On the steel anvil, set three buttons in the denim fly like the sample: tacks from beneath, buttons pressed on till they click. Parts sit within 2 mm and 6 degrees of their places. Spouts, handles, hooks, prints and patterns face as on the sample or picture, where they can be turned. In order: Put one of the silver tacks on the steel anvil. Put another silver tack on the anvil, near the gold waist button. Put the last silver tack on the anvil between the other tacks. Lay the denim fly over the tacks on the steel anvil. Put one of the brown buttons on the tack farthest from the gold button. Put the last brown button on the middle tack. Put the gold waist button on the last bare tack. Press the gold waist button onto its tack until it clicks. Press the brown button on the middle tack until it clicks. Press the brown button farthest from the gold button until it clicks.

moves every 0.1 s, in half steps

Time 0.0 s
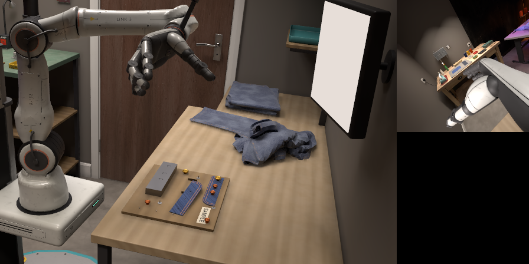C523 R496572491547539421415495447136t521485675i530648677m506649678r482650673l460647646e391571555

hold
Ri499500500m500498500
Ri497500500m500473498r500485502l500497502
Ri494500500m501437479r501441491l502469509
Ri493500499m502422446r502416458l509424494
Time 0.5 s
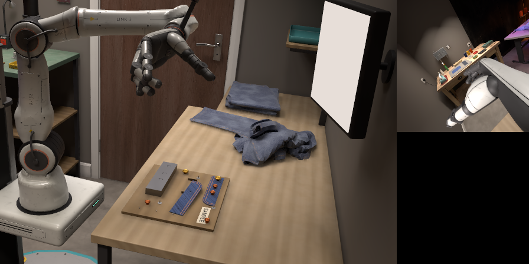C523 R496572491547539421415495447119t521485675i525648677m506601667r483609671l461627653e391571555

Rm503444439r503429424l511413454
Rm502476456r501467433l506445432
R498500498m501495483r501494465l502484451
Rm500498491l499502479
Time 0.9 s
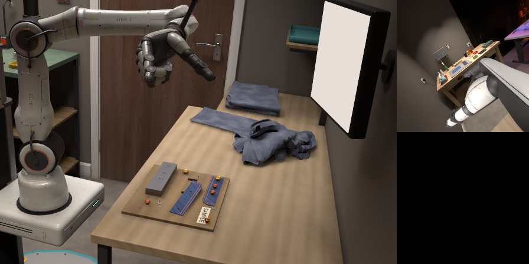C523 R496572491547539421415495447097t521484675i522643678m509562612r485557596l469554590e391571555

Ri499501500m500500493r501500497l501501494
R502504502502500502500t500506501i499496500r501500498l501501495
R506512503504500503500t500511501i500490500
R513524506508500503500t500513501i500488500
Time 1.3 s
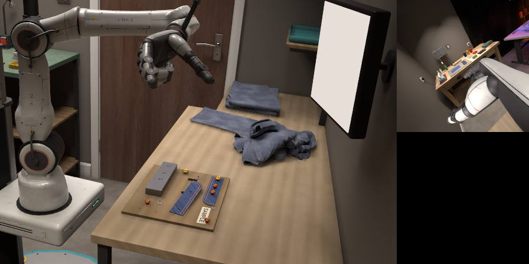C523 R497574492547541422415495447084t522493676i521635678m509562605r486557594l470555585e391571555

R517532510513502504500t500513500i500489500
R522536511515502506500t500512500i500488500
R526540513517502508500t500512500i500488500
R526540515517500508500t500513500i500489500
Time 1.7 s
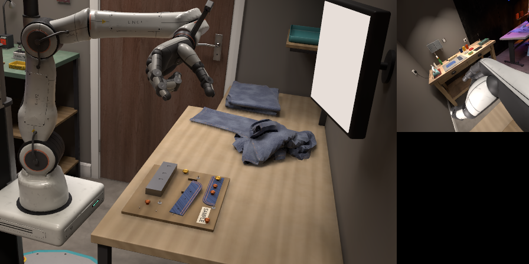C523 R502583495543552426415497448061t522508677i521620678m509562605r486557594l470555584e398571556

R524540517519500506500t500512500i500488495
R522536517519500506500t500510499i500488489
R522534517519502506500t500509495i501488482
R522534517519502504500t500510487i502489483
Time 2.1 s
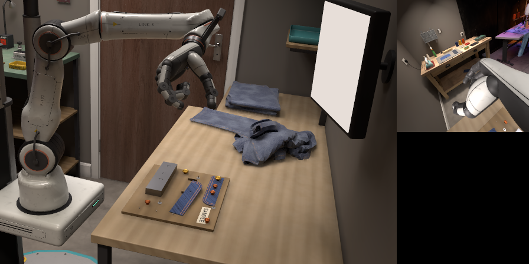C523 R507592500539564434414501449039t522522674i522603663m509562605r486557594l470555584e406572556

R524534517519500504500t501509483i502490490
R522532517519500504500t500504490i502490496
R520532518521500503500t501505490i501490500
R521532520521500503500t501509494i501489500
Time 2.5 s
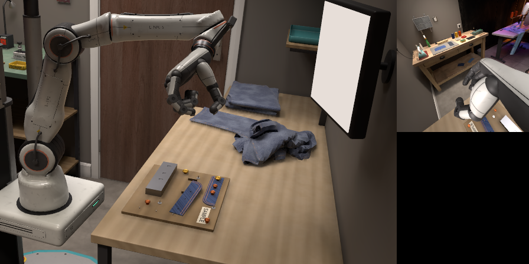C523 R512600504537574443413505450024t523531658i524591657m509562605r486557594l470555584e413573556

R519532520519500504500t502511495i501495500
R519534520519500504500t501509498i500495499
R519534520519500504500t501506500i500497500
R519534520519500504500t500509500
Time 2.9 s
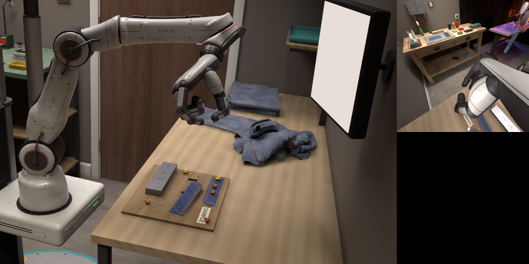C523 R517609510534582454413509452010t524542655i525586657m509561605r486557594l470555584e420575556

R519534520519500506500t500501499i501496498r500500499
R517536522521500505500t501510495i502487493m500500497r500501497l500501497
R517536520519500506500t500501500i500500499m500500501r500501500l501500500
R515538520519498506500t501501500i500501501m500500501r500500501l500500501
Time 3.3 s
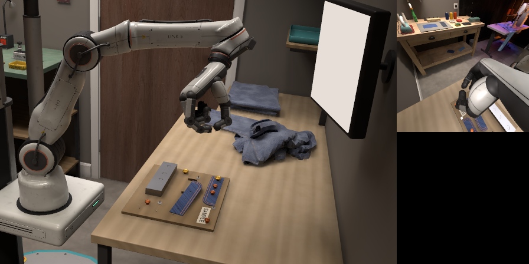C523 R521617515529589466412512454001t525549653i526580654m509561604r486557592l470556583e426577555

R515542522519498506500t501507498i501497499m500501499r500500499l500500499
R515542520517500506500t500501501i499503502m500501501r500500501l500500501
R514544518517500508500m500500501
R512546519517500508500t499496503
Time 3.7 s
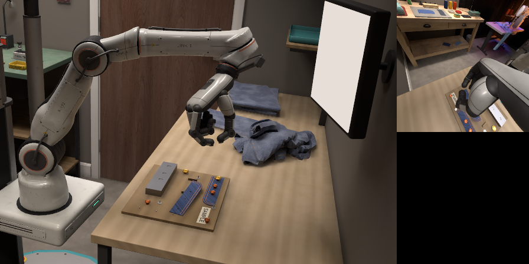C523 R524628520524595478411512456001t525550654i525584656m509562605r486557594l470556585e433580555

R512546517515500508500
R510546517513500508500
R510548515513500508500
R508548513511500509500
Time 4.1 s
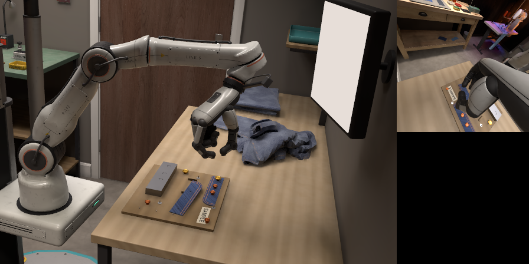C523 R526639525517598487410510457003t524548655i525584657m509562606r486557594l470556585e439584554

R507550511511500509500i501500500m499500500
R507550511511502509500
R505550509509502509500
R505550509507500511500i499500500m501500500
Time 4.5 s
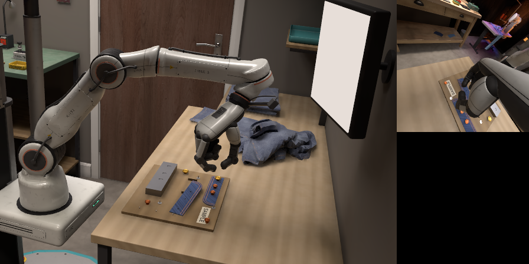C523 R528650527510599494409506459003t524548655i526584657m508562606r486557594l470556585e445588553

R505552507507500511500m501500500
R504552503505500509500
R500552500503500510500
R500550500501500510500
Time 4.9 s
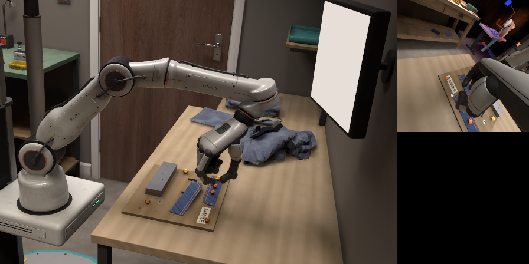C523 R528662529501600497409500459003t524548655i525585657m509562606r486557594l470556585e451593553

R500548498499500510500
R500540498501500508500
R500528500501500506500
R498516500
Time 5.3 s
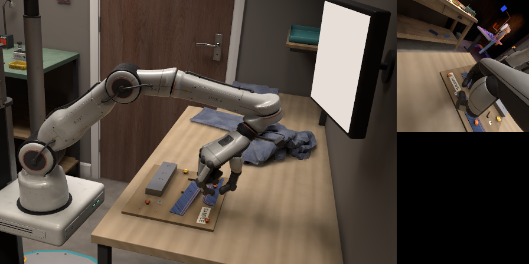C523 R528671529495600497409494459003t524548655i525585657m509562606r486557594l470556585e456597552

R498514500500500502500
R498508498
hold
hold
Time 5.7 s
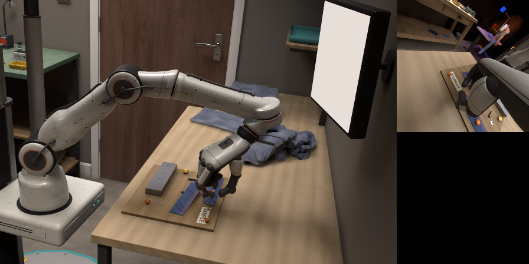C523 R528672529494600497409494459003t524548655i525585657m509562606r486557594l470556585e457598552

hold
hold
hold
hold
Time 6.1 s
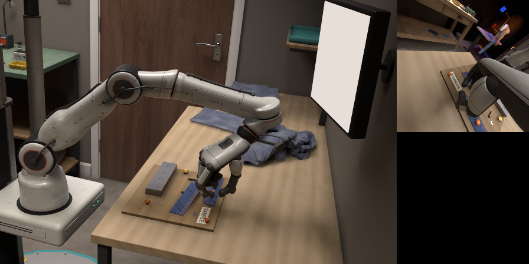C523 R528672529494600497409494459003t524548655i525585657m509562606r486557594l470556585e457598552

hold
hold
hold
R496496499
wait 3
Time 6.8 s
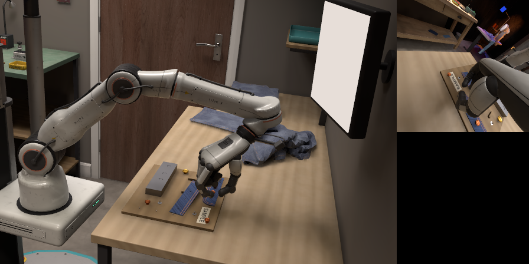C523 R528672528495600497409494459003t524548655i525585657m509562606r486557594l470556585e457598552

R498486498
R493474495500496500500
R478476487500484500500
R463488479500472500500
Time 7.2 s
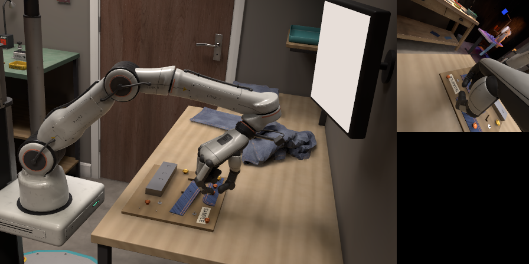C523 R526668527495600497411494454003t524548655i525585657m509562606r486557594l470556585e454595553

R456496475500466500500
R456500473500466502500
R456510475500468502500
R461520477500470502500
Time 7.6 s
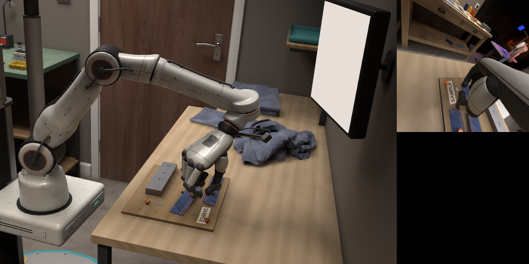C523 R517669521495600497426494433003t524548655i525585657m509562606r486557594l470556585e440585553

R472526483498478500500
R483526490498488500500
R491520495500494500500
R496514499
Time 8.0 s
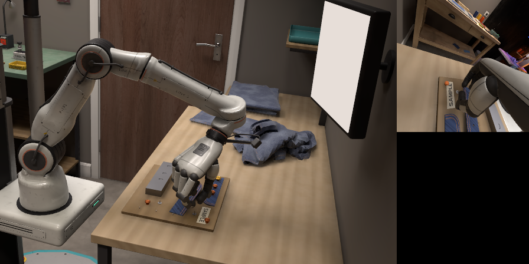C523 R513675519495600496434494425003t524548655i525585657m509562606r486557594l470556585e435582553

R496510499
R496508501
R498502500
hold
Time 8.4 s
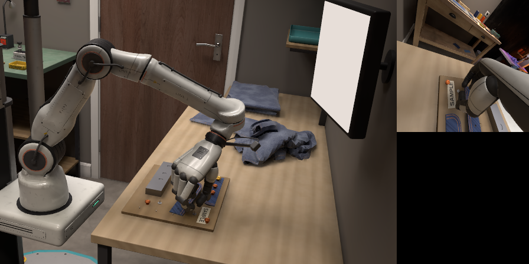C523 R513677519495600496434494425003t524548655i525585657m509562606r486557594l470556585e436582553

hold
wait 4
R498508496
R495518495
R496520497498500500500
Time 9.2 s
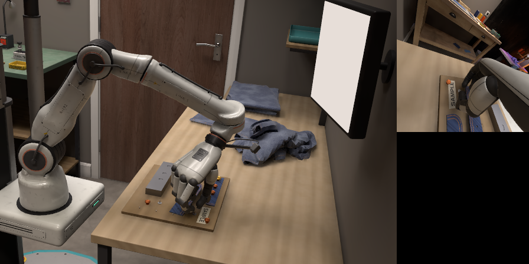C523 R513679518495600496434494425003t524548655i525585657m509562606r486557594l470556585e436582553

R498516498
R498512500
R498508500
hold
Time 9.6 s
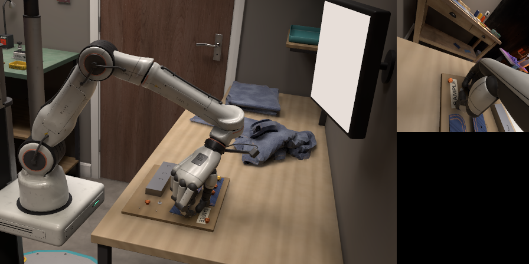C523 R513682518495600495434493425003t524548655i525585657m509562606r486557594l470556585e437583553

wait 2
R498500498t500505500i501495500
R498502498
Ri500495500
Rt500503500i500495500
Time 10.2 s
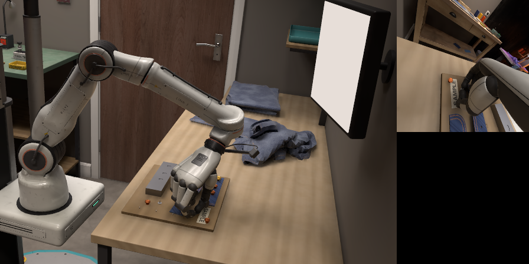C523 R513682518495600495434493425000t524553654i526581657m509562606r486557594l470556585e437583553

Rt500503500i500495500
Rt500503500i501495500
R498500502t500500499i500498499m500500499r500500499l500500499
R498492502t501501498i501498498m500500496r500500496l501500496
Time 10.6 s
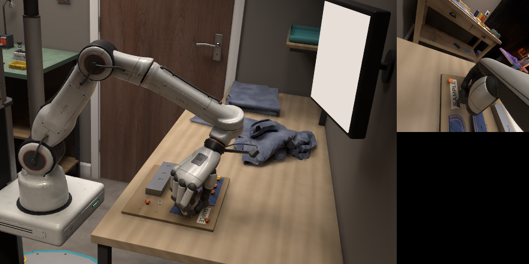C523 R513682518495600495434493425000t524553655i526579658m509562605r486557594l470556585e437583553

R498480500t501503498i501496498m500499495
R496464502m500500495r500500496l501501496
R491454509500498500500m500500496r499501496l500501497
R478448529500490500500
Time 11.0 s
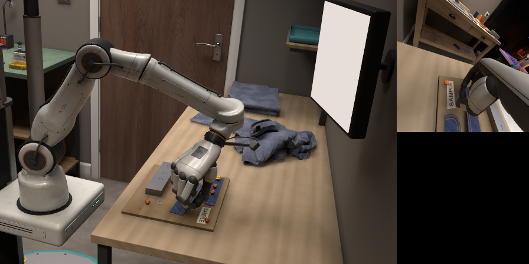C523 R512675519495600495435493424000t525553655i526579657m509561599r486557589l470556580e434581554

R460450550500482500500
R446466569500478500500t500503499m500501499r500501499l500500499
R438484581500474500500
R436496583500472502500
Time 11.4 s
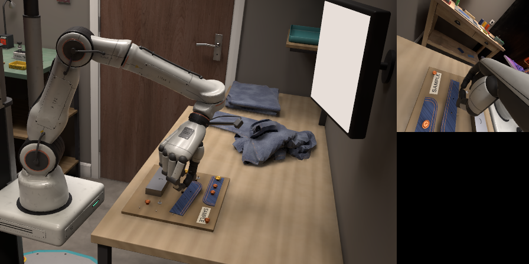C523 R502668533497600494448493415000t524553655i526579657m509562597r486558587l469557578e418575558

R436500583502472502500
R440506578502474502500
R444510570502476502500
R460516551502482502500
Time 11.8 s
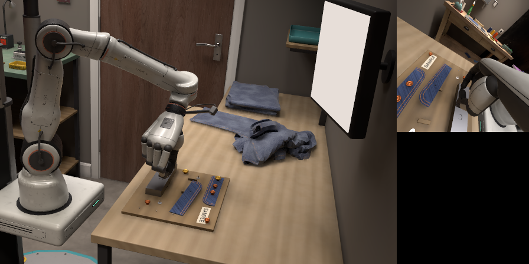C523 R489669550498600493467493406000t524553655i526579657m509562597r486559587l469557578e403571559

R474520534502490502500
R486520516502496502500
R495516507502498502500
R498512502
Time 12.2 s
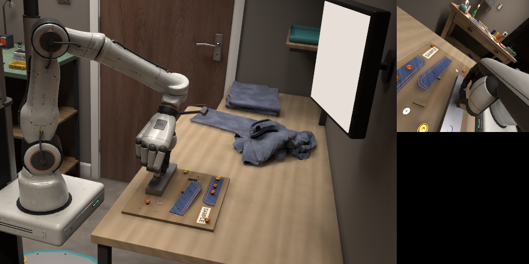C523 R485673555497600493472493404000t524553655i526579657m509562597r486559587l469557578e402571559

R498508500
hold
hold
hold
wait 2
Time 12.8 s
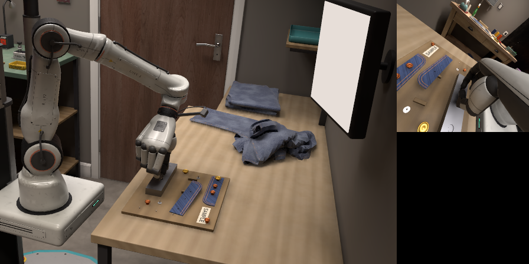C523 R485674555497600494472493404000t524553655i526579657m509562597r486559587l469557578e402571559

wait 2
R499502496
R499504496
R498506496
R498506498
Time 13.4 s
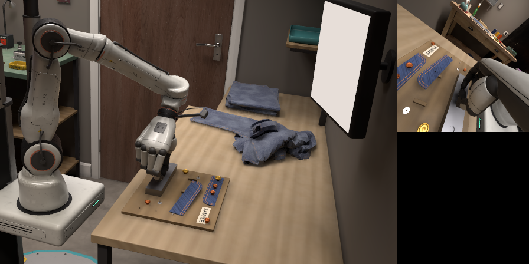C523 R485676555497600494472493404000t524553655i526579657m509562597r486559587l469557578e402571559

hold
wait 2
R498500498t500502499i500498499
R498502498t500499500i500499500
Ri500501500
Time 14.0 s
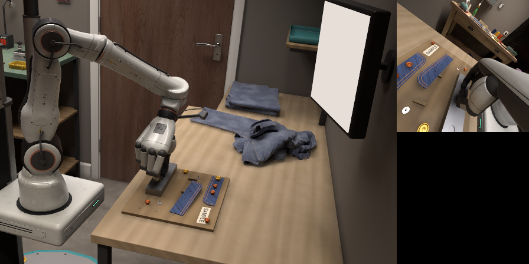C523 R485676555497600494472493404000t524552655i526578658m509562597r486559587l469557578e402571559

Rt500498500i500502500
Rt500497500i500504500
Rt500496500i499506500m500500503r500499502l500499502
Rt500498500r500498504l500500502
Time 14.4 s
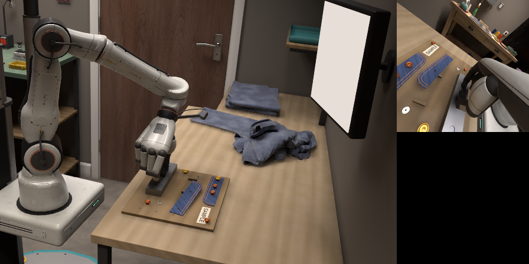C523 R485676555497600494472493404003t524549655i526584657m509562599r486558588l469556579e402571559

Rm500499506r500498504l500500502
Ri499500499m499500503r500500503l501500502
Ri500500499m499500503r500500503l501500502
R500496498m500500503l501500502
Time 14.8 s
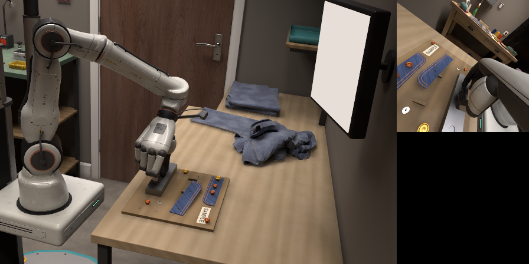C523 R485676555497600494472493404003t524549655i525585657m509562603r486557592l469556582e402571559

R500484498r500500502l500500502
R499472496m500500502
R499466480500508500500l500499502
R503466457500516500500l501499501
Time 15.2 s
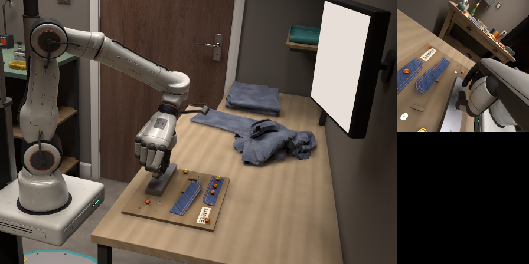C523 R485670552497600494468493405003t524549655i526585657m509561605r486557593l469556584e401571558

R505478433500526500500
R506492419500532500500
R506508419498532500500
R505518427498528500500
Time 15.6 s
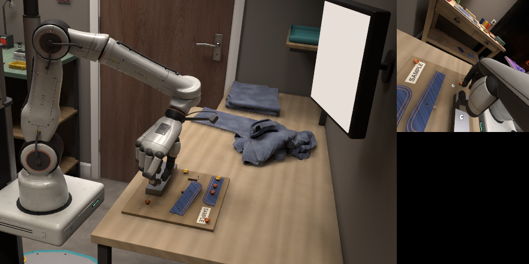C523 R486670536496600496448494415003t524549655i526585657m509562605r486557593l470555584e404572557

R504528449498520500500
R502530471498512500500
R500524488
R499516494
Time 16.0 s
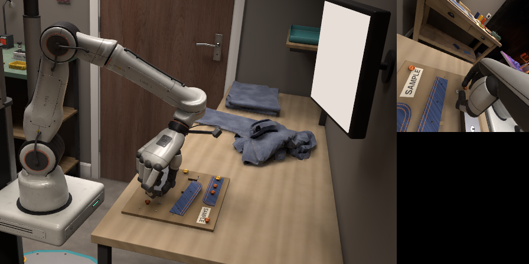C523 R487675530495600495442493419003t524549655i526585657m509562605r486557593l470555584e410572556

R500510498
R498508500
hold
hold
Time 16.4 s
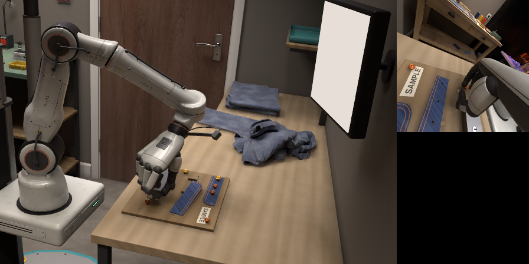C523 R487677530495600495442493419003t524549655i526585657m509562605r486557593l470555584e411573556

hold
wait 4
R498512496500502498500
R497524494
R497524494
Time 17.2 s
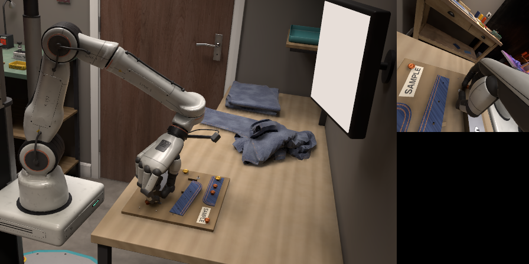C523 R487680529496600495441493420003t524549655i526585657m509562605r486557593l470555584e412573556

R499516496
hold
R498500500
hold
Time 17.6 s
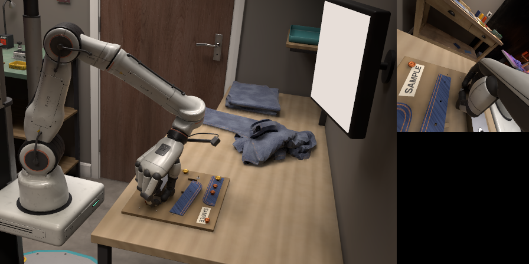C523 R487682529496600495441493420003t524549655i526585657m509562605r486557593l470555584e413573556

hold
hold
R498502498t500505500i500495500
hold
Ri500495500
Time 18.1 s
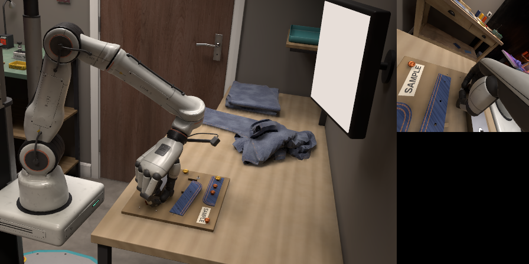C523 R487682529496600495441494419000t524553655i526582657m509561605r486557593l470555584e413573556

Rt500503500i500495500
Rt500503500i501495500
R500502500t500503500i501495500
R500500500t500500499i500498499
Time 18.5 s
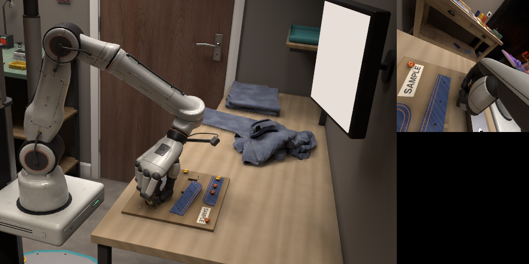C523 R487682529496600495441493420000t524554656i526580658m509561605r486557593l470555584e412573556

R500492500t500501498i500497498m500500497r500501497l500501498
R500482500m500500496r500500496l501501497
R498468502t501504499i501497499m500500495r500500496l501500496
R499460508500498500500m500500496r500501496l500501496
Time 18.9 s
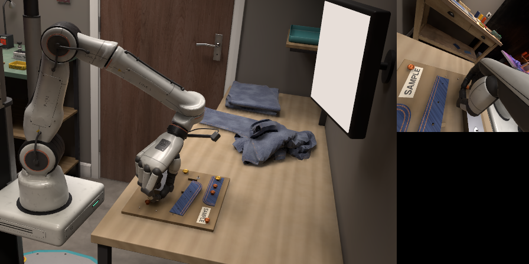C523 R487677530496600495441494419000t524553655i526579657m509562601r486557590l470556581e411573556

R501452526500490500500m500500496
R502450550500482500500
R503464572500474500500
R505482588500468500500
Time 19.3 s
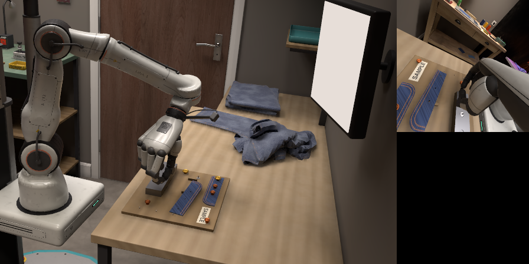C523 R488668542497600494454493411000t525554655i526579658m509562598r486558587l469557579e405572557

R506494596500466502500i500496498m500501499r499501499
R506500596502466502500
R506502594502466500500
R504502592502466500500
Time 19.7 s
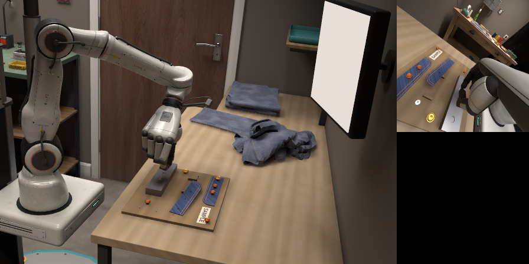C523 R489668563498600492479492403000t525554655i526579658m509563597r485559587l469557578e404572560

R503506586502468500500
R505514572504474499500
R504518550504482499500
R502520530504488499500
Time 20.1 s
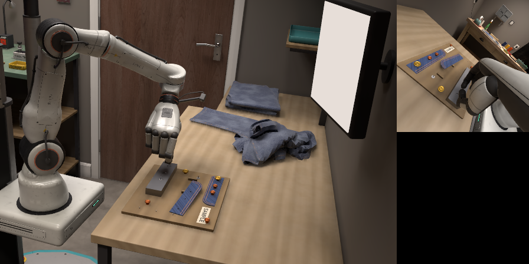C523 R490671577499600492496492400000t525554655i526579658m509563597r485559587l469557578e405572563

R500518516
R499514506502496500500
R500510500
R498506498
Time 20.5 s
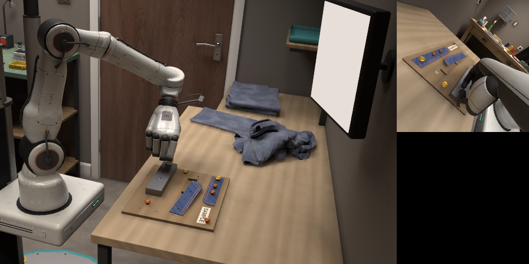C523 R490674578499600493498493400000t525554655i526579658m509563597r485559587l469557578e406572564

R498502498
hold
hold
R500500498
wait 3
R498502498
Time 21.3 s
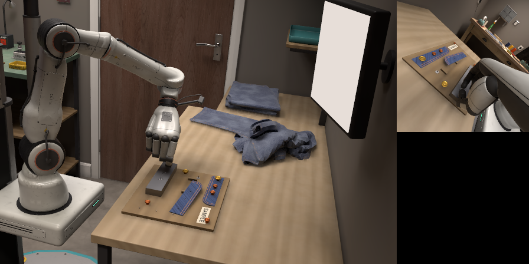C523 R490675578499600493498493400000t525554655i526579658m509563597r485559587l469557578e406572564

R496504499
R498506498
R498504498
hold
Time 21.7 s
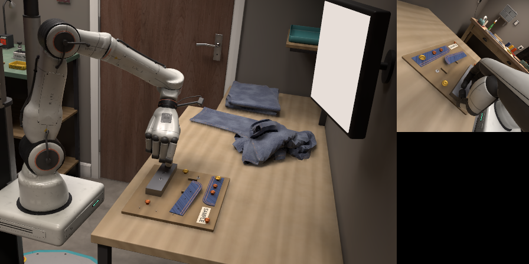C523 R490676578499600493498493400000t525554655i526579658m509563597r485559587l469557578e406572564

R500500498
hold
hold
hold
R498500498t500501499i501498499
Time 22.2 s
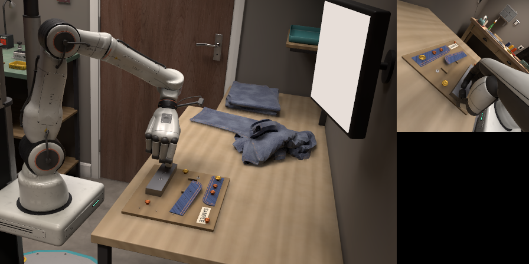C523 R490676578499600493498493400000t525554655i526579658m509563597r485559587l469557578e406572564

R498500496t501500500i500499500
Rt500499500i500501500
Rt500498500i499502500
Rt500497500i500503500
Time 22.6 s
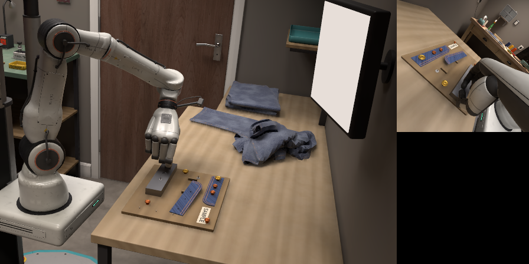C523 R490676578499600493498493400000t525552655i526580658m509563597r485559587l469557578e406572564

Rt500497500i500504500
Rt500497500i500505500m500500503r500499502l500499502
Ri499503499m500499505r500500503l501498504
Rm500498505r500500503
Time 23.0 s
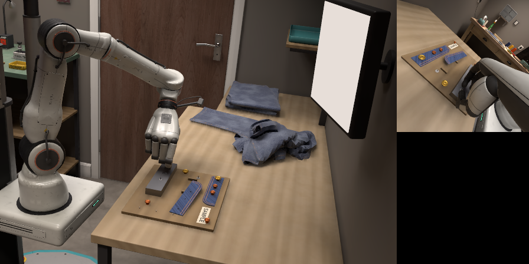C523 R490676578499600493498493400003t525549655i525585657m509562600r486558589l469556581e406572564

Rm500499505r500500503l501500502
Rt500499500r500500503l500500502
R500484498l500500502
R504470498500498500500m500501502r500499502
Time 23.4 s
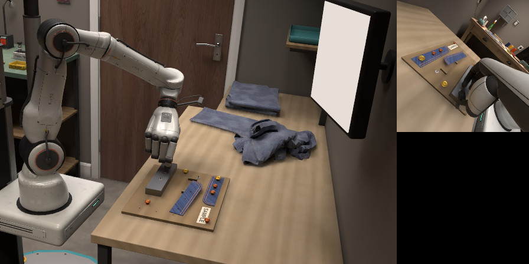C523 R490674578499600493499493400003t525548655i525585657m509561604r486558592l469555584e406572564

R521464493500490500500l501500501
R543466486500480500500r500499501
R562478482500470500500
R572490479500466500500
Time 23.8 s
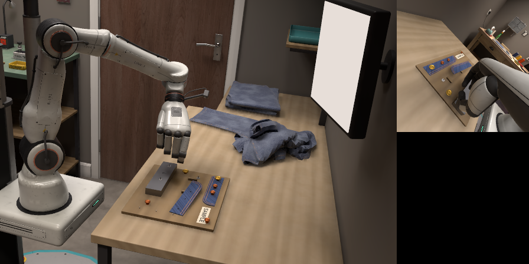C523 R500669575499600493516494401004t525548655i525585657m509562605r486557593l470555585e405572563

R574506478500464498500
R568516481502466498500
R551524485502474498500
R531528490499484496500
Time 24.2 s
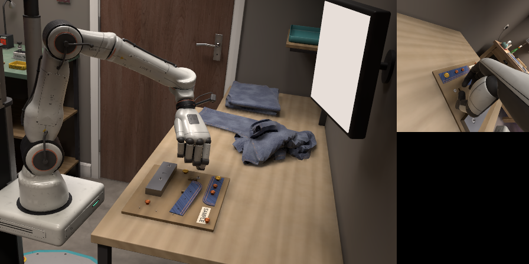C523 R514673572500600494537495407004t525548655i525585657m509562605r486557593l470555585e409573563

R513526494499492496500
R504520498
R500512498
R498508498
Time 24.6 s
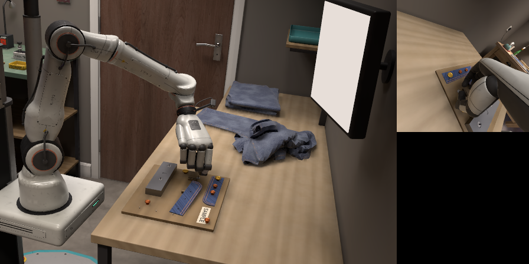C523 R515677572501600494539494408004t525548655i525585657m509562605r486557593l470555585e411573564

hold
hold
hold
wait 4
R501512496
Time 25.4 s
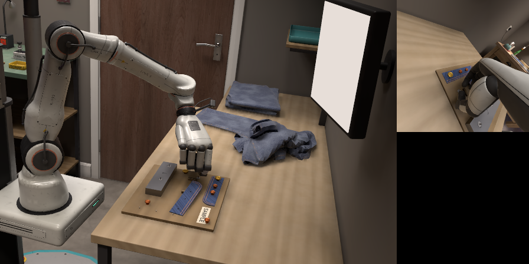C523 R515677572502600494539494408004t525548655i525585657m509562605r486557593l470555585e411573564

R501524496
R501524496
R499514496
R498506496
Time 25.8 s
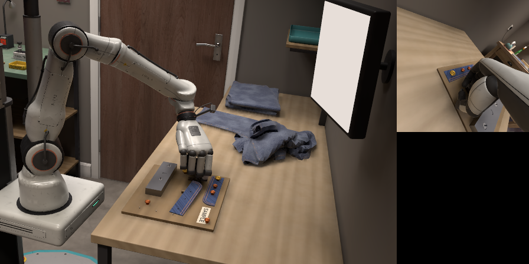C523 R516682571502600494539494408004t525548655i525585657m509562605r486557593l470555585e413573564

R498502498
hold
hold
Rt500500499
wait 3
R500500498t500502501i501497500
R500502498t500504501i501495500
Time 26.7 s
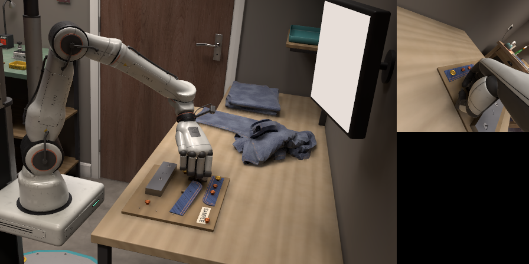C523 R516682571502600494539494408002t524549654i526584657m509562605r486557593l470555585e413574564

hold
Rt500504500i500495500
Rt500504500i500495500
Ri500495500
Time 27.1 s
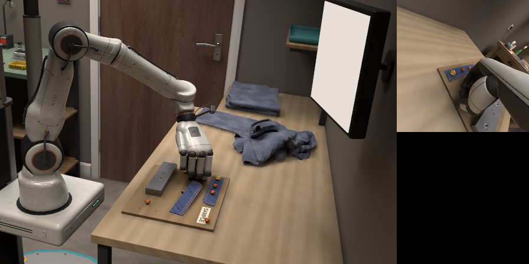C523 R516682571502600494539494408000t524553655i526579657m509562605r486557593l470555585e413573564

R498500498t500499500i500499500
R498494498t500501498i500498498m499500498r500500499l500500499
R496482499m500500496r500500496l500501497
R496466499t501503499i501497499m500499495l501500496
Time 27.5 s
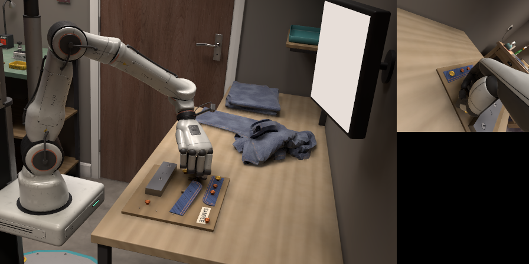C523 R515680571502600494539494408000t524552654i526578656m509562603r486557591l469556583e412573564

R490458497m500500495r500500496l501501496
R473452493m500500496r500501497l501501497
R450450488500504500500t500503499m500501497r500501497
R425464483500506500500
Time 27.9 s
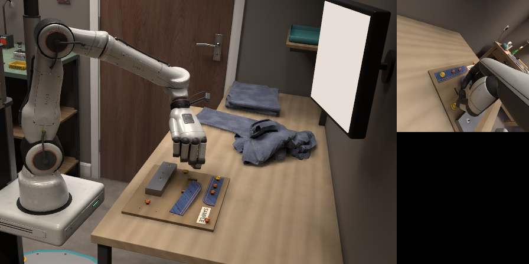C523 R508669569502600494537494407000t525552655i527578657m509562598r486558587l470557579e404572560

R411484481500506500500
R415502481500506502500
R425512483500506502500
R446520489
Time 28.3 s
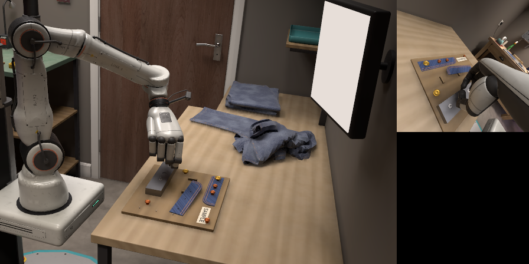C523 R491670566503600494534494406000t524552655i527578657m509562597r486558587l470557579e389571553

R467522492498504502500
R483520494
R492516497
R496512499
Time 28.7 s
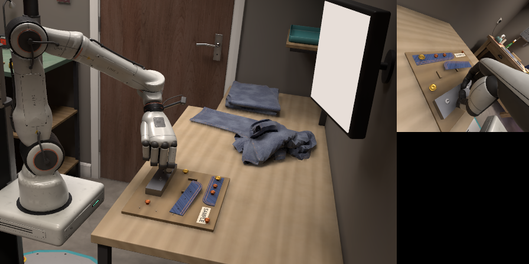C523 R487674565502600493532493406000t524552655i527578657m509562597r486558587l470557579e387571552

R498506500
R500502500
hold
hold
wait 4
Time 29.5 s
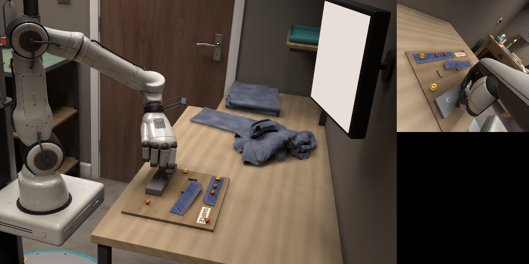C523 R487675565501600493532493406000t524552655i527578657m509562597r486558587l470557579e388571553

R500504498
R499506496
R499504496
hold
hold
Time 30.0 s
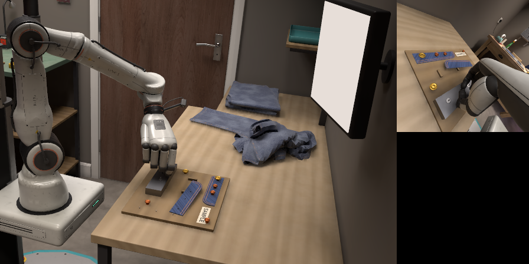C523 R487676565501600493532493406000t524552655i527578657m509562597r486558587l470557579e388571553

R498502498t500501499i500499499
Rt501500500i500499500
Rt500499500i500501500
Rt500498500i500502500
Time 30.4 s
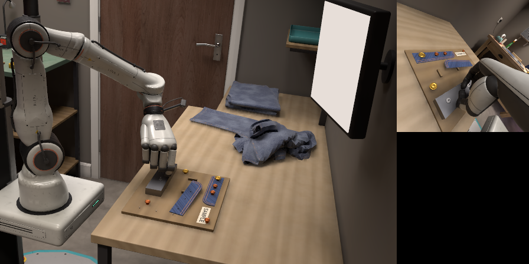C523 R487676565502600493532493406000t525552655i527579657m509562597r486558587l470557579e388571553

Rt500497500i500503500
Rt500496500i499506500m500500503r500500503l500499502
Rt500498500
Rm500500506l500500502
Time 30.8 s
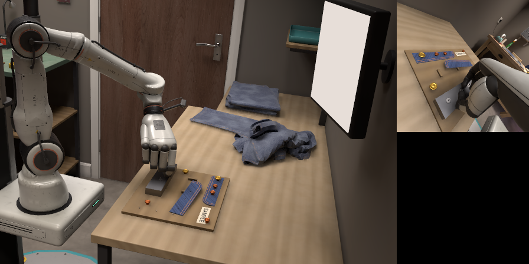C523 R487676565502600493532493406004t525548655i526585657m509562600r486558589l470556581e388571553

Rm500499505r500500503l500500502
Rm500500503r500500503l500500502
R498498500t500499500i500501499m499500502r500500503l500500502
R498488500t500493500i499507499r500500502l501500502
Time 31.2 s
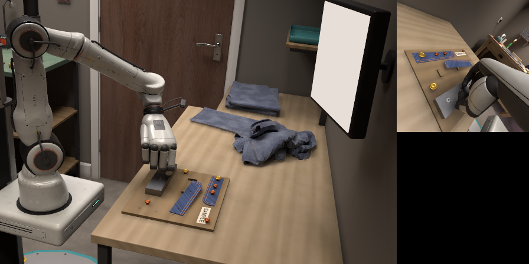C523 R487676565501600493532493406005t525548655i526586657m509562604r486558593l469556583e388571553

R500478498500498500500t499487501i498512499
R507470489502490500500t499487500i498513500m500500501l501499501
R513470478502482500500
R520476467502474498500
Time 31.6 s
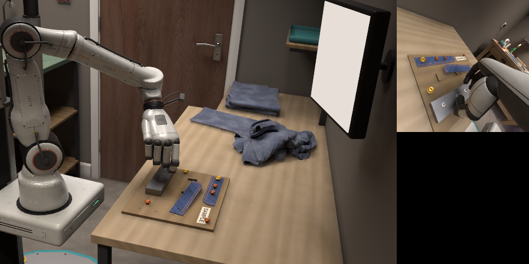C523 R489670562502600495541494409025t524534655i524599657m509562606r486557593l470555584e384571551

R525484460501468496500
R527492456501464496500
R527496456501464496500
R527498456501464496500
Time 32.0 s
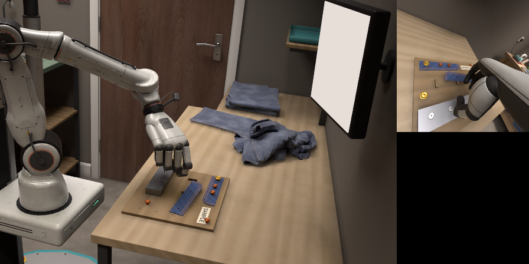C523 R496669553504600498564495423026t523533655i524600657m509562606r486557593l470555584e374573549

R529498458501464496500
R527500458503464496500
R527502456503464496500
R527506458503464496500
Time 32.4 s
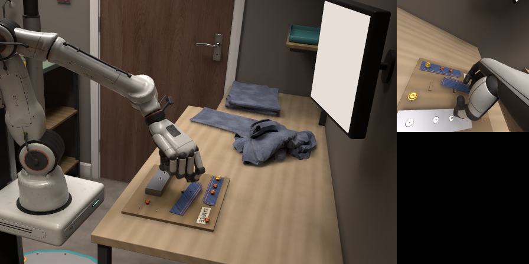C523 R502669544505600502583497444026t523533655i524600657m509562606r486557593l470555584e370574554

R529510458501464496500
R525516462501470496500
R518522469501478496500
R512522480501488496500
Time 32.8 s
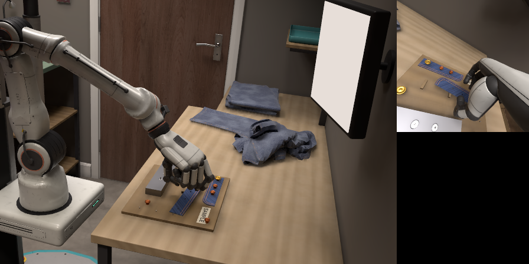C523 R507673538506600505593496462026t523533655i524600657m509562606r486557593l470555584e375572558

R505516489501494496500
R501512496
R500508498
hold
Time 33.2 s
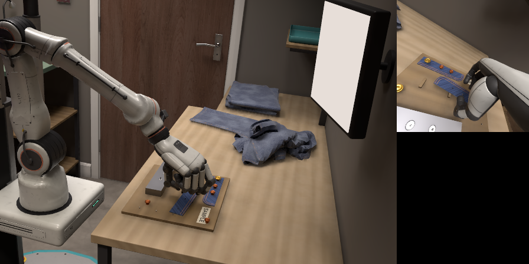C523 R508675537507600505593495464026t523533655i524600657m509562606r486557593l470555584e377572558

R498502500
hold
hold
R500498498
hold
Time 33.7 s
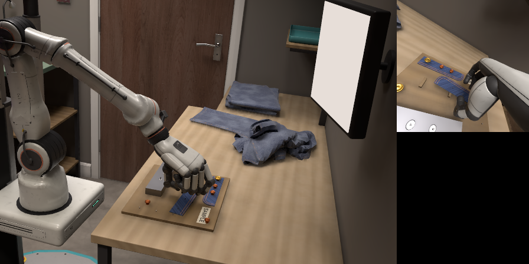C523 R508676537507600505593495464026t523533655i524600657m509562606r486557593l470555584e377572558

hold
hold
R502508498
R503516496498500502500
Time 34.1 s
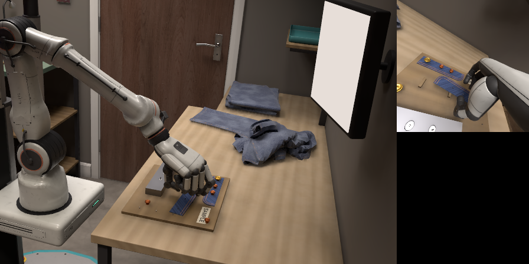C523 R508677536507600505593495464026t523533655i524600657m509562606r486557593l470555584e378572558

R501518496
R500512498
R498510498
R500506500
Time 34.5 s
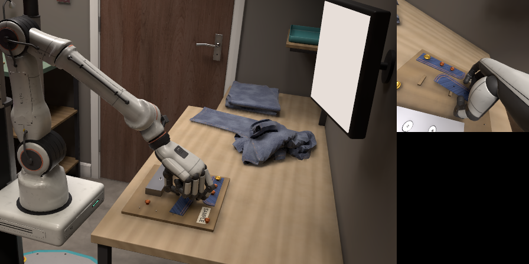C523 R508680536506600505593496464026t523533655i524600657m509562606r486557593l470555584e380572558

R500502500
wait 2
R500500498t501508500i501495500
R500502498
Ri501495500
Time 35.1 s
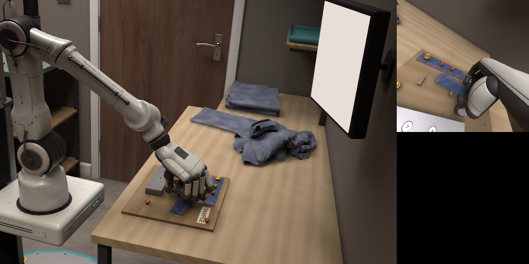C523 R508680536506600504593496464018t524539655i524596657m509562606r486557593l470555584e380572558

R498500500t500498500i500499500
Rt500500498i500497498m500500498r500500499l500500499
Rt500503498i500494498m500499495r500500496l500500496
Rt500507497i501492497l501501496
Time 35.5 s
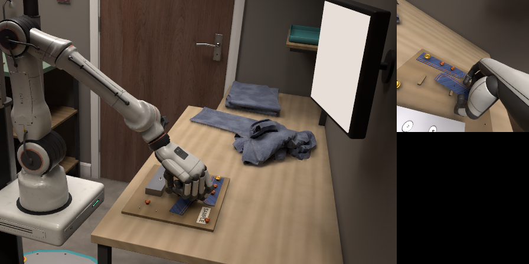C523 R508680536506600505593496464018t524539654i524595656m509562603r486557592l470555583e380572558

Rt500507498i501493498m500500495r500500496l501501496
R500498500i501492497m500500495r500500496l501501496
R500492500r500500496
R500484500m501500496r499501496l500501497
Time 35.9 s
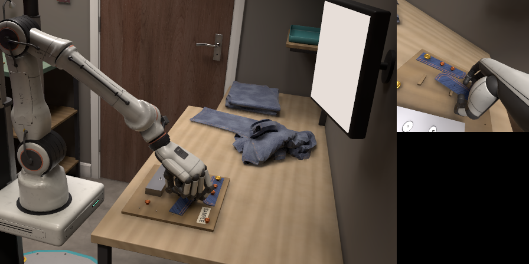C523 R508680536506600505593496464018t524539654i524595656m509561597r486557587l470557578e380572558

R500476500500502500500m501500496r499501496l500501497
R498470500500504500500
R497466504500514500500m500500496r500501496l500501497
R495464509500526502500
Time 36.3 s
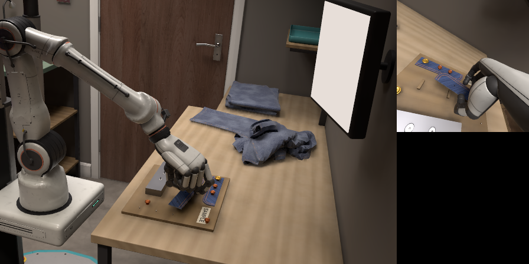C523 R508674537507600504591496459018t524539654i524594656m510561593r486558583l469558574e377572558

R495468511500532502500m500501497r500502497l500501498
R497476510498536500500
R497482510498536500500m500502498r499502499l500501499
R497486510498536502500
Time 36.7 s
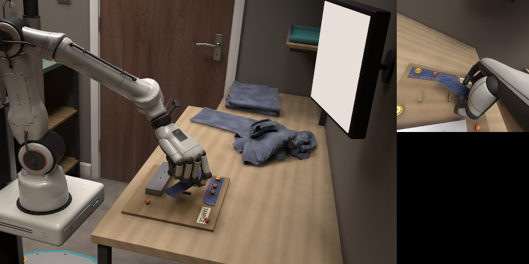C523 R507668539508600502577495437018t524539654i524594656m510563590r486560580l469559572e375572555

R495490511498536502500
R495494511498536502500
R495494511500538502500
R495496511500536502500
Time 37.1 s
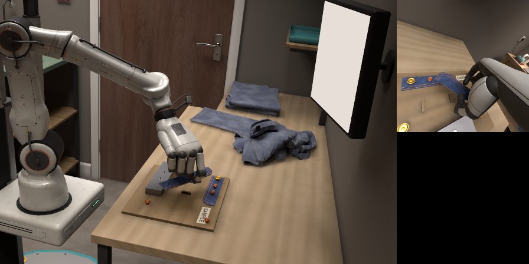C523 R506666541507600499557495418019t524539654i524594656m509564589r485561580l468560572e381572554

R493498509498536502500
R493498509500536502500
R493500511501536504500
R493500511501536504500
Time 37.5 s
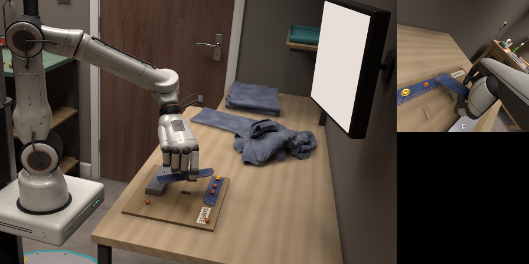C523 R505665543507600497532495406019t524539654i524594656m509564589r485561580l468560572e388571554

R493500509500536502500
R491500509500536502500
R491500509501536504500
R491502509501536504500
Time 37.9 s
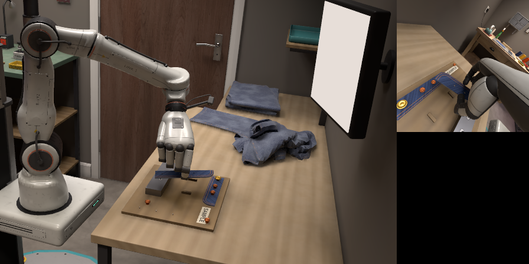C523 R503665545505600495506495400019t524539654i524594656m509564589r485561580l468560572e397571556

R491502509501538504500
R491502509500538502500
R491502509500536502500
R489500509501536504500
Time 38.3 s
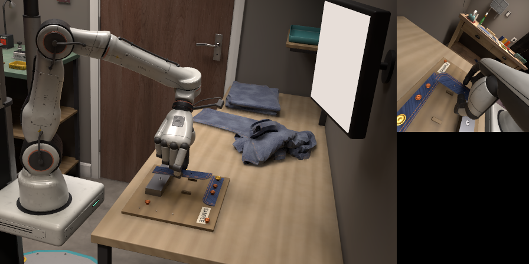C523 R501665547503600494477495403019t524539654i524594656m509564589r485561580l468560572e406572559

R489500509501536504500
R489500509502536502500
R489500507502536502500
R489500507500536502500
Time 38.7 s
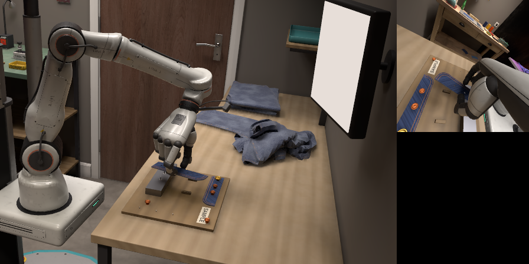C523 R499665550500600494451495413019t524539654i524594656m509564589r485561580l468560572e414573561

R489502509500536502500
R489500509502536502500
R487500510502536502500
R487500510502536502500
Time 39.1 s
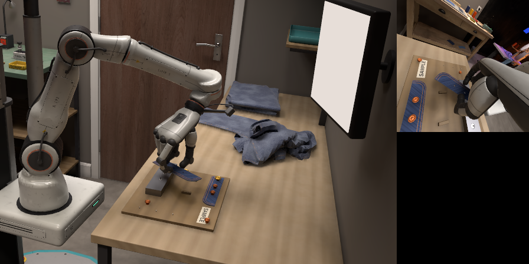C523 R496665552497600495429494430019t524539654i524594656m509564589r485561580l468560572e420575561

R487502510502534502500
R487500510500536502500
R487500510500536502500
R487500512502536500500
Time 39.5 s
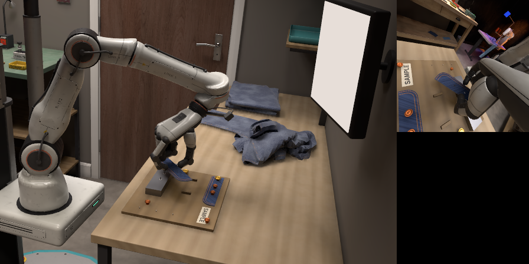C523 R494666555495600495413494451019t524539654i524594656m509564589r485561580l468560572e425577561

R485502512502536500500
R485502512502536502500
R485502512502536502500
R485502512502536500500
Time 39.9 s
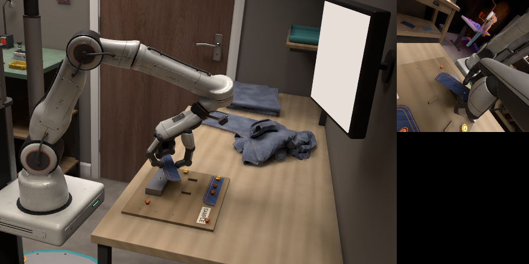C523 R491666558494600498403494477019t524539654i524594656m509564589r485561580l468560572e427578559

R485504512502536500500
R485506512502536500500
R486508514502536500500
R487508512502536500500
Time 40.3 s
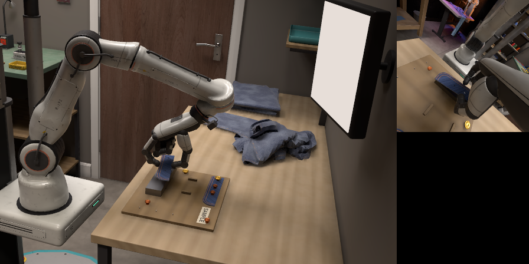C523 R488668561494600499400494505019t524539654i524594656m509564589r485561580l468560572e426577558

R489510509502530500500
R491514507502520500500
R493512505502510500500
R496506502502504500500
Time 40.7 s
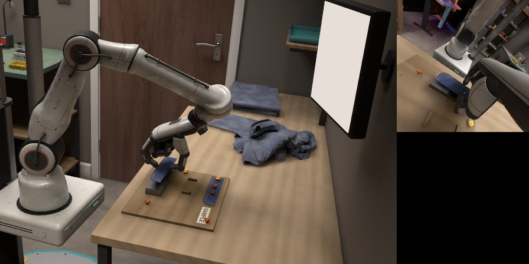C523 R486671563493600501403493521019t524539654i524594656m509564589r485561580l468560572e426577556

hold
R498500498
hold
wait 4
R500502498502498500500
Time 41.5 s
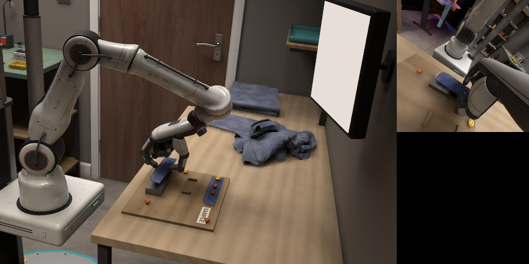C523 R486671563493600502403493522019t524539654i524594656m509564589r485561580l468560572e426577556

R500504500504494499500
R498506500
R498504498
R498504498
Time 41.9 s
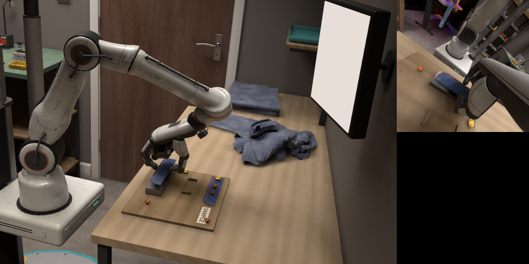C523 R486673563493600503402493519019t524539654i524594656m509564589r485561580l468560572e426577556

R498506498
R498506500
R500506500
R500506498
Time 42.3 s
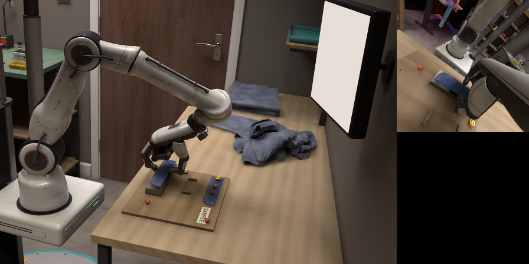C523 R487674563493600503402493519019t524539654i524594656m509564589r485561580l468560572e427578556

R498508498
hold
hold
hold
hold
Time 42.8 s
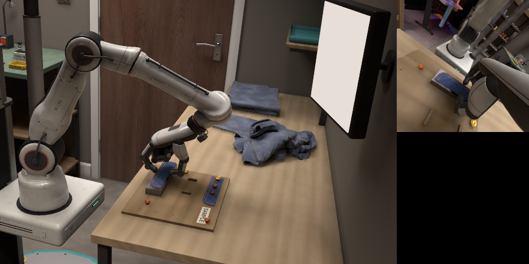C523 R487676563493600503402493519019t524539654i524594656m509564589r485561580l468560572e427578556

Rt499505499i501494498
R498500498t500502499i501498499
Rt500499500i500501500
R498500500t500498500i500502500
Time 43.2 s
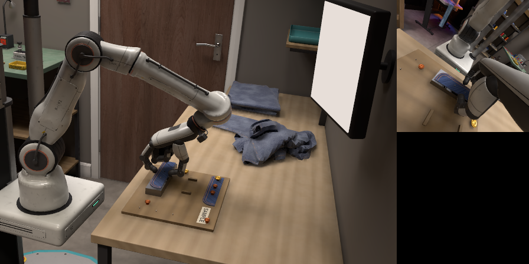C523 R486676563493600503402493519019t524538654i524595656m509564589r485561580l468560572e427578556

Rt500497500i499502500
Rt499496500i499504500m500500501r500500501l500500501
Rm500499506r500499502l501498504
Rm500499508r500497509
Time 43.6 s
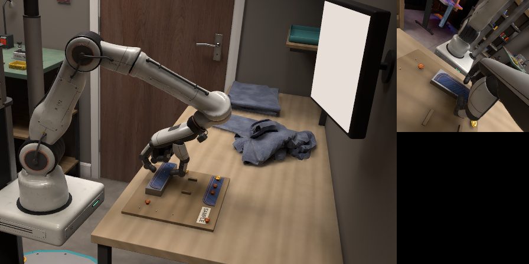C523 R486676563493600503402493519025t523534654i523599656m509563592r485560582l469558574e427578556

R500496498t501506500i501497500m499499515r500497513l502496511
R498484498t501509500i501491500
R498472496t501512500i502488500l501499507
R493462481500494498500t500501499i500499499m500500501r500500501l500500502
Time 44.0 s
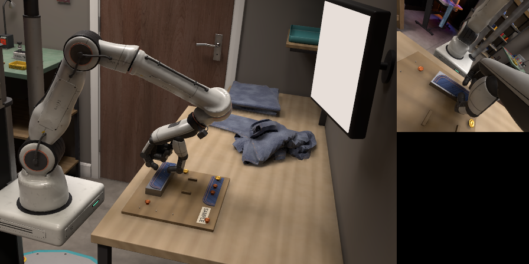C523 R486672563494600503402493519010t524544654i525590657m509562605r485557594l470555584e426577556

R489460461500486500500t500496500i500499500m500500501
R484472436500478500500t500498500i500497500
R479484414498470500500t500502501i500496501
R474494405496466502500t500505500i500496500
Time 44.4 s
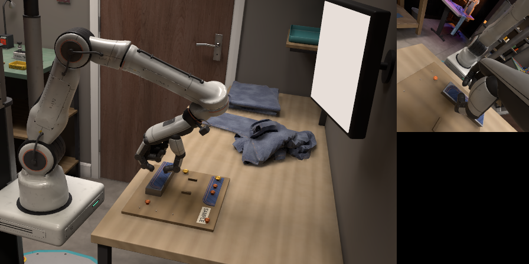C523 R483666548494600502400494500011t524543655i525589657m509562605r486557594l469555584e421575555

R475502402496466502500t500502500
R479518412496470501500t501504499i501496498m500500497r500500498l501501498
R480528424496474501500t500502500i500499500m500501500r501500500l501500500
R485534449496482501500t500501499i500497499m500500499l501500500
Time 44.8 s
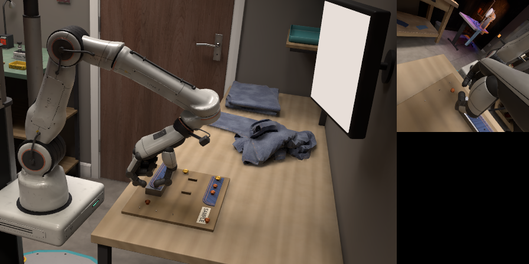C523 R479671530494600501402494479006t525546654i525586656m509562604r486557593l470555584e417574553

R492532473496490501500t500500501i500500501m500500502r500500501l500500501
R496526488t500501500i500498499m500500501
R497518494498498500500t500501501i500501500
R498512498
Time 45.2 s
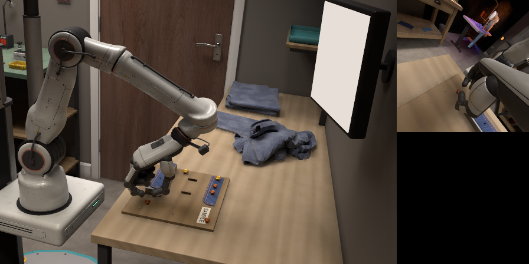C523 R478676527494600499403493476006t525547655i525586656m509562605r486557594l470556584e418574552

R498506500
R498502500
hold
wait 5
R500508500
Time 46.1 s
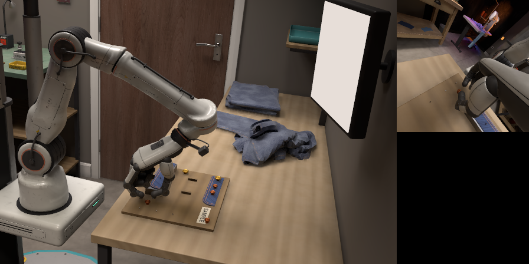C523 R478677528494600499403494476006t525547655i525587656m509562605r486557594l470556584e418575552

R500516500
R498516500
R498512500
hold
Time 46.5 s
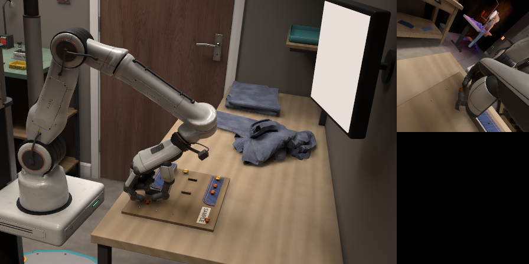C523 R478680528494600499403494476006t525547655i525587656m509562605r486557594l470556584e420575552

hold
hold
hold
R498500498t500503500i500498500
Rt499505500i500495500
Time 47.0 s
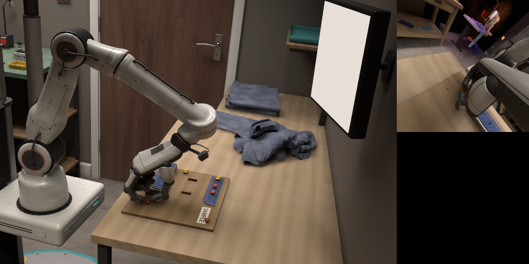C523 R478680528494600499403494476004t525548655i525586657m509562605r486557594l470556584e420575552

R498500500
Rt500504500i501495500
Rt500503500i500495500
Rt500503500i500495500
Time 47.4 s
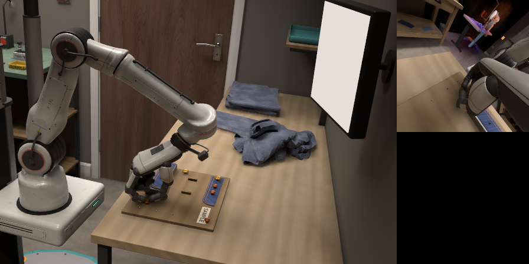C523 R478680528494600499403494476000t524552655i526582657m509562605r486557594l470556584e420575552

Rt500500499i500498499r500500499
Rt501501498m500500496r500501496l501500497
Rr500500496
R500490498t501503499i501497499m500500495r500500496l501501496
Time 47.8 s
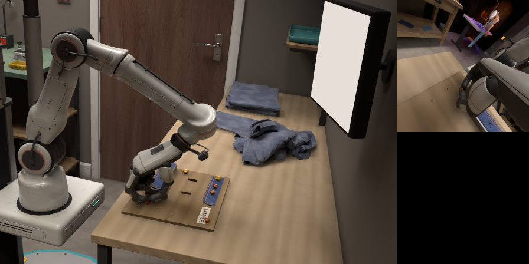C523 R478680528494600499403493476000t524552654i526581657m509562602r486557590l470556582e420575552

R500476500500498500500t500503499m500500496r500501496l500501497
R499462504
R500456512500494500500
R506452529500482500500
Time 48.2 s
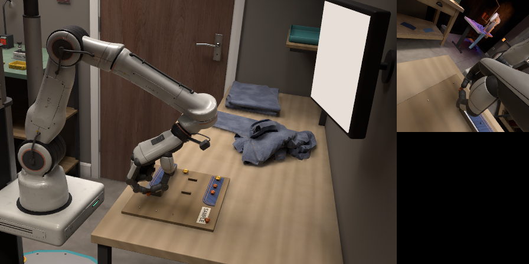C523 R479672530494600499404494472000t524552655i526581657m509562598r486558587l470557579e417574553

R513456551500472500500
R514470565500468500500m500500499r500500499l500500499
R515486569500464502500
R515498569500462502500
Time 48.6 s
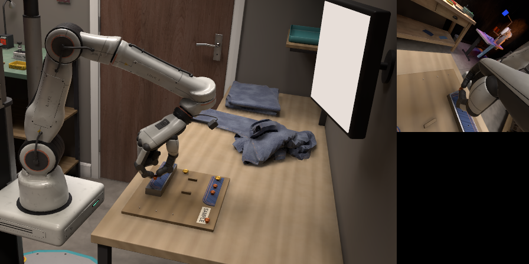C523 R482667543494600497414493449000t524552655i526581657m509562597r486558586l469557578e413573557

R515504567500464500500
R511510557502470498500
R509514541502478498500
R505514524502488500500
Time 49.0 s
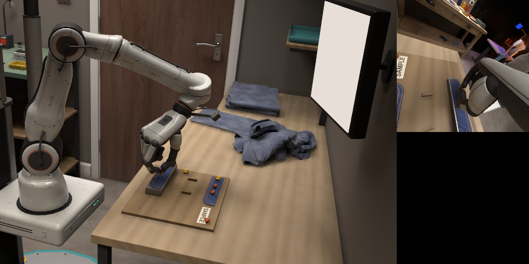C523 R485669555495600495427493432000t524552655i526581657m509562597r486558586l469557578e414573560

R502512512502494500500
R501510504
R500506500502498500500
hold
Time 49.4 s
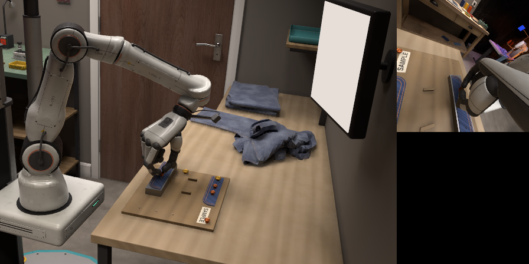C523 R485671556494600496428493431000t524552655i526581657m509562597r486558586l469557578e415574561

R498500498
hold
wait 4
R496502501
R496506501
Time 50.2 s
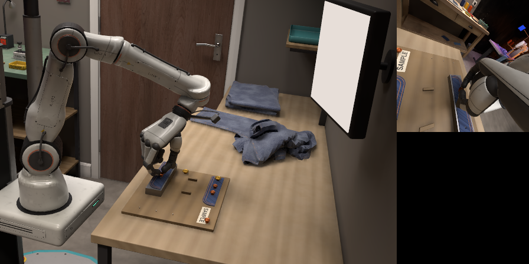C523 R484672556494600496428493431000t524552655i526581657m509562597r486558586l469557578e414574561

R496508501
R498506500
hold
R500500498
hold
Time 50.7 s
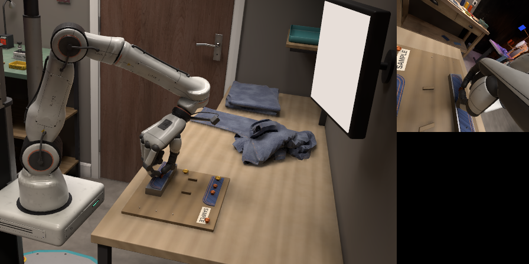C523 R484673556495600496428493431000t524552655i526581657m509562597r486558586l469557578e415574561

R498500498
hold
hold
Rt501502500
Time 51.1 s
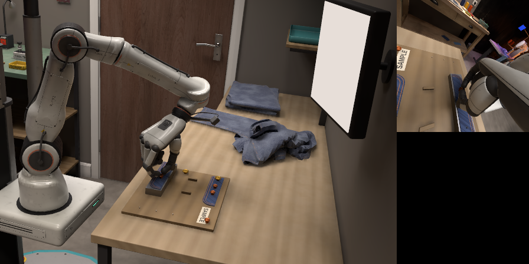C523 R484673556495600496428493431000t524552655i526581657m509562597r486558586l469557578e415574561

R498500500t500501500i500499500
Rt500499500i500501500
R500500498t500498500i500502500
Rt500497500i500503500
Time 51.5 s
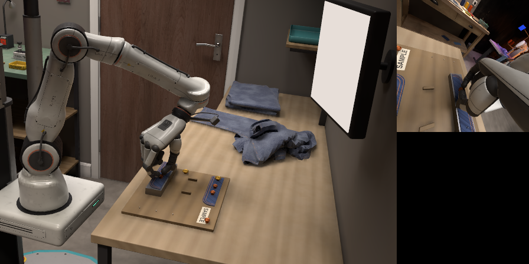C523 R484673556495600496428493431000t524551655i526582657m509562597r486558586l469557578e415574561

Rt500494500i499506500m500500503r500499503l500500502
Rm500500505r500498504
Rm500500506r500498504l500500502
Rt500499500m500500503r500500503l501500502
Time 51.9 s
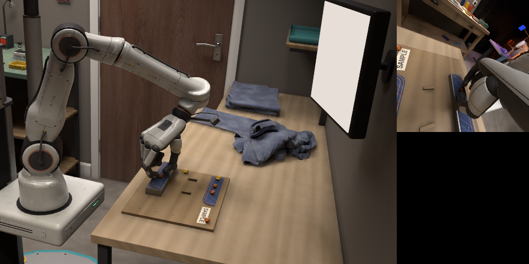C523 R484673556495600496428493431008t524545655i525588657m509562603r486556590l469557580e415574561

R498492498t500501500i500499499m500500503r500500503l501500502
R498478498l500500502
R506468487500494500500r500501502l500500502
R522470469500486500500
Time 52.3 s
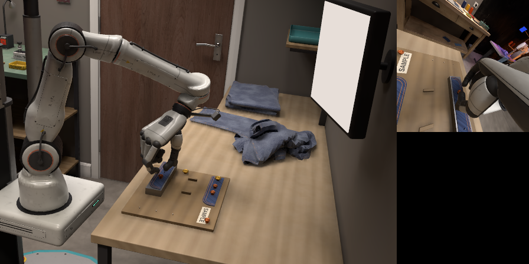C523 R486669554495600496431494428006t524546655i525587656m509561605r486557593l469557583e413573560

R538480449500478500500l501499501
R550488433500470500500m500500501l501499501
R555494426498464498500
R557498424498462498500
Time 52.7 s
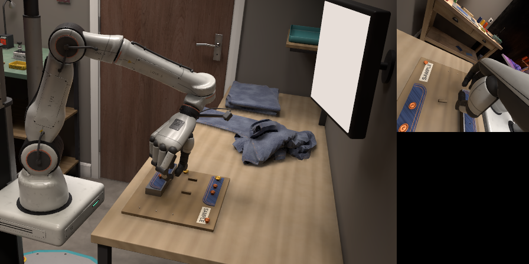C523 R497667540495600496449494414006t524547655i525587656m509561605r486557593l470556584e415574559

R557498422498464498500
R557498422498464498500
R559498422498462496500
R559500424499464496500
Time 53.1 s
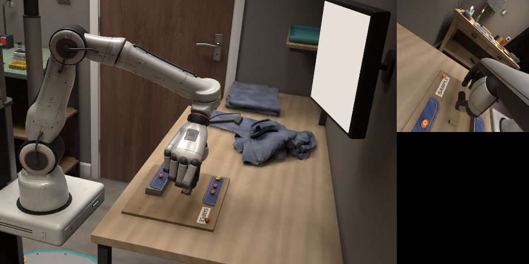C523 R510667523496600495475494403006t524547655i525587656m509561605r486557593l470556584e417574556

R555508426499466496500
R550520431498468496500
R539528447498474496500
R524532469498484496500
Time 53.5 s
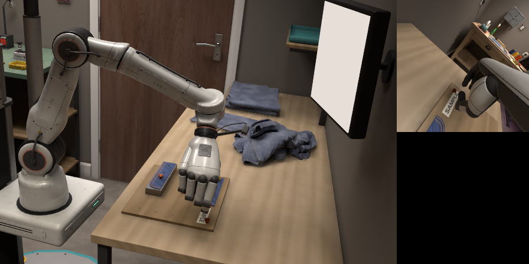C523 R520671510497600495495495400006t524547655i525587656m509561605r486557593l470556584e420575553

R510530487498492496500
R503524494498496496500
R500514498
R500508498
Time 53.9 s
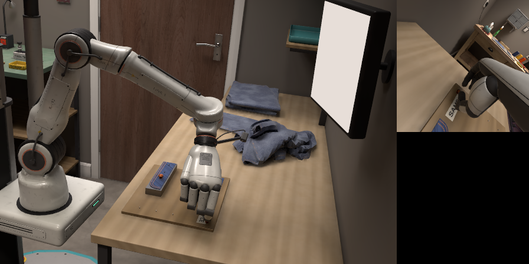C523 R521676509499600494498493400006t524547655i525587656m509561605r486557593l470556584e422576553

R498504500
R498502500
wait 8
R498498500
hold
hold
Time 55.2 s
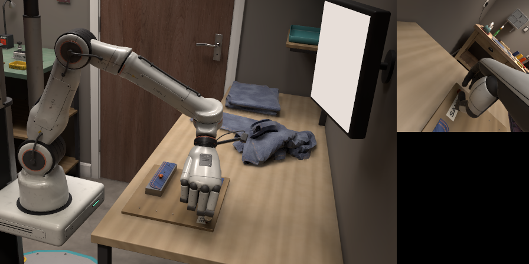C523 R521677509499600493498493400006t524547655i525587656m509561605r486557593l470556584e422576553

R498506500
R496514501502500500500
R496516501
R498510498
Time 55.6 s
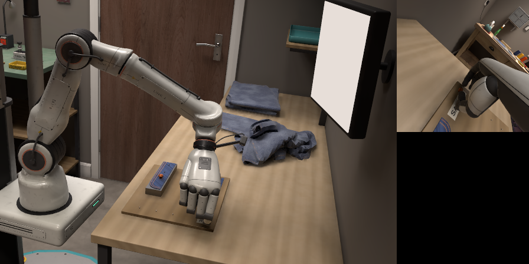C523 R521680509499600494498494400006t524547655i525587656m509561605r486557593l470556584e422576553

R500504500
hold
R498498500
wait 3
R498500500t500505500i500495500
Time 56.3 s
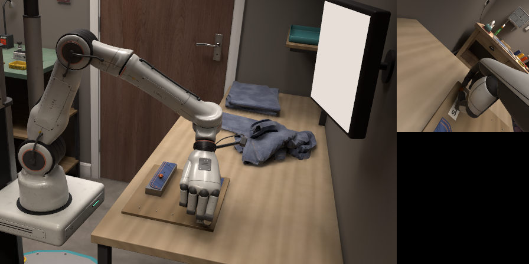C523 R521680509499600494498494400006t524547655i525587656m509561605r486557593l470556584e423576553

R498502500
Ri500495500
Rt500503500i501495500
Rt500503500i501495500
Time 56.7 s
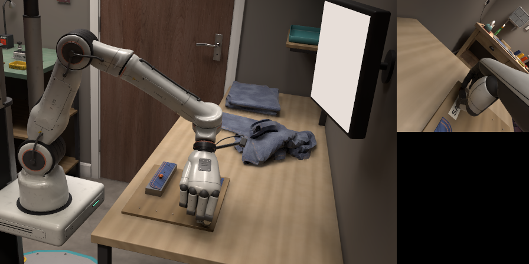C523 R521680509499600494498494400000t524551655i526581657m509561605r486557593l470556584e423576553

Rt500499499i500499499
Rt500500498i500499498m500500497r500500498l500500499
Rm500500496r500500496l500501497
Rt500503499i500497499m500499495l500500496
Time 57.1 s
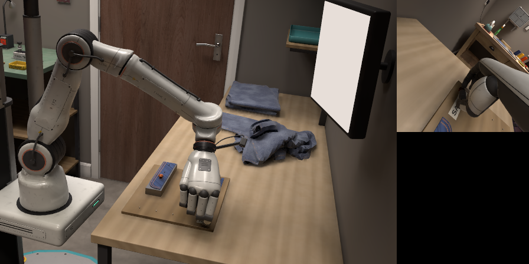C523 R521681509499600494498494400000t524551654i526580656m509561602r486557591l470556582e423576553

R498490498m500500496r499500496l501501496
R498480498m500500496r499501497l500501497
R498466500m500501497r499501497
R495458507500498500500r500501498
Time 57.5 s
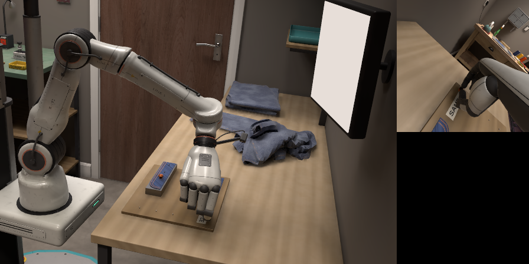C523 R521676509499600494498494400000t524551654i526580657m509562598r486558587l469557578e421576553

R485450524500494500500
R471450544500492500500
R458462564500490500500
R449480577500486500500
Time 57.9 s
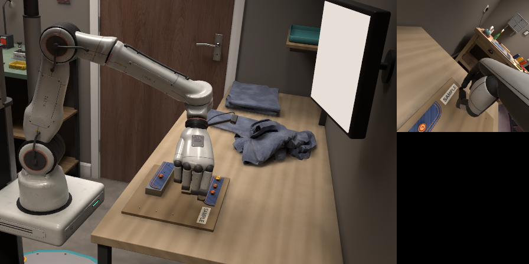C523 R514667520500600494505494400000t524551654i526580657m509562597r486558586l469557578e411573555

R446494586500484500500
R445498588500484502500
R445500588502484502500
R446502586502486502500
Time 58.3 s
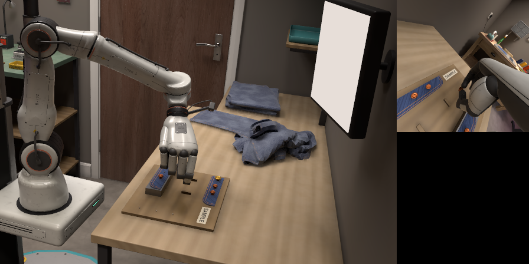C523 R503666539501600493517492402000t524551654i526580657m509562597r486558586l469557578e397571556

R446502586502486502500
R446502586502484502500
R450502579504486503500
R455506572504488503500
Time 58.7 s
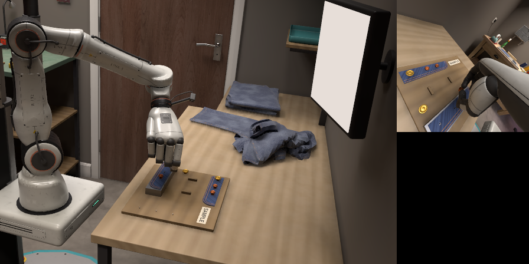C523 R492666557502600493527492404000t524551654i526580657m509562597r486558586l469557578e387571553

R467512555502490502500
R477516537502492502500
R488514520
R493512511
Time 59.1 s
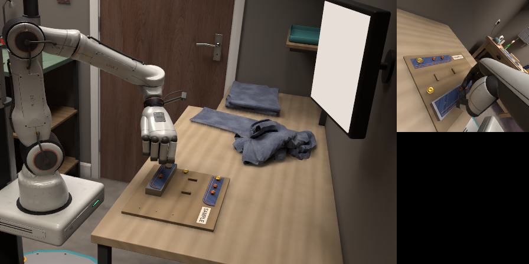C523 R487670564502600493532493405000t524551654i526580657m509562597r486558586l469557578e386571552

R497510504502498502500
R498508502
hold
hold
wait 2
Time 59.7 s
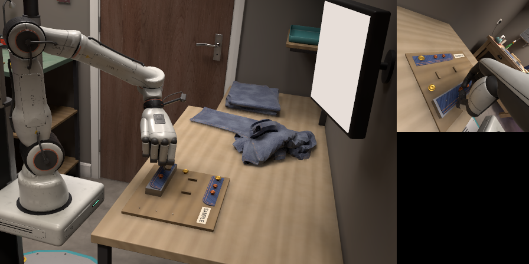C523 R487671565501600494533494406000t524551654i526580657m509562597r486558586l469557578e386571552

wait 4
R500500498
hold
R500500498
hold
hold
R498502496
R498504496
R498506496
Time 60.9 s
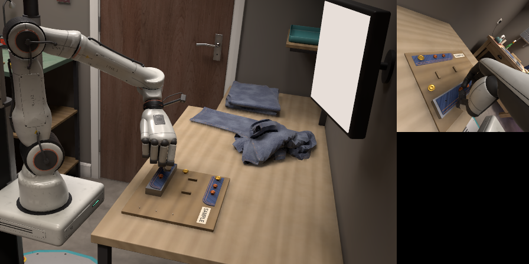C523 R487672565501600494533494406000t524551654i526580657m509562597r486558586l469557578e386571552

R498506496
R498506498
R498506498
hold
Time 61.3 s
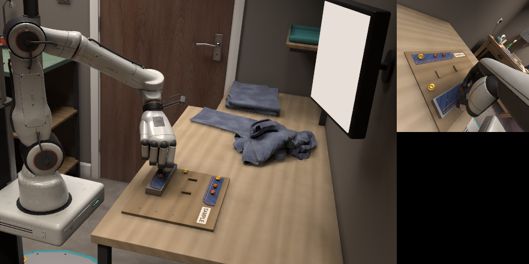C523 R486673564501600494533494406000t524551654i526580657m509562597r486558586l469557578e386571552

hold
hold
R500500500t500501500i500498499
Rt500500499i500499500
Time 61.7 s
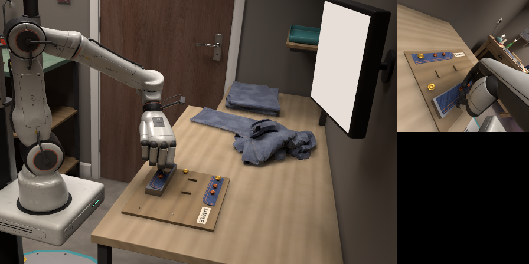C523 R486674564501600494533494406000t524551654i526580657m509562597r486558586l469557578e387571552

Rt500499500i500501500
R500500498t500498500i500502500
Rt500497500i500503500
Rt500495500i499505500m500500501r500500501l500500501
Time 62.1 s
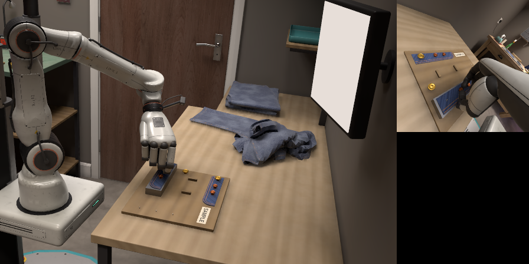C523 R486674564501600494533494406001t524549654i526582657m509562597r486558586l469557578e387571552

Ri499506500m500500503r500500503l500500502
Ri499504500m500499505r500498504
Rt501500500i500501500m499499505r500498504l500500502
R500488498t501499501i500501500m499500503r500500503l500500502
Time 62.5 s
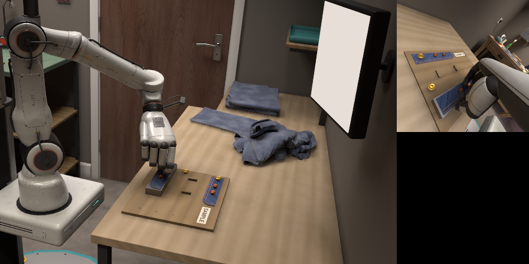C523 R486674564501600494533494406007t524546654i525587657m509561602r486557590l469557580e387571552

R500476500i500501500m500501503r500500503l501500502
R511468509t500499500l501500502
R527470519r500500502
R547480534l500499501
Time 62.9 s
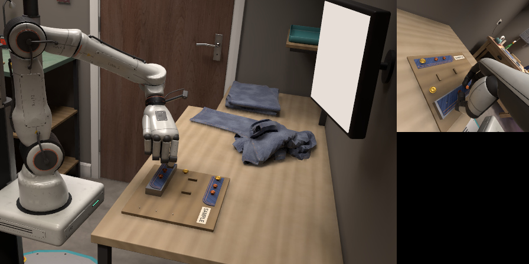C523 R489668567501600494533494406009t525545655i525589657m509562605r486557593l469557583e388571553

R562492546l500499501
R562512546
R551528538l501499501
R531534524
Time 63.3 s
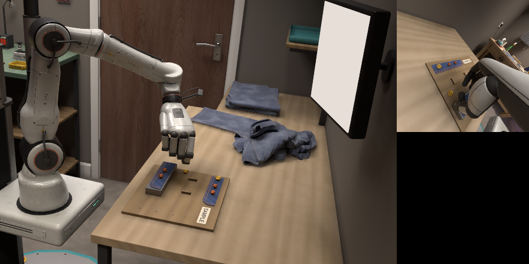C523 R502670576500600493532493406009t525545654i525589657m509562605r486557594l469556584e402571561

R515532510502500498500
R504524503
R500516500
R498510498
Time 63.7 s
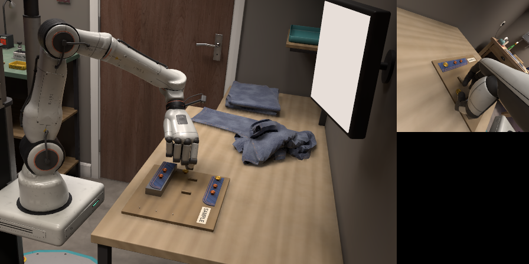C523 R504676578501600493532493406009t525545654i525589657m509562605r486557594l470556584e406572563

R500508498
hold
hold
hold
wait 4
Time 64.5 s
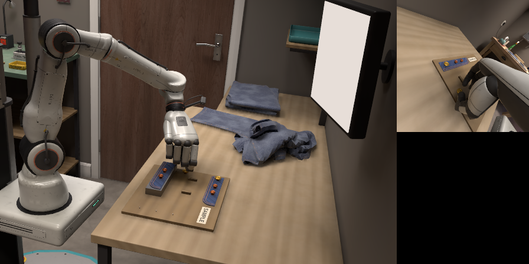C523 R504677578501600494532494406009t525545654i525589657m509562605r486557594l470556584e407572563

R498508498
R496516497
R496516497
R498508498
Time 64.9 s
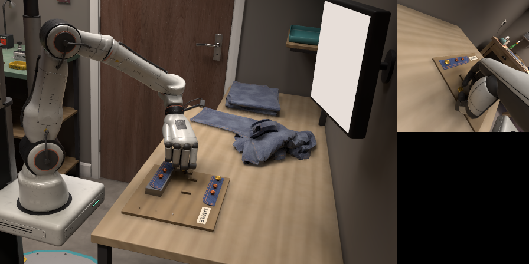C523 R504680578501600494532494406009t525545654i525589657m509562605r486557594l470556584e407572564

R500504500
hold
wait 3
Rt500503500i500497500
R498500498t500505500i501495500
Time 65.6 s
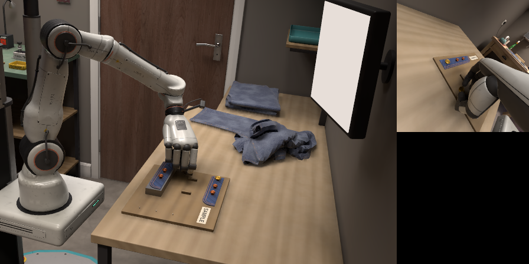C523 R504680578501600494532494406008t525545654i525588657m509562605r486557594l470556584e408572564

Ri501495500
Ri501495500
Rt500498500i500499499
Rt500500499i500498498m500500499r500500498l500500499
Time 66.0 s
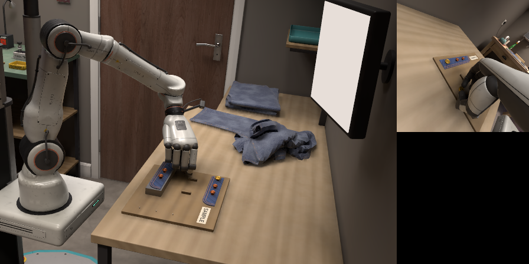C523 R504680578501600494532494406003t525548655i526584657m509562605r486557594l470556584e408572564

Rm500500496r500500496l500501497
Rt500502499i500498499m500500495r500500496l501500496
R500498498i500498500m500500495r500500496l501501496
R500490498m500500496r500501496l500501497
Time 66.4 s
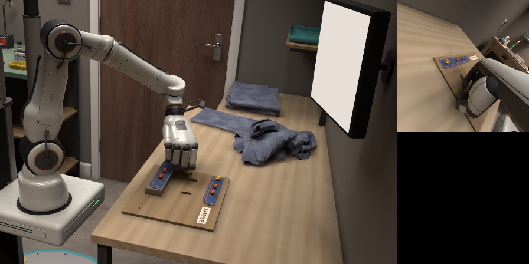C523 R504680578501600494532494406003t524548654i526583656m509562600r486557590l470556581e408572564

R498480498
R498468498l500500499
R496460499500498500500r499501499
R482450498500494500500
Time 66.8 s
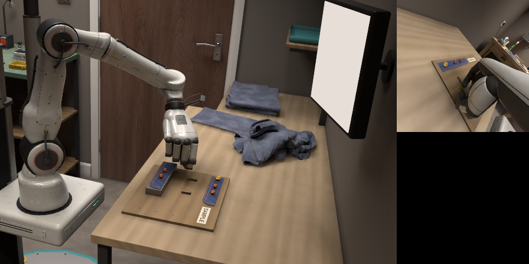C523 R504674578501600494533494406003t524548654i526583657m509562597r486558587l469557579e405572563

R466446498500488500500
R449466498500484500500
R443490499500480500500
R456508500500484500500
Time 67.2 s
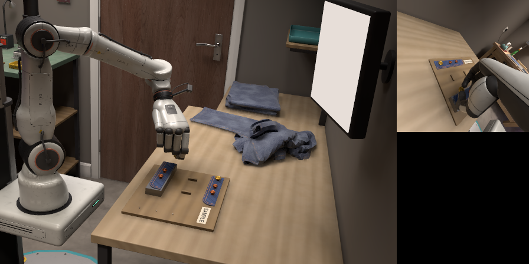C523 R494667578503600494544493410003t524548654i526583657m509562597r486558587l469557578e392571555

R469516498500490502500
R486518498
R494512499500498500500
R498508500
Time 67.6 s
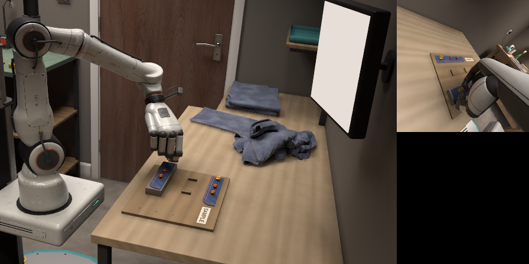C523 R490670578503600494548493413003t524548654i526583657m509562597r486558587l469557578e389571553

R498506498
hold
hold
hold
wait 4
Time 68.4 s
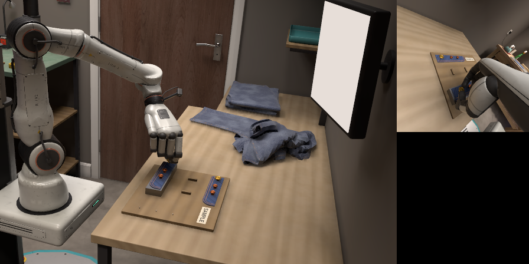C523 R490671578503600494548493413003t524548654i526583657m509562597r486558587l469557578e389571553

R498502498
R498506498
R500508498
R500508498
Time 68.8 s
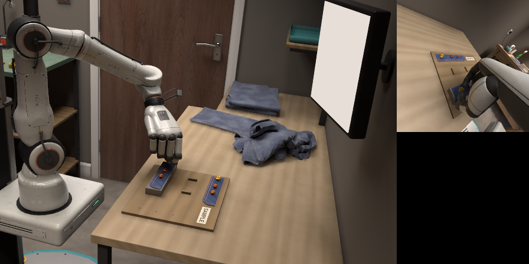C523 R490673578503600494548493413003t524548654i526583657m509562597r486558587l469557578e389571553

hold
Rt500502500i500497499
hold
hold
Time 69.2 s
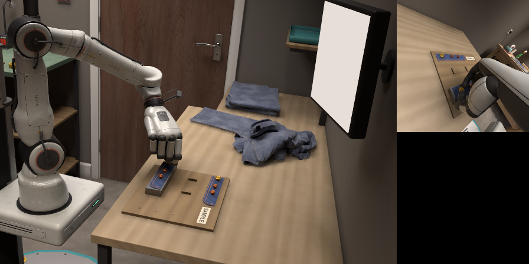C523 R490673578503600494548493413003t524548655i526582657m509562597r486558587l469557578e390571553

hold
R500502498t500501499i500499499
Rt500500499i500501500
Rt500499500
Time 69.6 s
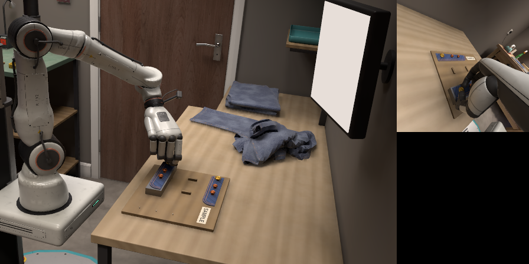C523 R490674578503600494548493413003t524548654i526583656m509562597r486558587l469557578e390571553

Rt500498500i500502500
Rt500495500i499506500m500500502r500500502l500500502
Rt500496500i499506500m500500503r500500503
Rr500498504l500500502
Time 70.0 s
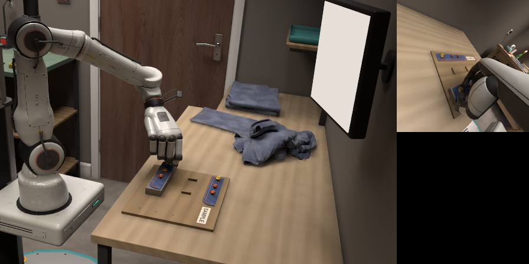C523 R490674578503600494548493413010t524543654i525589657m509562600r486558589l469557580e390571553

Rm499500503r500499504l500500502
R498496500m499500503r500500503l501500502
R498484500t500501500m500500503r500500503l501500502
R500472500498500498500m500500503r500500502
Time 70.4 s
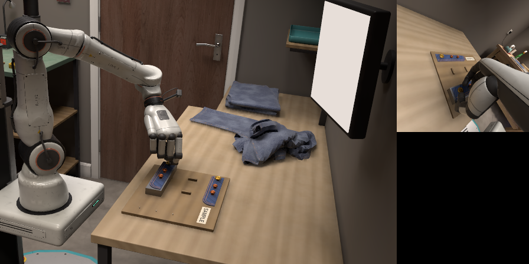C523 R490671578503600494548493413011t524543654i525590657m509562603r486557593l469557583e389571553

R498466502487504492500m500500503l500499501
R495468507476508485500l500499501
R495476511469510480500
R495484511467510480500l501499501
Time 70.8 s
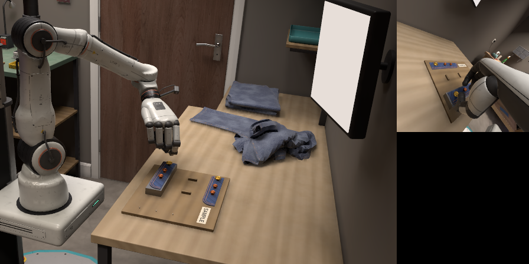C523 R489665579514596475541472413010t524544654i525590657m509561605r486557594l469556584e392571555

R495490511469510480500
R497496510471508482500l501500501
R499500506483504490500
R498500500494502497500
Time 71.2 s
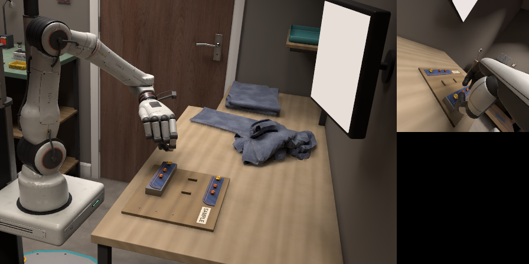C523 R490663580522589459533454418010t524544654i525590657m509561605r486557594l470556585e399571563

hold
R500500498
hold
hold
Rt501500500i500501500
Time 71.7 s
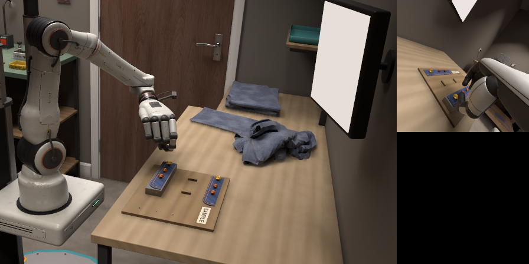C523 R489663580522589459533454418010t524544654i525590657m509561605r486557594l470556585e400571563

Rt518506503i500507504m499502505r500500501
Rt549531498i496552511m498516546r500497520l500499506
Rt564556483i502589498m496577573r496534566l495510541
Rt550574463i508592480m498639542r489606568l483559562
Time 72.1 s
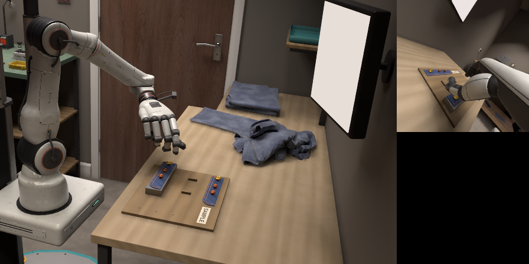C523 R490663580522589459533454418028t584582649i523660665m506604672r484567643l472559611e400571563

Rt512575450i514556476m499637491r490648518l470607535
Rt490551464i512522485m501581466l478606495
Rt487524483i507509492m501516488r500538481l491553482
Rt493502501i498491509m500488510r501502499l498515488
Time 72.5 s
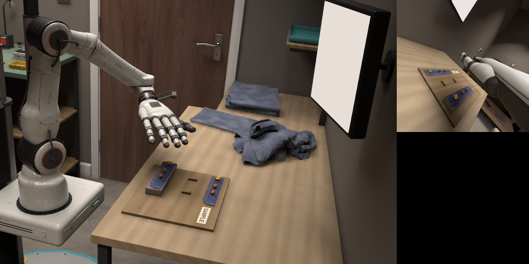C523 R489663580522589459533454418039t585645606i537699642m506711652r476697646l442666629e400571563

Rt495479515i487449533m499433530r501467521l500492505
Rt483459519i487402539m500375501r505398514l509445519
Rt467442511i493390522m503371449r509367464l523397493
Rt456441495i499424503m504421434r509402433l524403454
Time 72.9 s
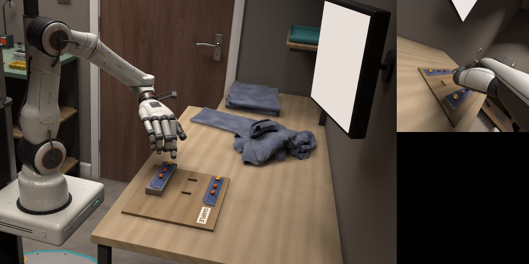C523 R489663580522589459533454418000t558597625i524592682m507570637r483571641l461584639e400571563

Rt468460489i502458493r505462438l509446443
Rt481477492i501487497m501496488r501495475l506488462
Rt491495495i501495498m500499492r500499491l504500487
R500500498t497498497i500497499m500500493r500501494l501500494
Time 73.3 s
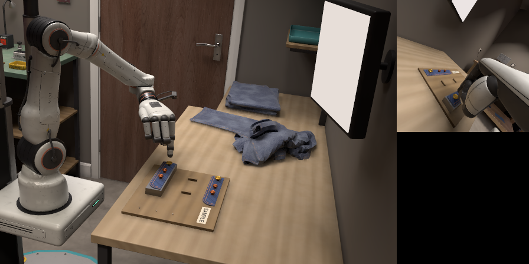C523 R489663580522589459533454418000t532564616i525569677m509561608r486557597l467554586e400571563

R500504498t498499498
R500510498
R498510496t498500499
R498508496
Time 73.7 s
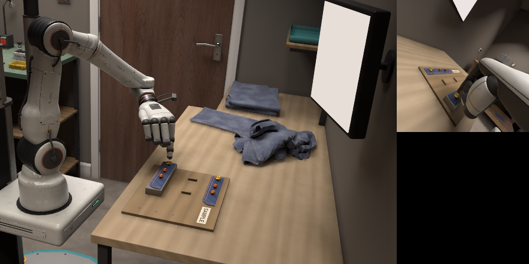C523 R489665579522589459533454418000t530563614i525567676m509562605r486557594l468555584e400571564

hold
hold
hold
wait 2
R500504498
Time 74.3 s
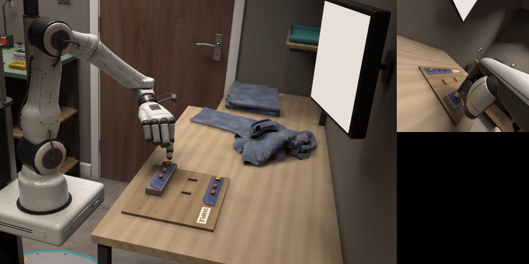C523 R489666579522589459533454418000t530562614i525567676m509562605r486557594l468555584e400571564

R500508498
R500510498
R500510498
R500514498
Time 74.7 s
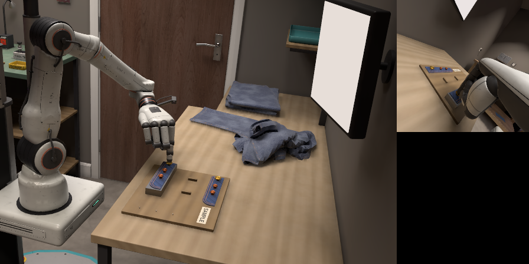C523 R490668579522589459533454418000t530562614i525567676m509562605r486557594l468555584e401572565

R498520498
R496524499
R496532497
R495540495
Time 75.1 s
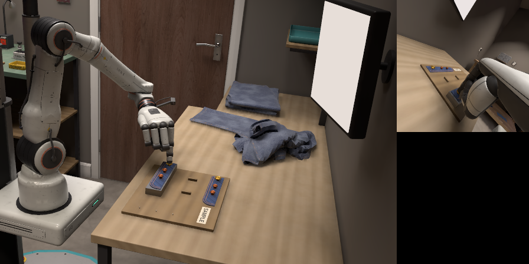C523 R489670580524588459532453418000t530562614i524571678m509562605r486557594l468555584e402572566

R495546491
R496548488
Ri501494498
Ri501493498
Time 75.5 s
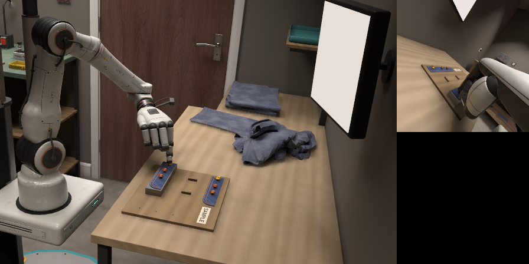C523 R489670581525588459532452418000t530562614i523574678m509562605r486557594l468555584e403572567

Ri501492498
Ri501491497
Ri502489496
R500544482i502489497
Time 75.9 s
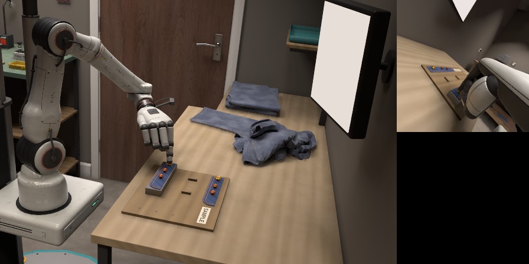C523 R489670581525587458532452419000t530562614i523576679m509562605r486557594l468555584e403572567

R502526482i503483494
R504504483503502508500i503482494
R502486486
R499476490i502488495
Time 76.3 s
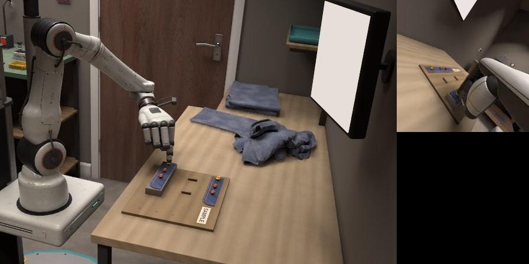C523 R489668579522588458533453418000t530562614i526561674m509562605r486557594l468555584e402572566

R495474474i500497499
R490480451i499503501
R486496439i499505502
R486508441i499505502
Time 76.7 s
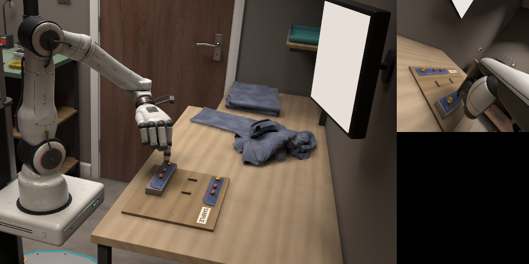C523 R487665569522589459533454418000t530562614i525563675m509562605r486557594l468555584e396571558

R491516463i499506502
R496518486
R498520498
R498522500
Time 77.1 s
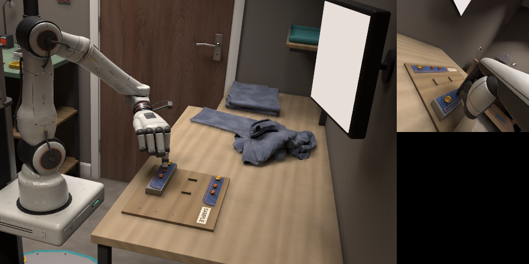C523 R487669566522588459533454418000t530562614i525566676m509562605r486557594l468555584e395571557

R498524498
R496530497i499503501
R496540497i499503501
R495548495i500502501
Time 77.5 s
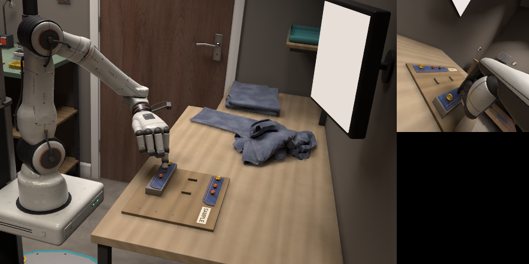C523 R486670568524588459532453418000t530562614i524572678m509562605r486557594l468555584e396571558

R496548488i500499500
R498548484i501495499
hold
Ri501493498
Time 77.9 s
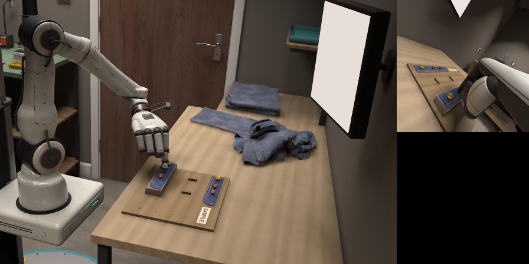C523 R486670568525587458532452418000t530562614i523575679m509562605r486557594l468555584e396571559

Ri501494498
Ri501493498
R500544482i502489497
R500528484i502489497
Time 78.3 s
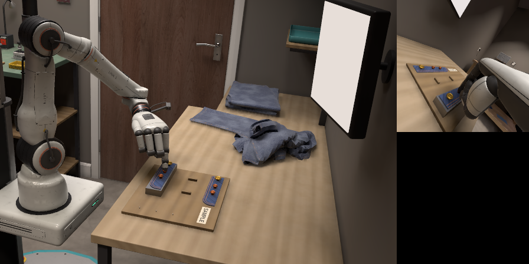C523 R486670568525587458532452418000t530562614i523574679m509562605r486557594l468555584e396571559

R504506483i502488496
R504488485i502487496
R501476490
R495474480i501495498
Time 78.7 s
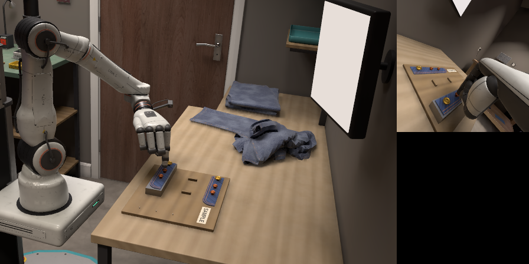C523 R487666565522588459533454418000t530562614i526561674m509562605r486557594l468555584e394571556

R491480465i499503501
R488496453i499507503
R488508453
R492516469
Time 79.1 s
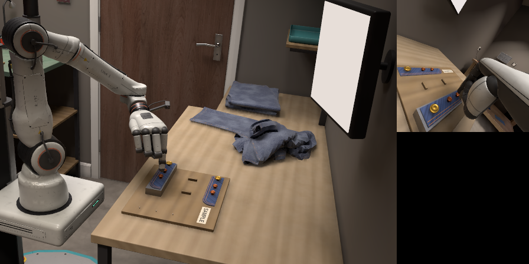C523 R485666556522589460533454417000t530562614i525566676m509562605r486557594l468555584e387571551

R496518486
R500520498
R500522500
R498524500i499502501
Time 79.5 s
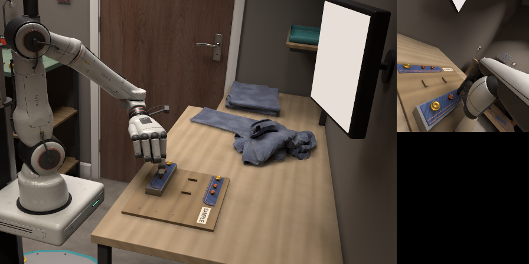C523 R484669556523588459533453418000t530562614i525568677m509562605r486557594l468555584e388571552

R496530499
R496538497
R495546493
R497548490i500497499
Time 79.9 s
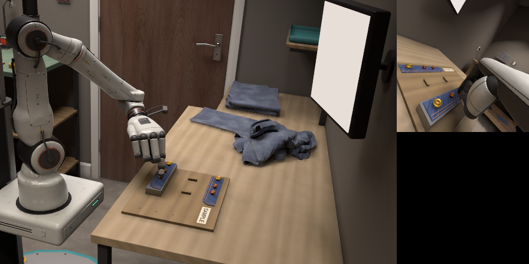C523 R484670558525587458532452418000t530562614i523575679m509562605r486557594l468555584e390570553

Ri500496499
hold
Ri501493498
Ri501491497
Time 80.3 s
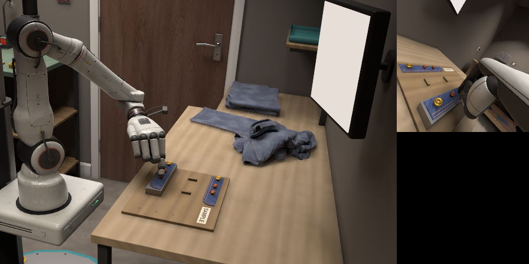C523 R484670558525587458532452418000t530562614i523576679m509562605r486557594l468555584e390571553

Ri502490497
hold
R498538484i502488497
R502518484i502487496
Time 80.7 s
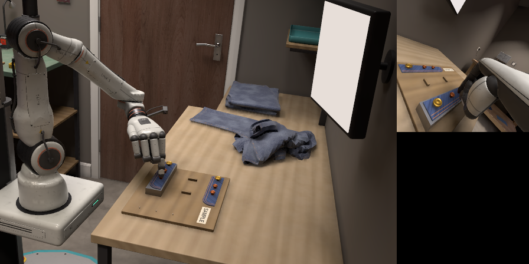C523 R484670557524587458532452418000t530562614i524573678m509562605r486557594l468555584e390571553

R502496484i502487496
R503482490i502486495
R499470496
R498456500i500499500
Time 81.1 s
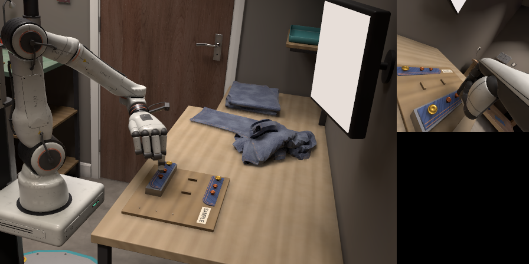C523 R484665556522589459533454418000t530562614i525562675m509562605r486557594l468555584e387571550

R497442504i500502501
R496430515i499503501
R495426525i499503501
R490434536i499504501
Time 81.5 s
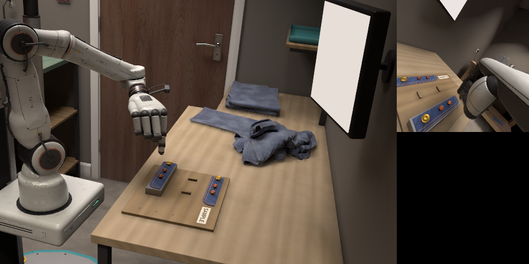C523 R483650560522589459533454418000t530562614i525565676m509562605r486557594l468555584e382572546

R487450542
R489468540
R492482529i500500501
R496494515i500500501
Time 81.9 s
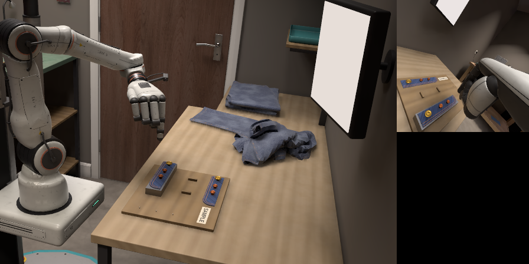C523 R481643568522588459533454418000t530562614i524568677m509562605r486557594l468555584e384572546

hold
hold
hold
hold
Ri500499500
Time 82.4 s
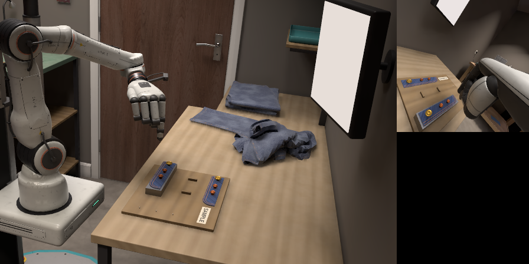C523 R481643568522589459533454418000t530562614i525568677m509562605r486557594l468555584e384571546

hold
Ri500500501
hold
hold
Rt500500501i499503501
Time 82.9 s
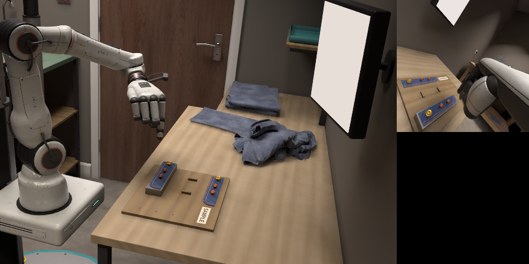C523 R481643568522589459533454418000t530562614i525566676m509562605r486557594l468555584e384571546

Rt500501513i498518505m500500509r500499503
Rt497485546i497538507m498511539r499499525l501497512
Rt493448561i501562503m497548565r497520561l500506545
Rt492424544i504557498m495581559r497565574l495545567
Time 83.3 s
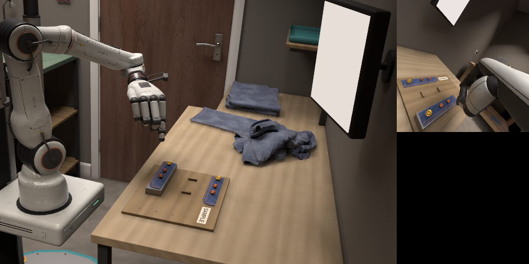C523 R481643568522589459533454418019t527548659i522604683m507573647r485556623l466550602e384571546

Rt495438516i504537496m498573531r498583551l494592547
Ri505522495m500542506r499564518l494580517
Rt500490498i504511497m501515499r500529500l495544494
Rm501505500r500516498l499513494
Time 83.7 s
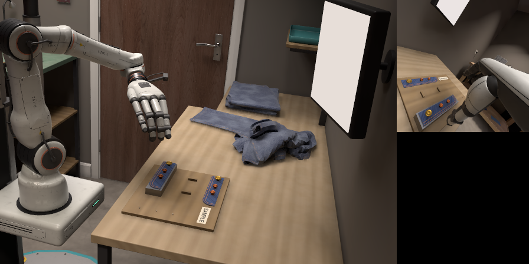C523 R481643568522589459533454418136t522486676i529647677m505647678r482639674l461640650e384571546

Rl499507496
Rr500507499l499505498
hold
hold
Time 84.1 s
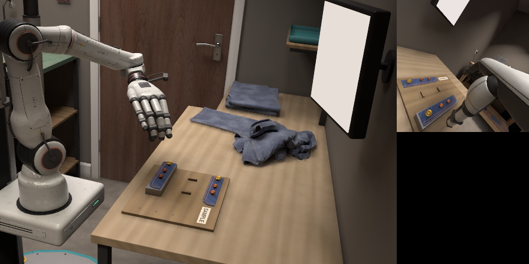C523 R481643568522589459533454418136t522484675i530649677m506649678r483650673l460647646e384571546

hold
hold
hold
hold
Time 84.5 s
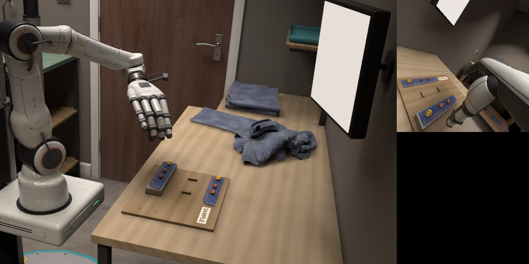C523 R481643568522589459533454418136t522484675i530649677m506649678r483650673l460647646e384571546

hold
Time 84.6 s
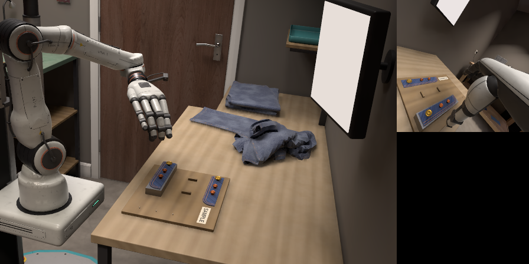C523 R481643568522589459533454418136t522484675i530649677m506649678r483650673l460647646e384571546

hold
hold
hold
hold
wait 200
done
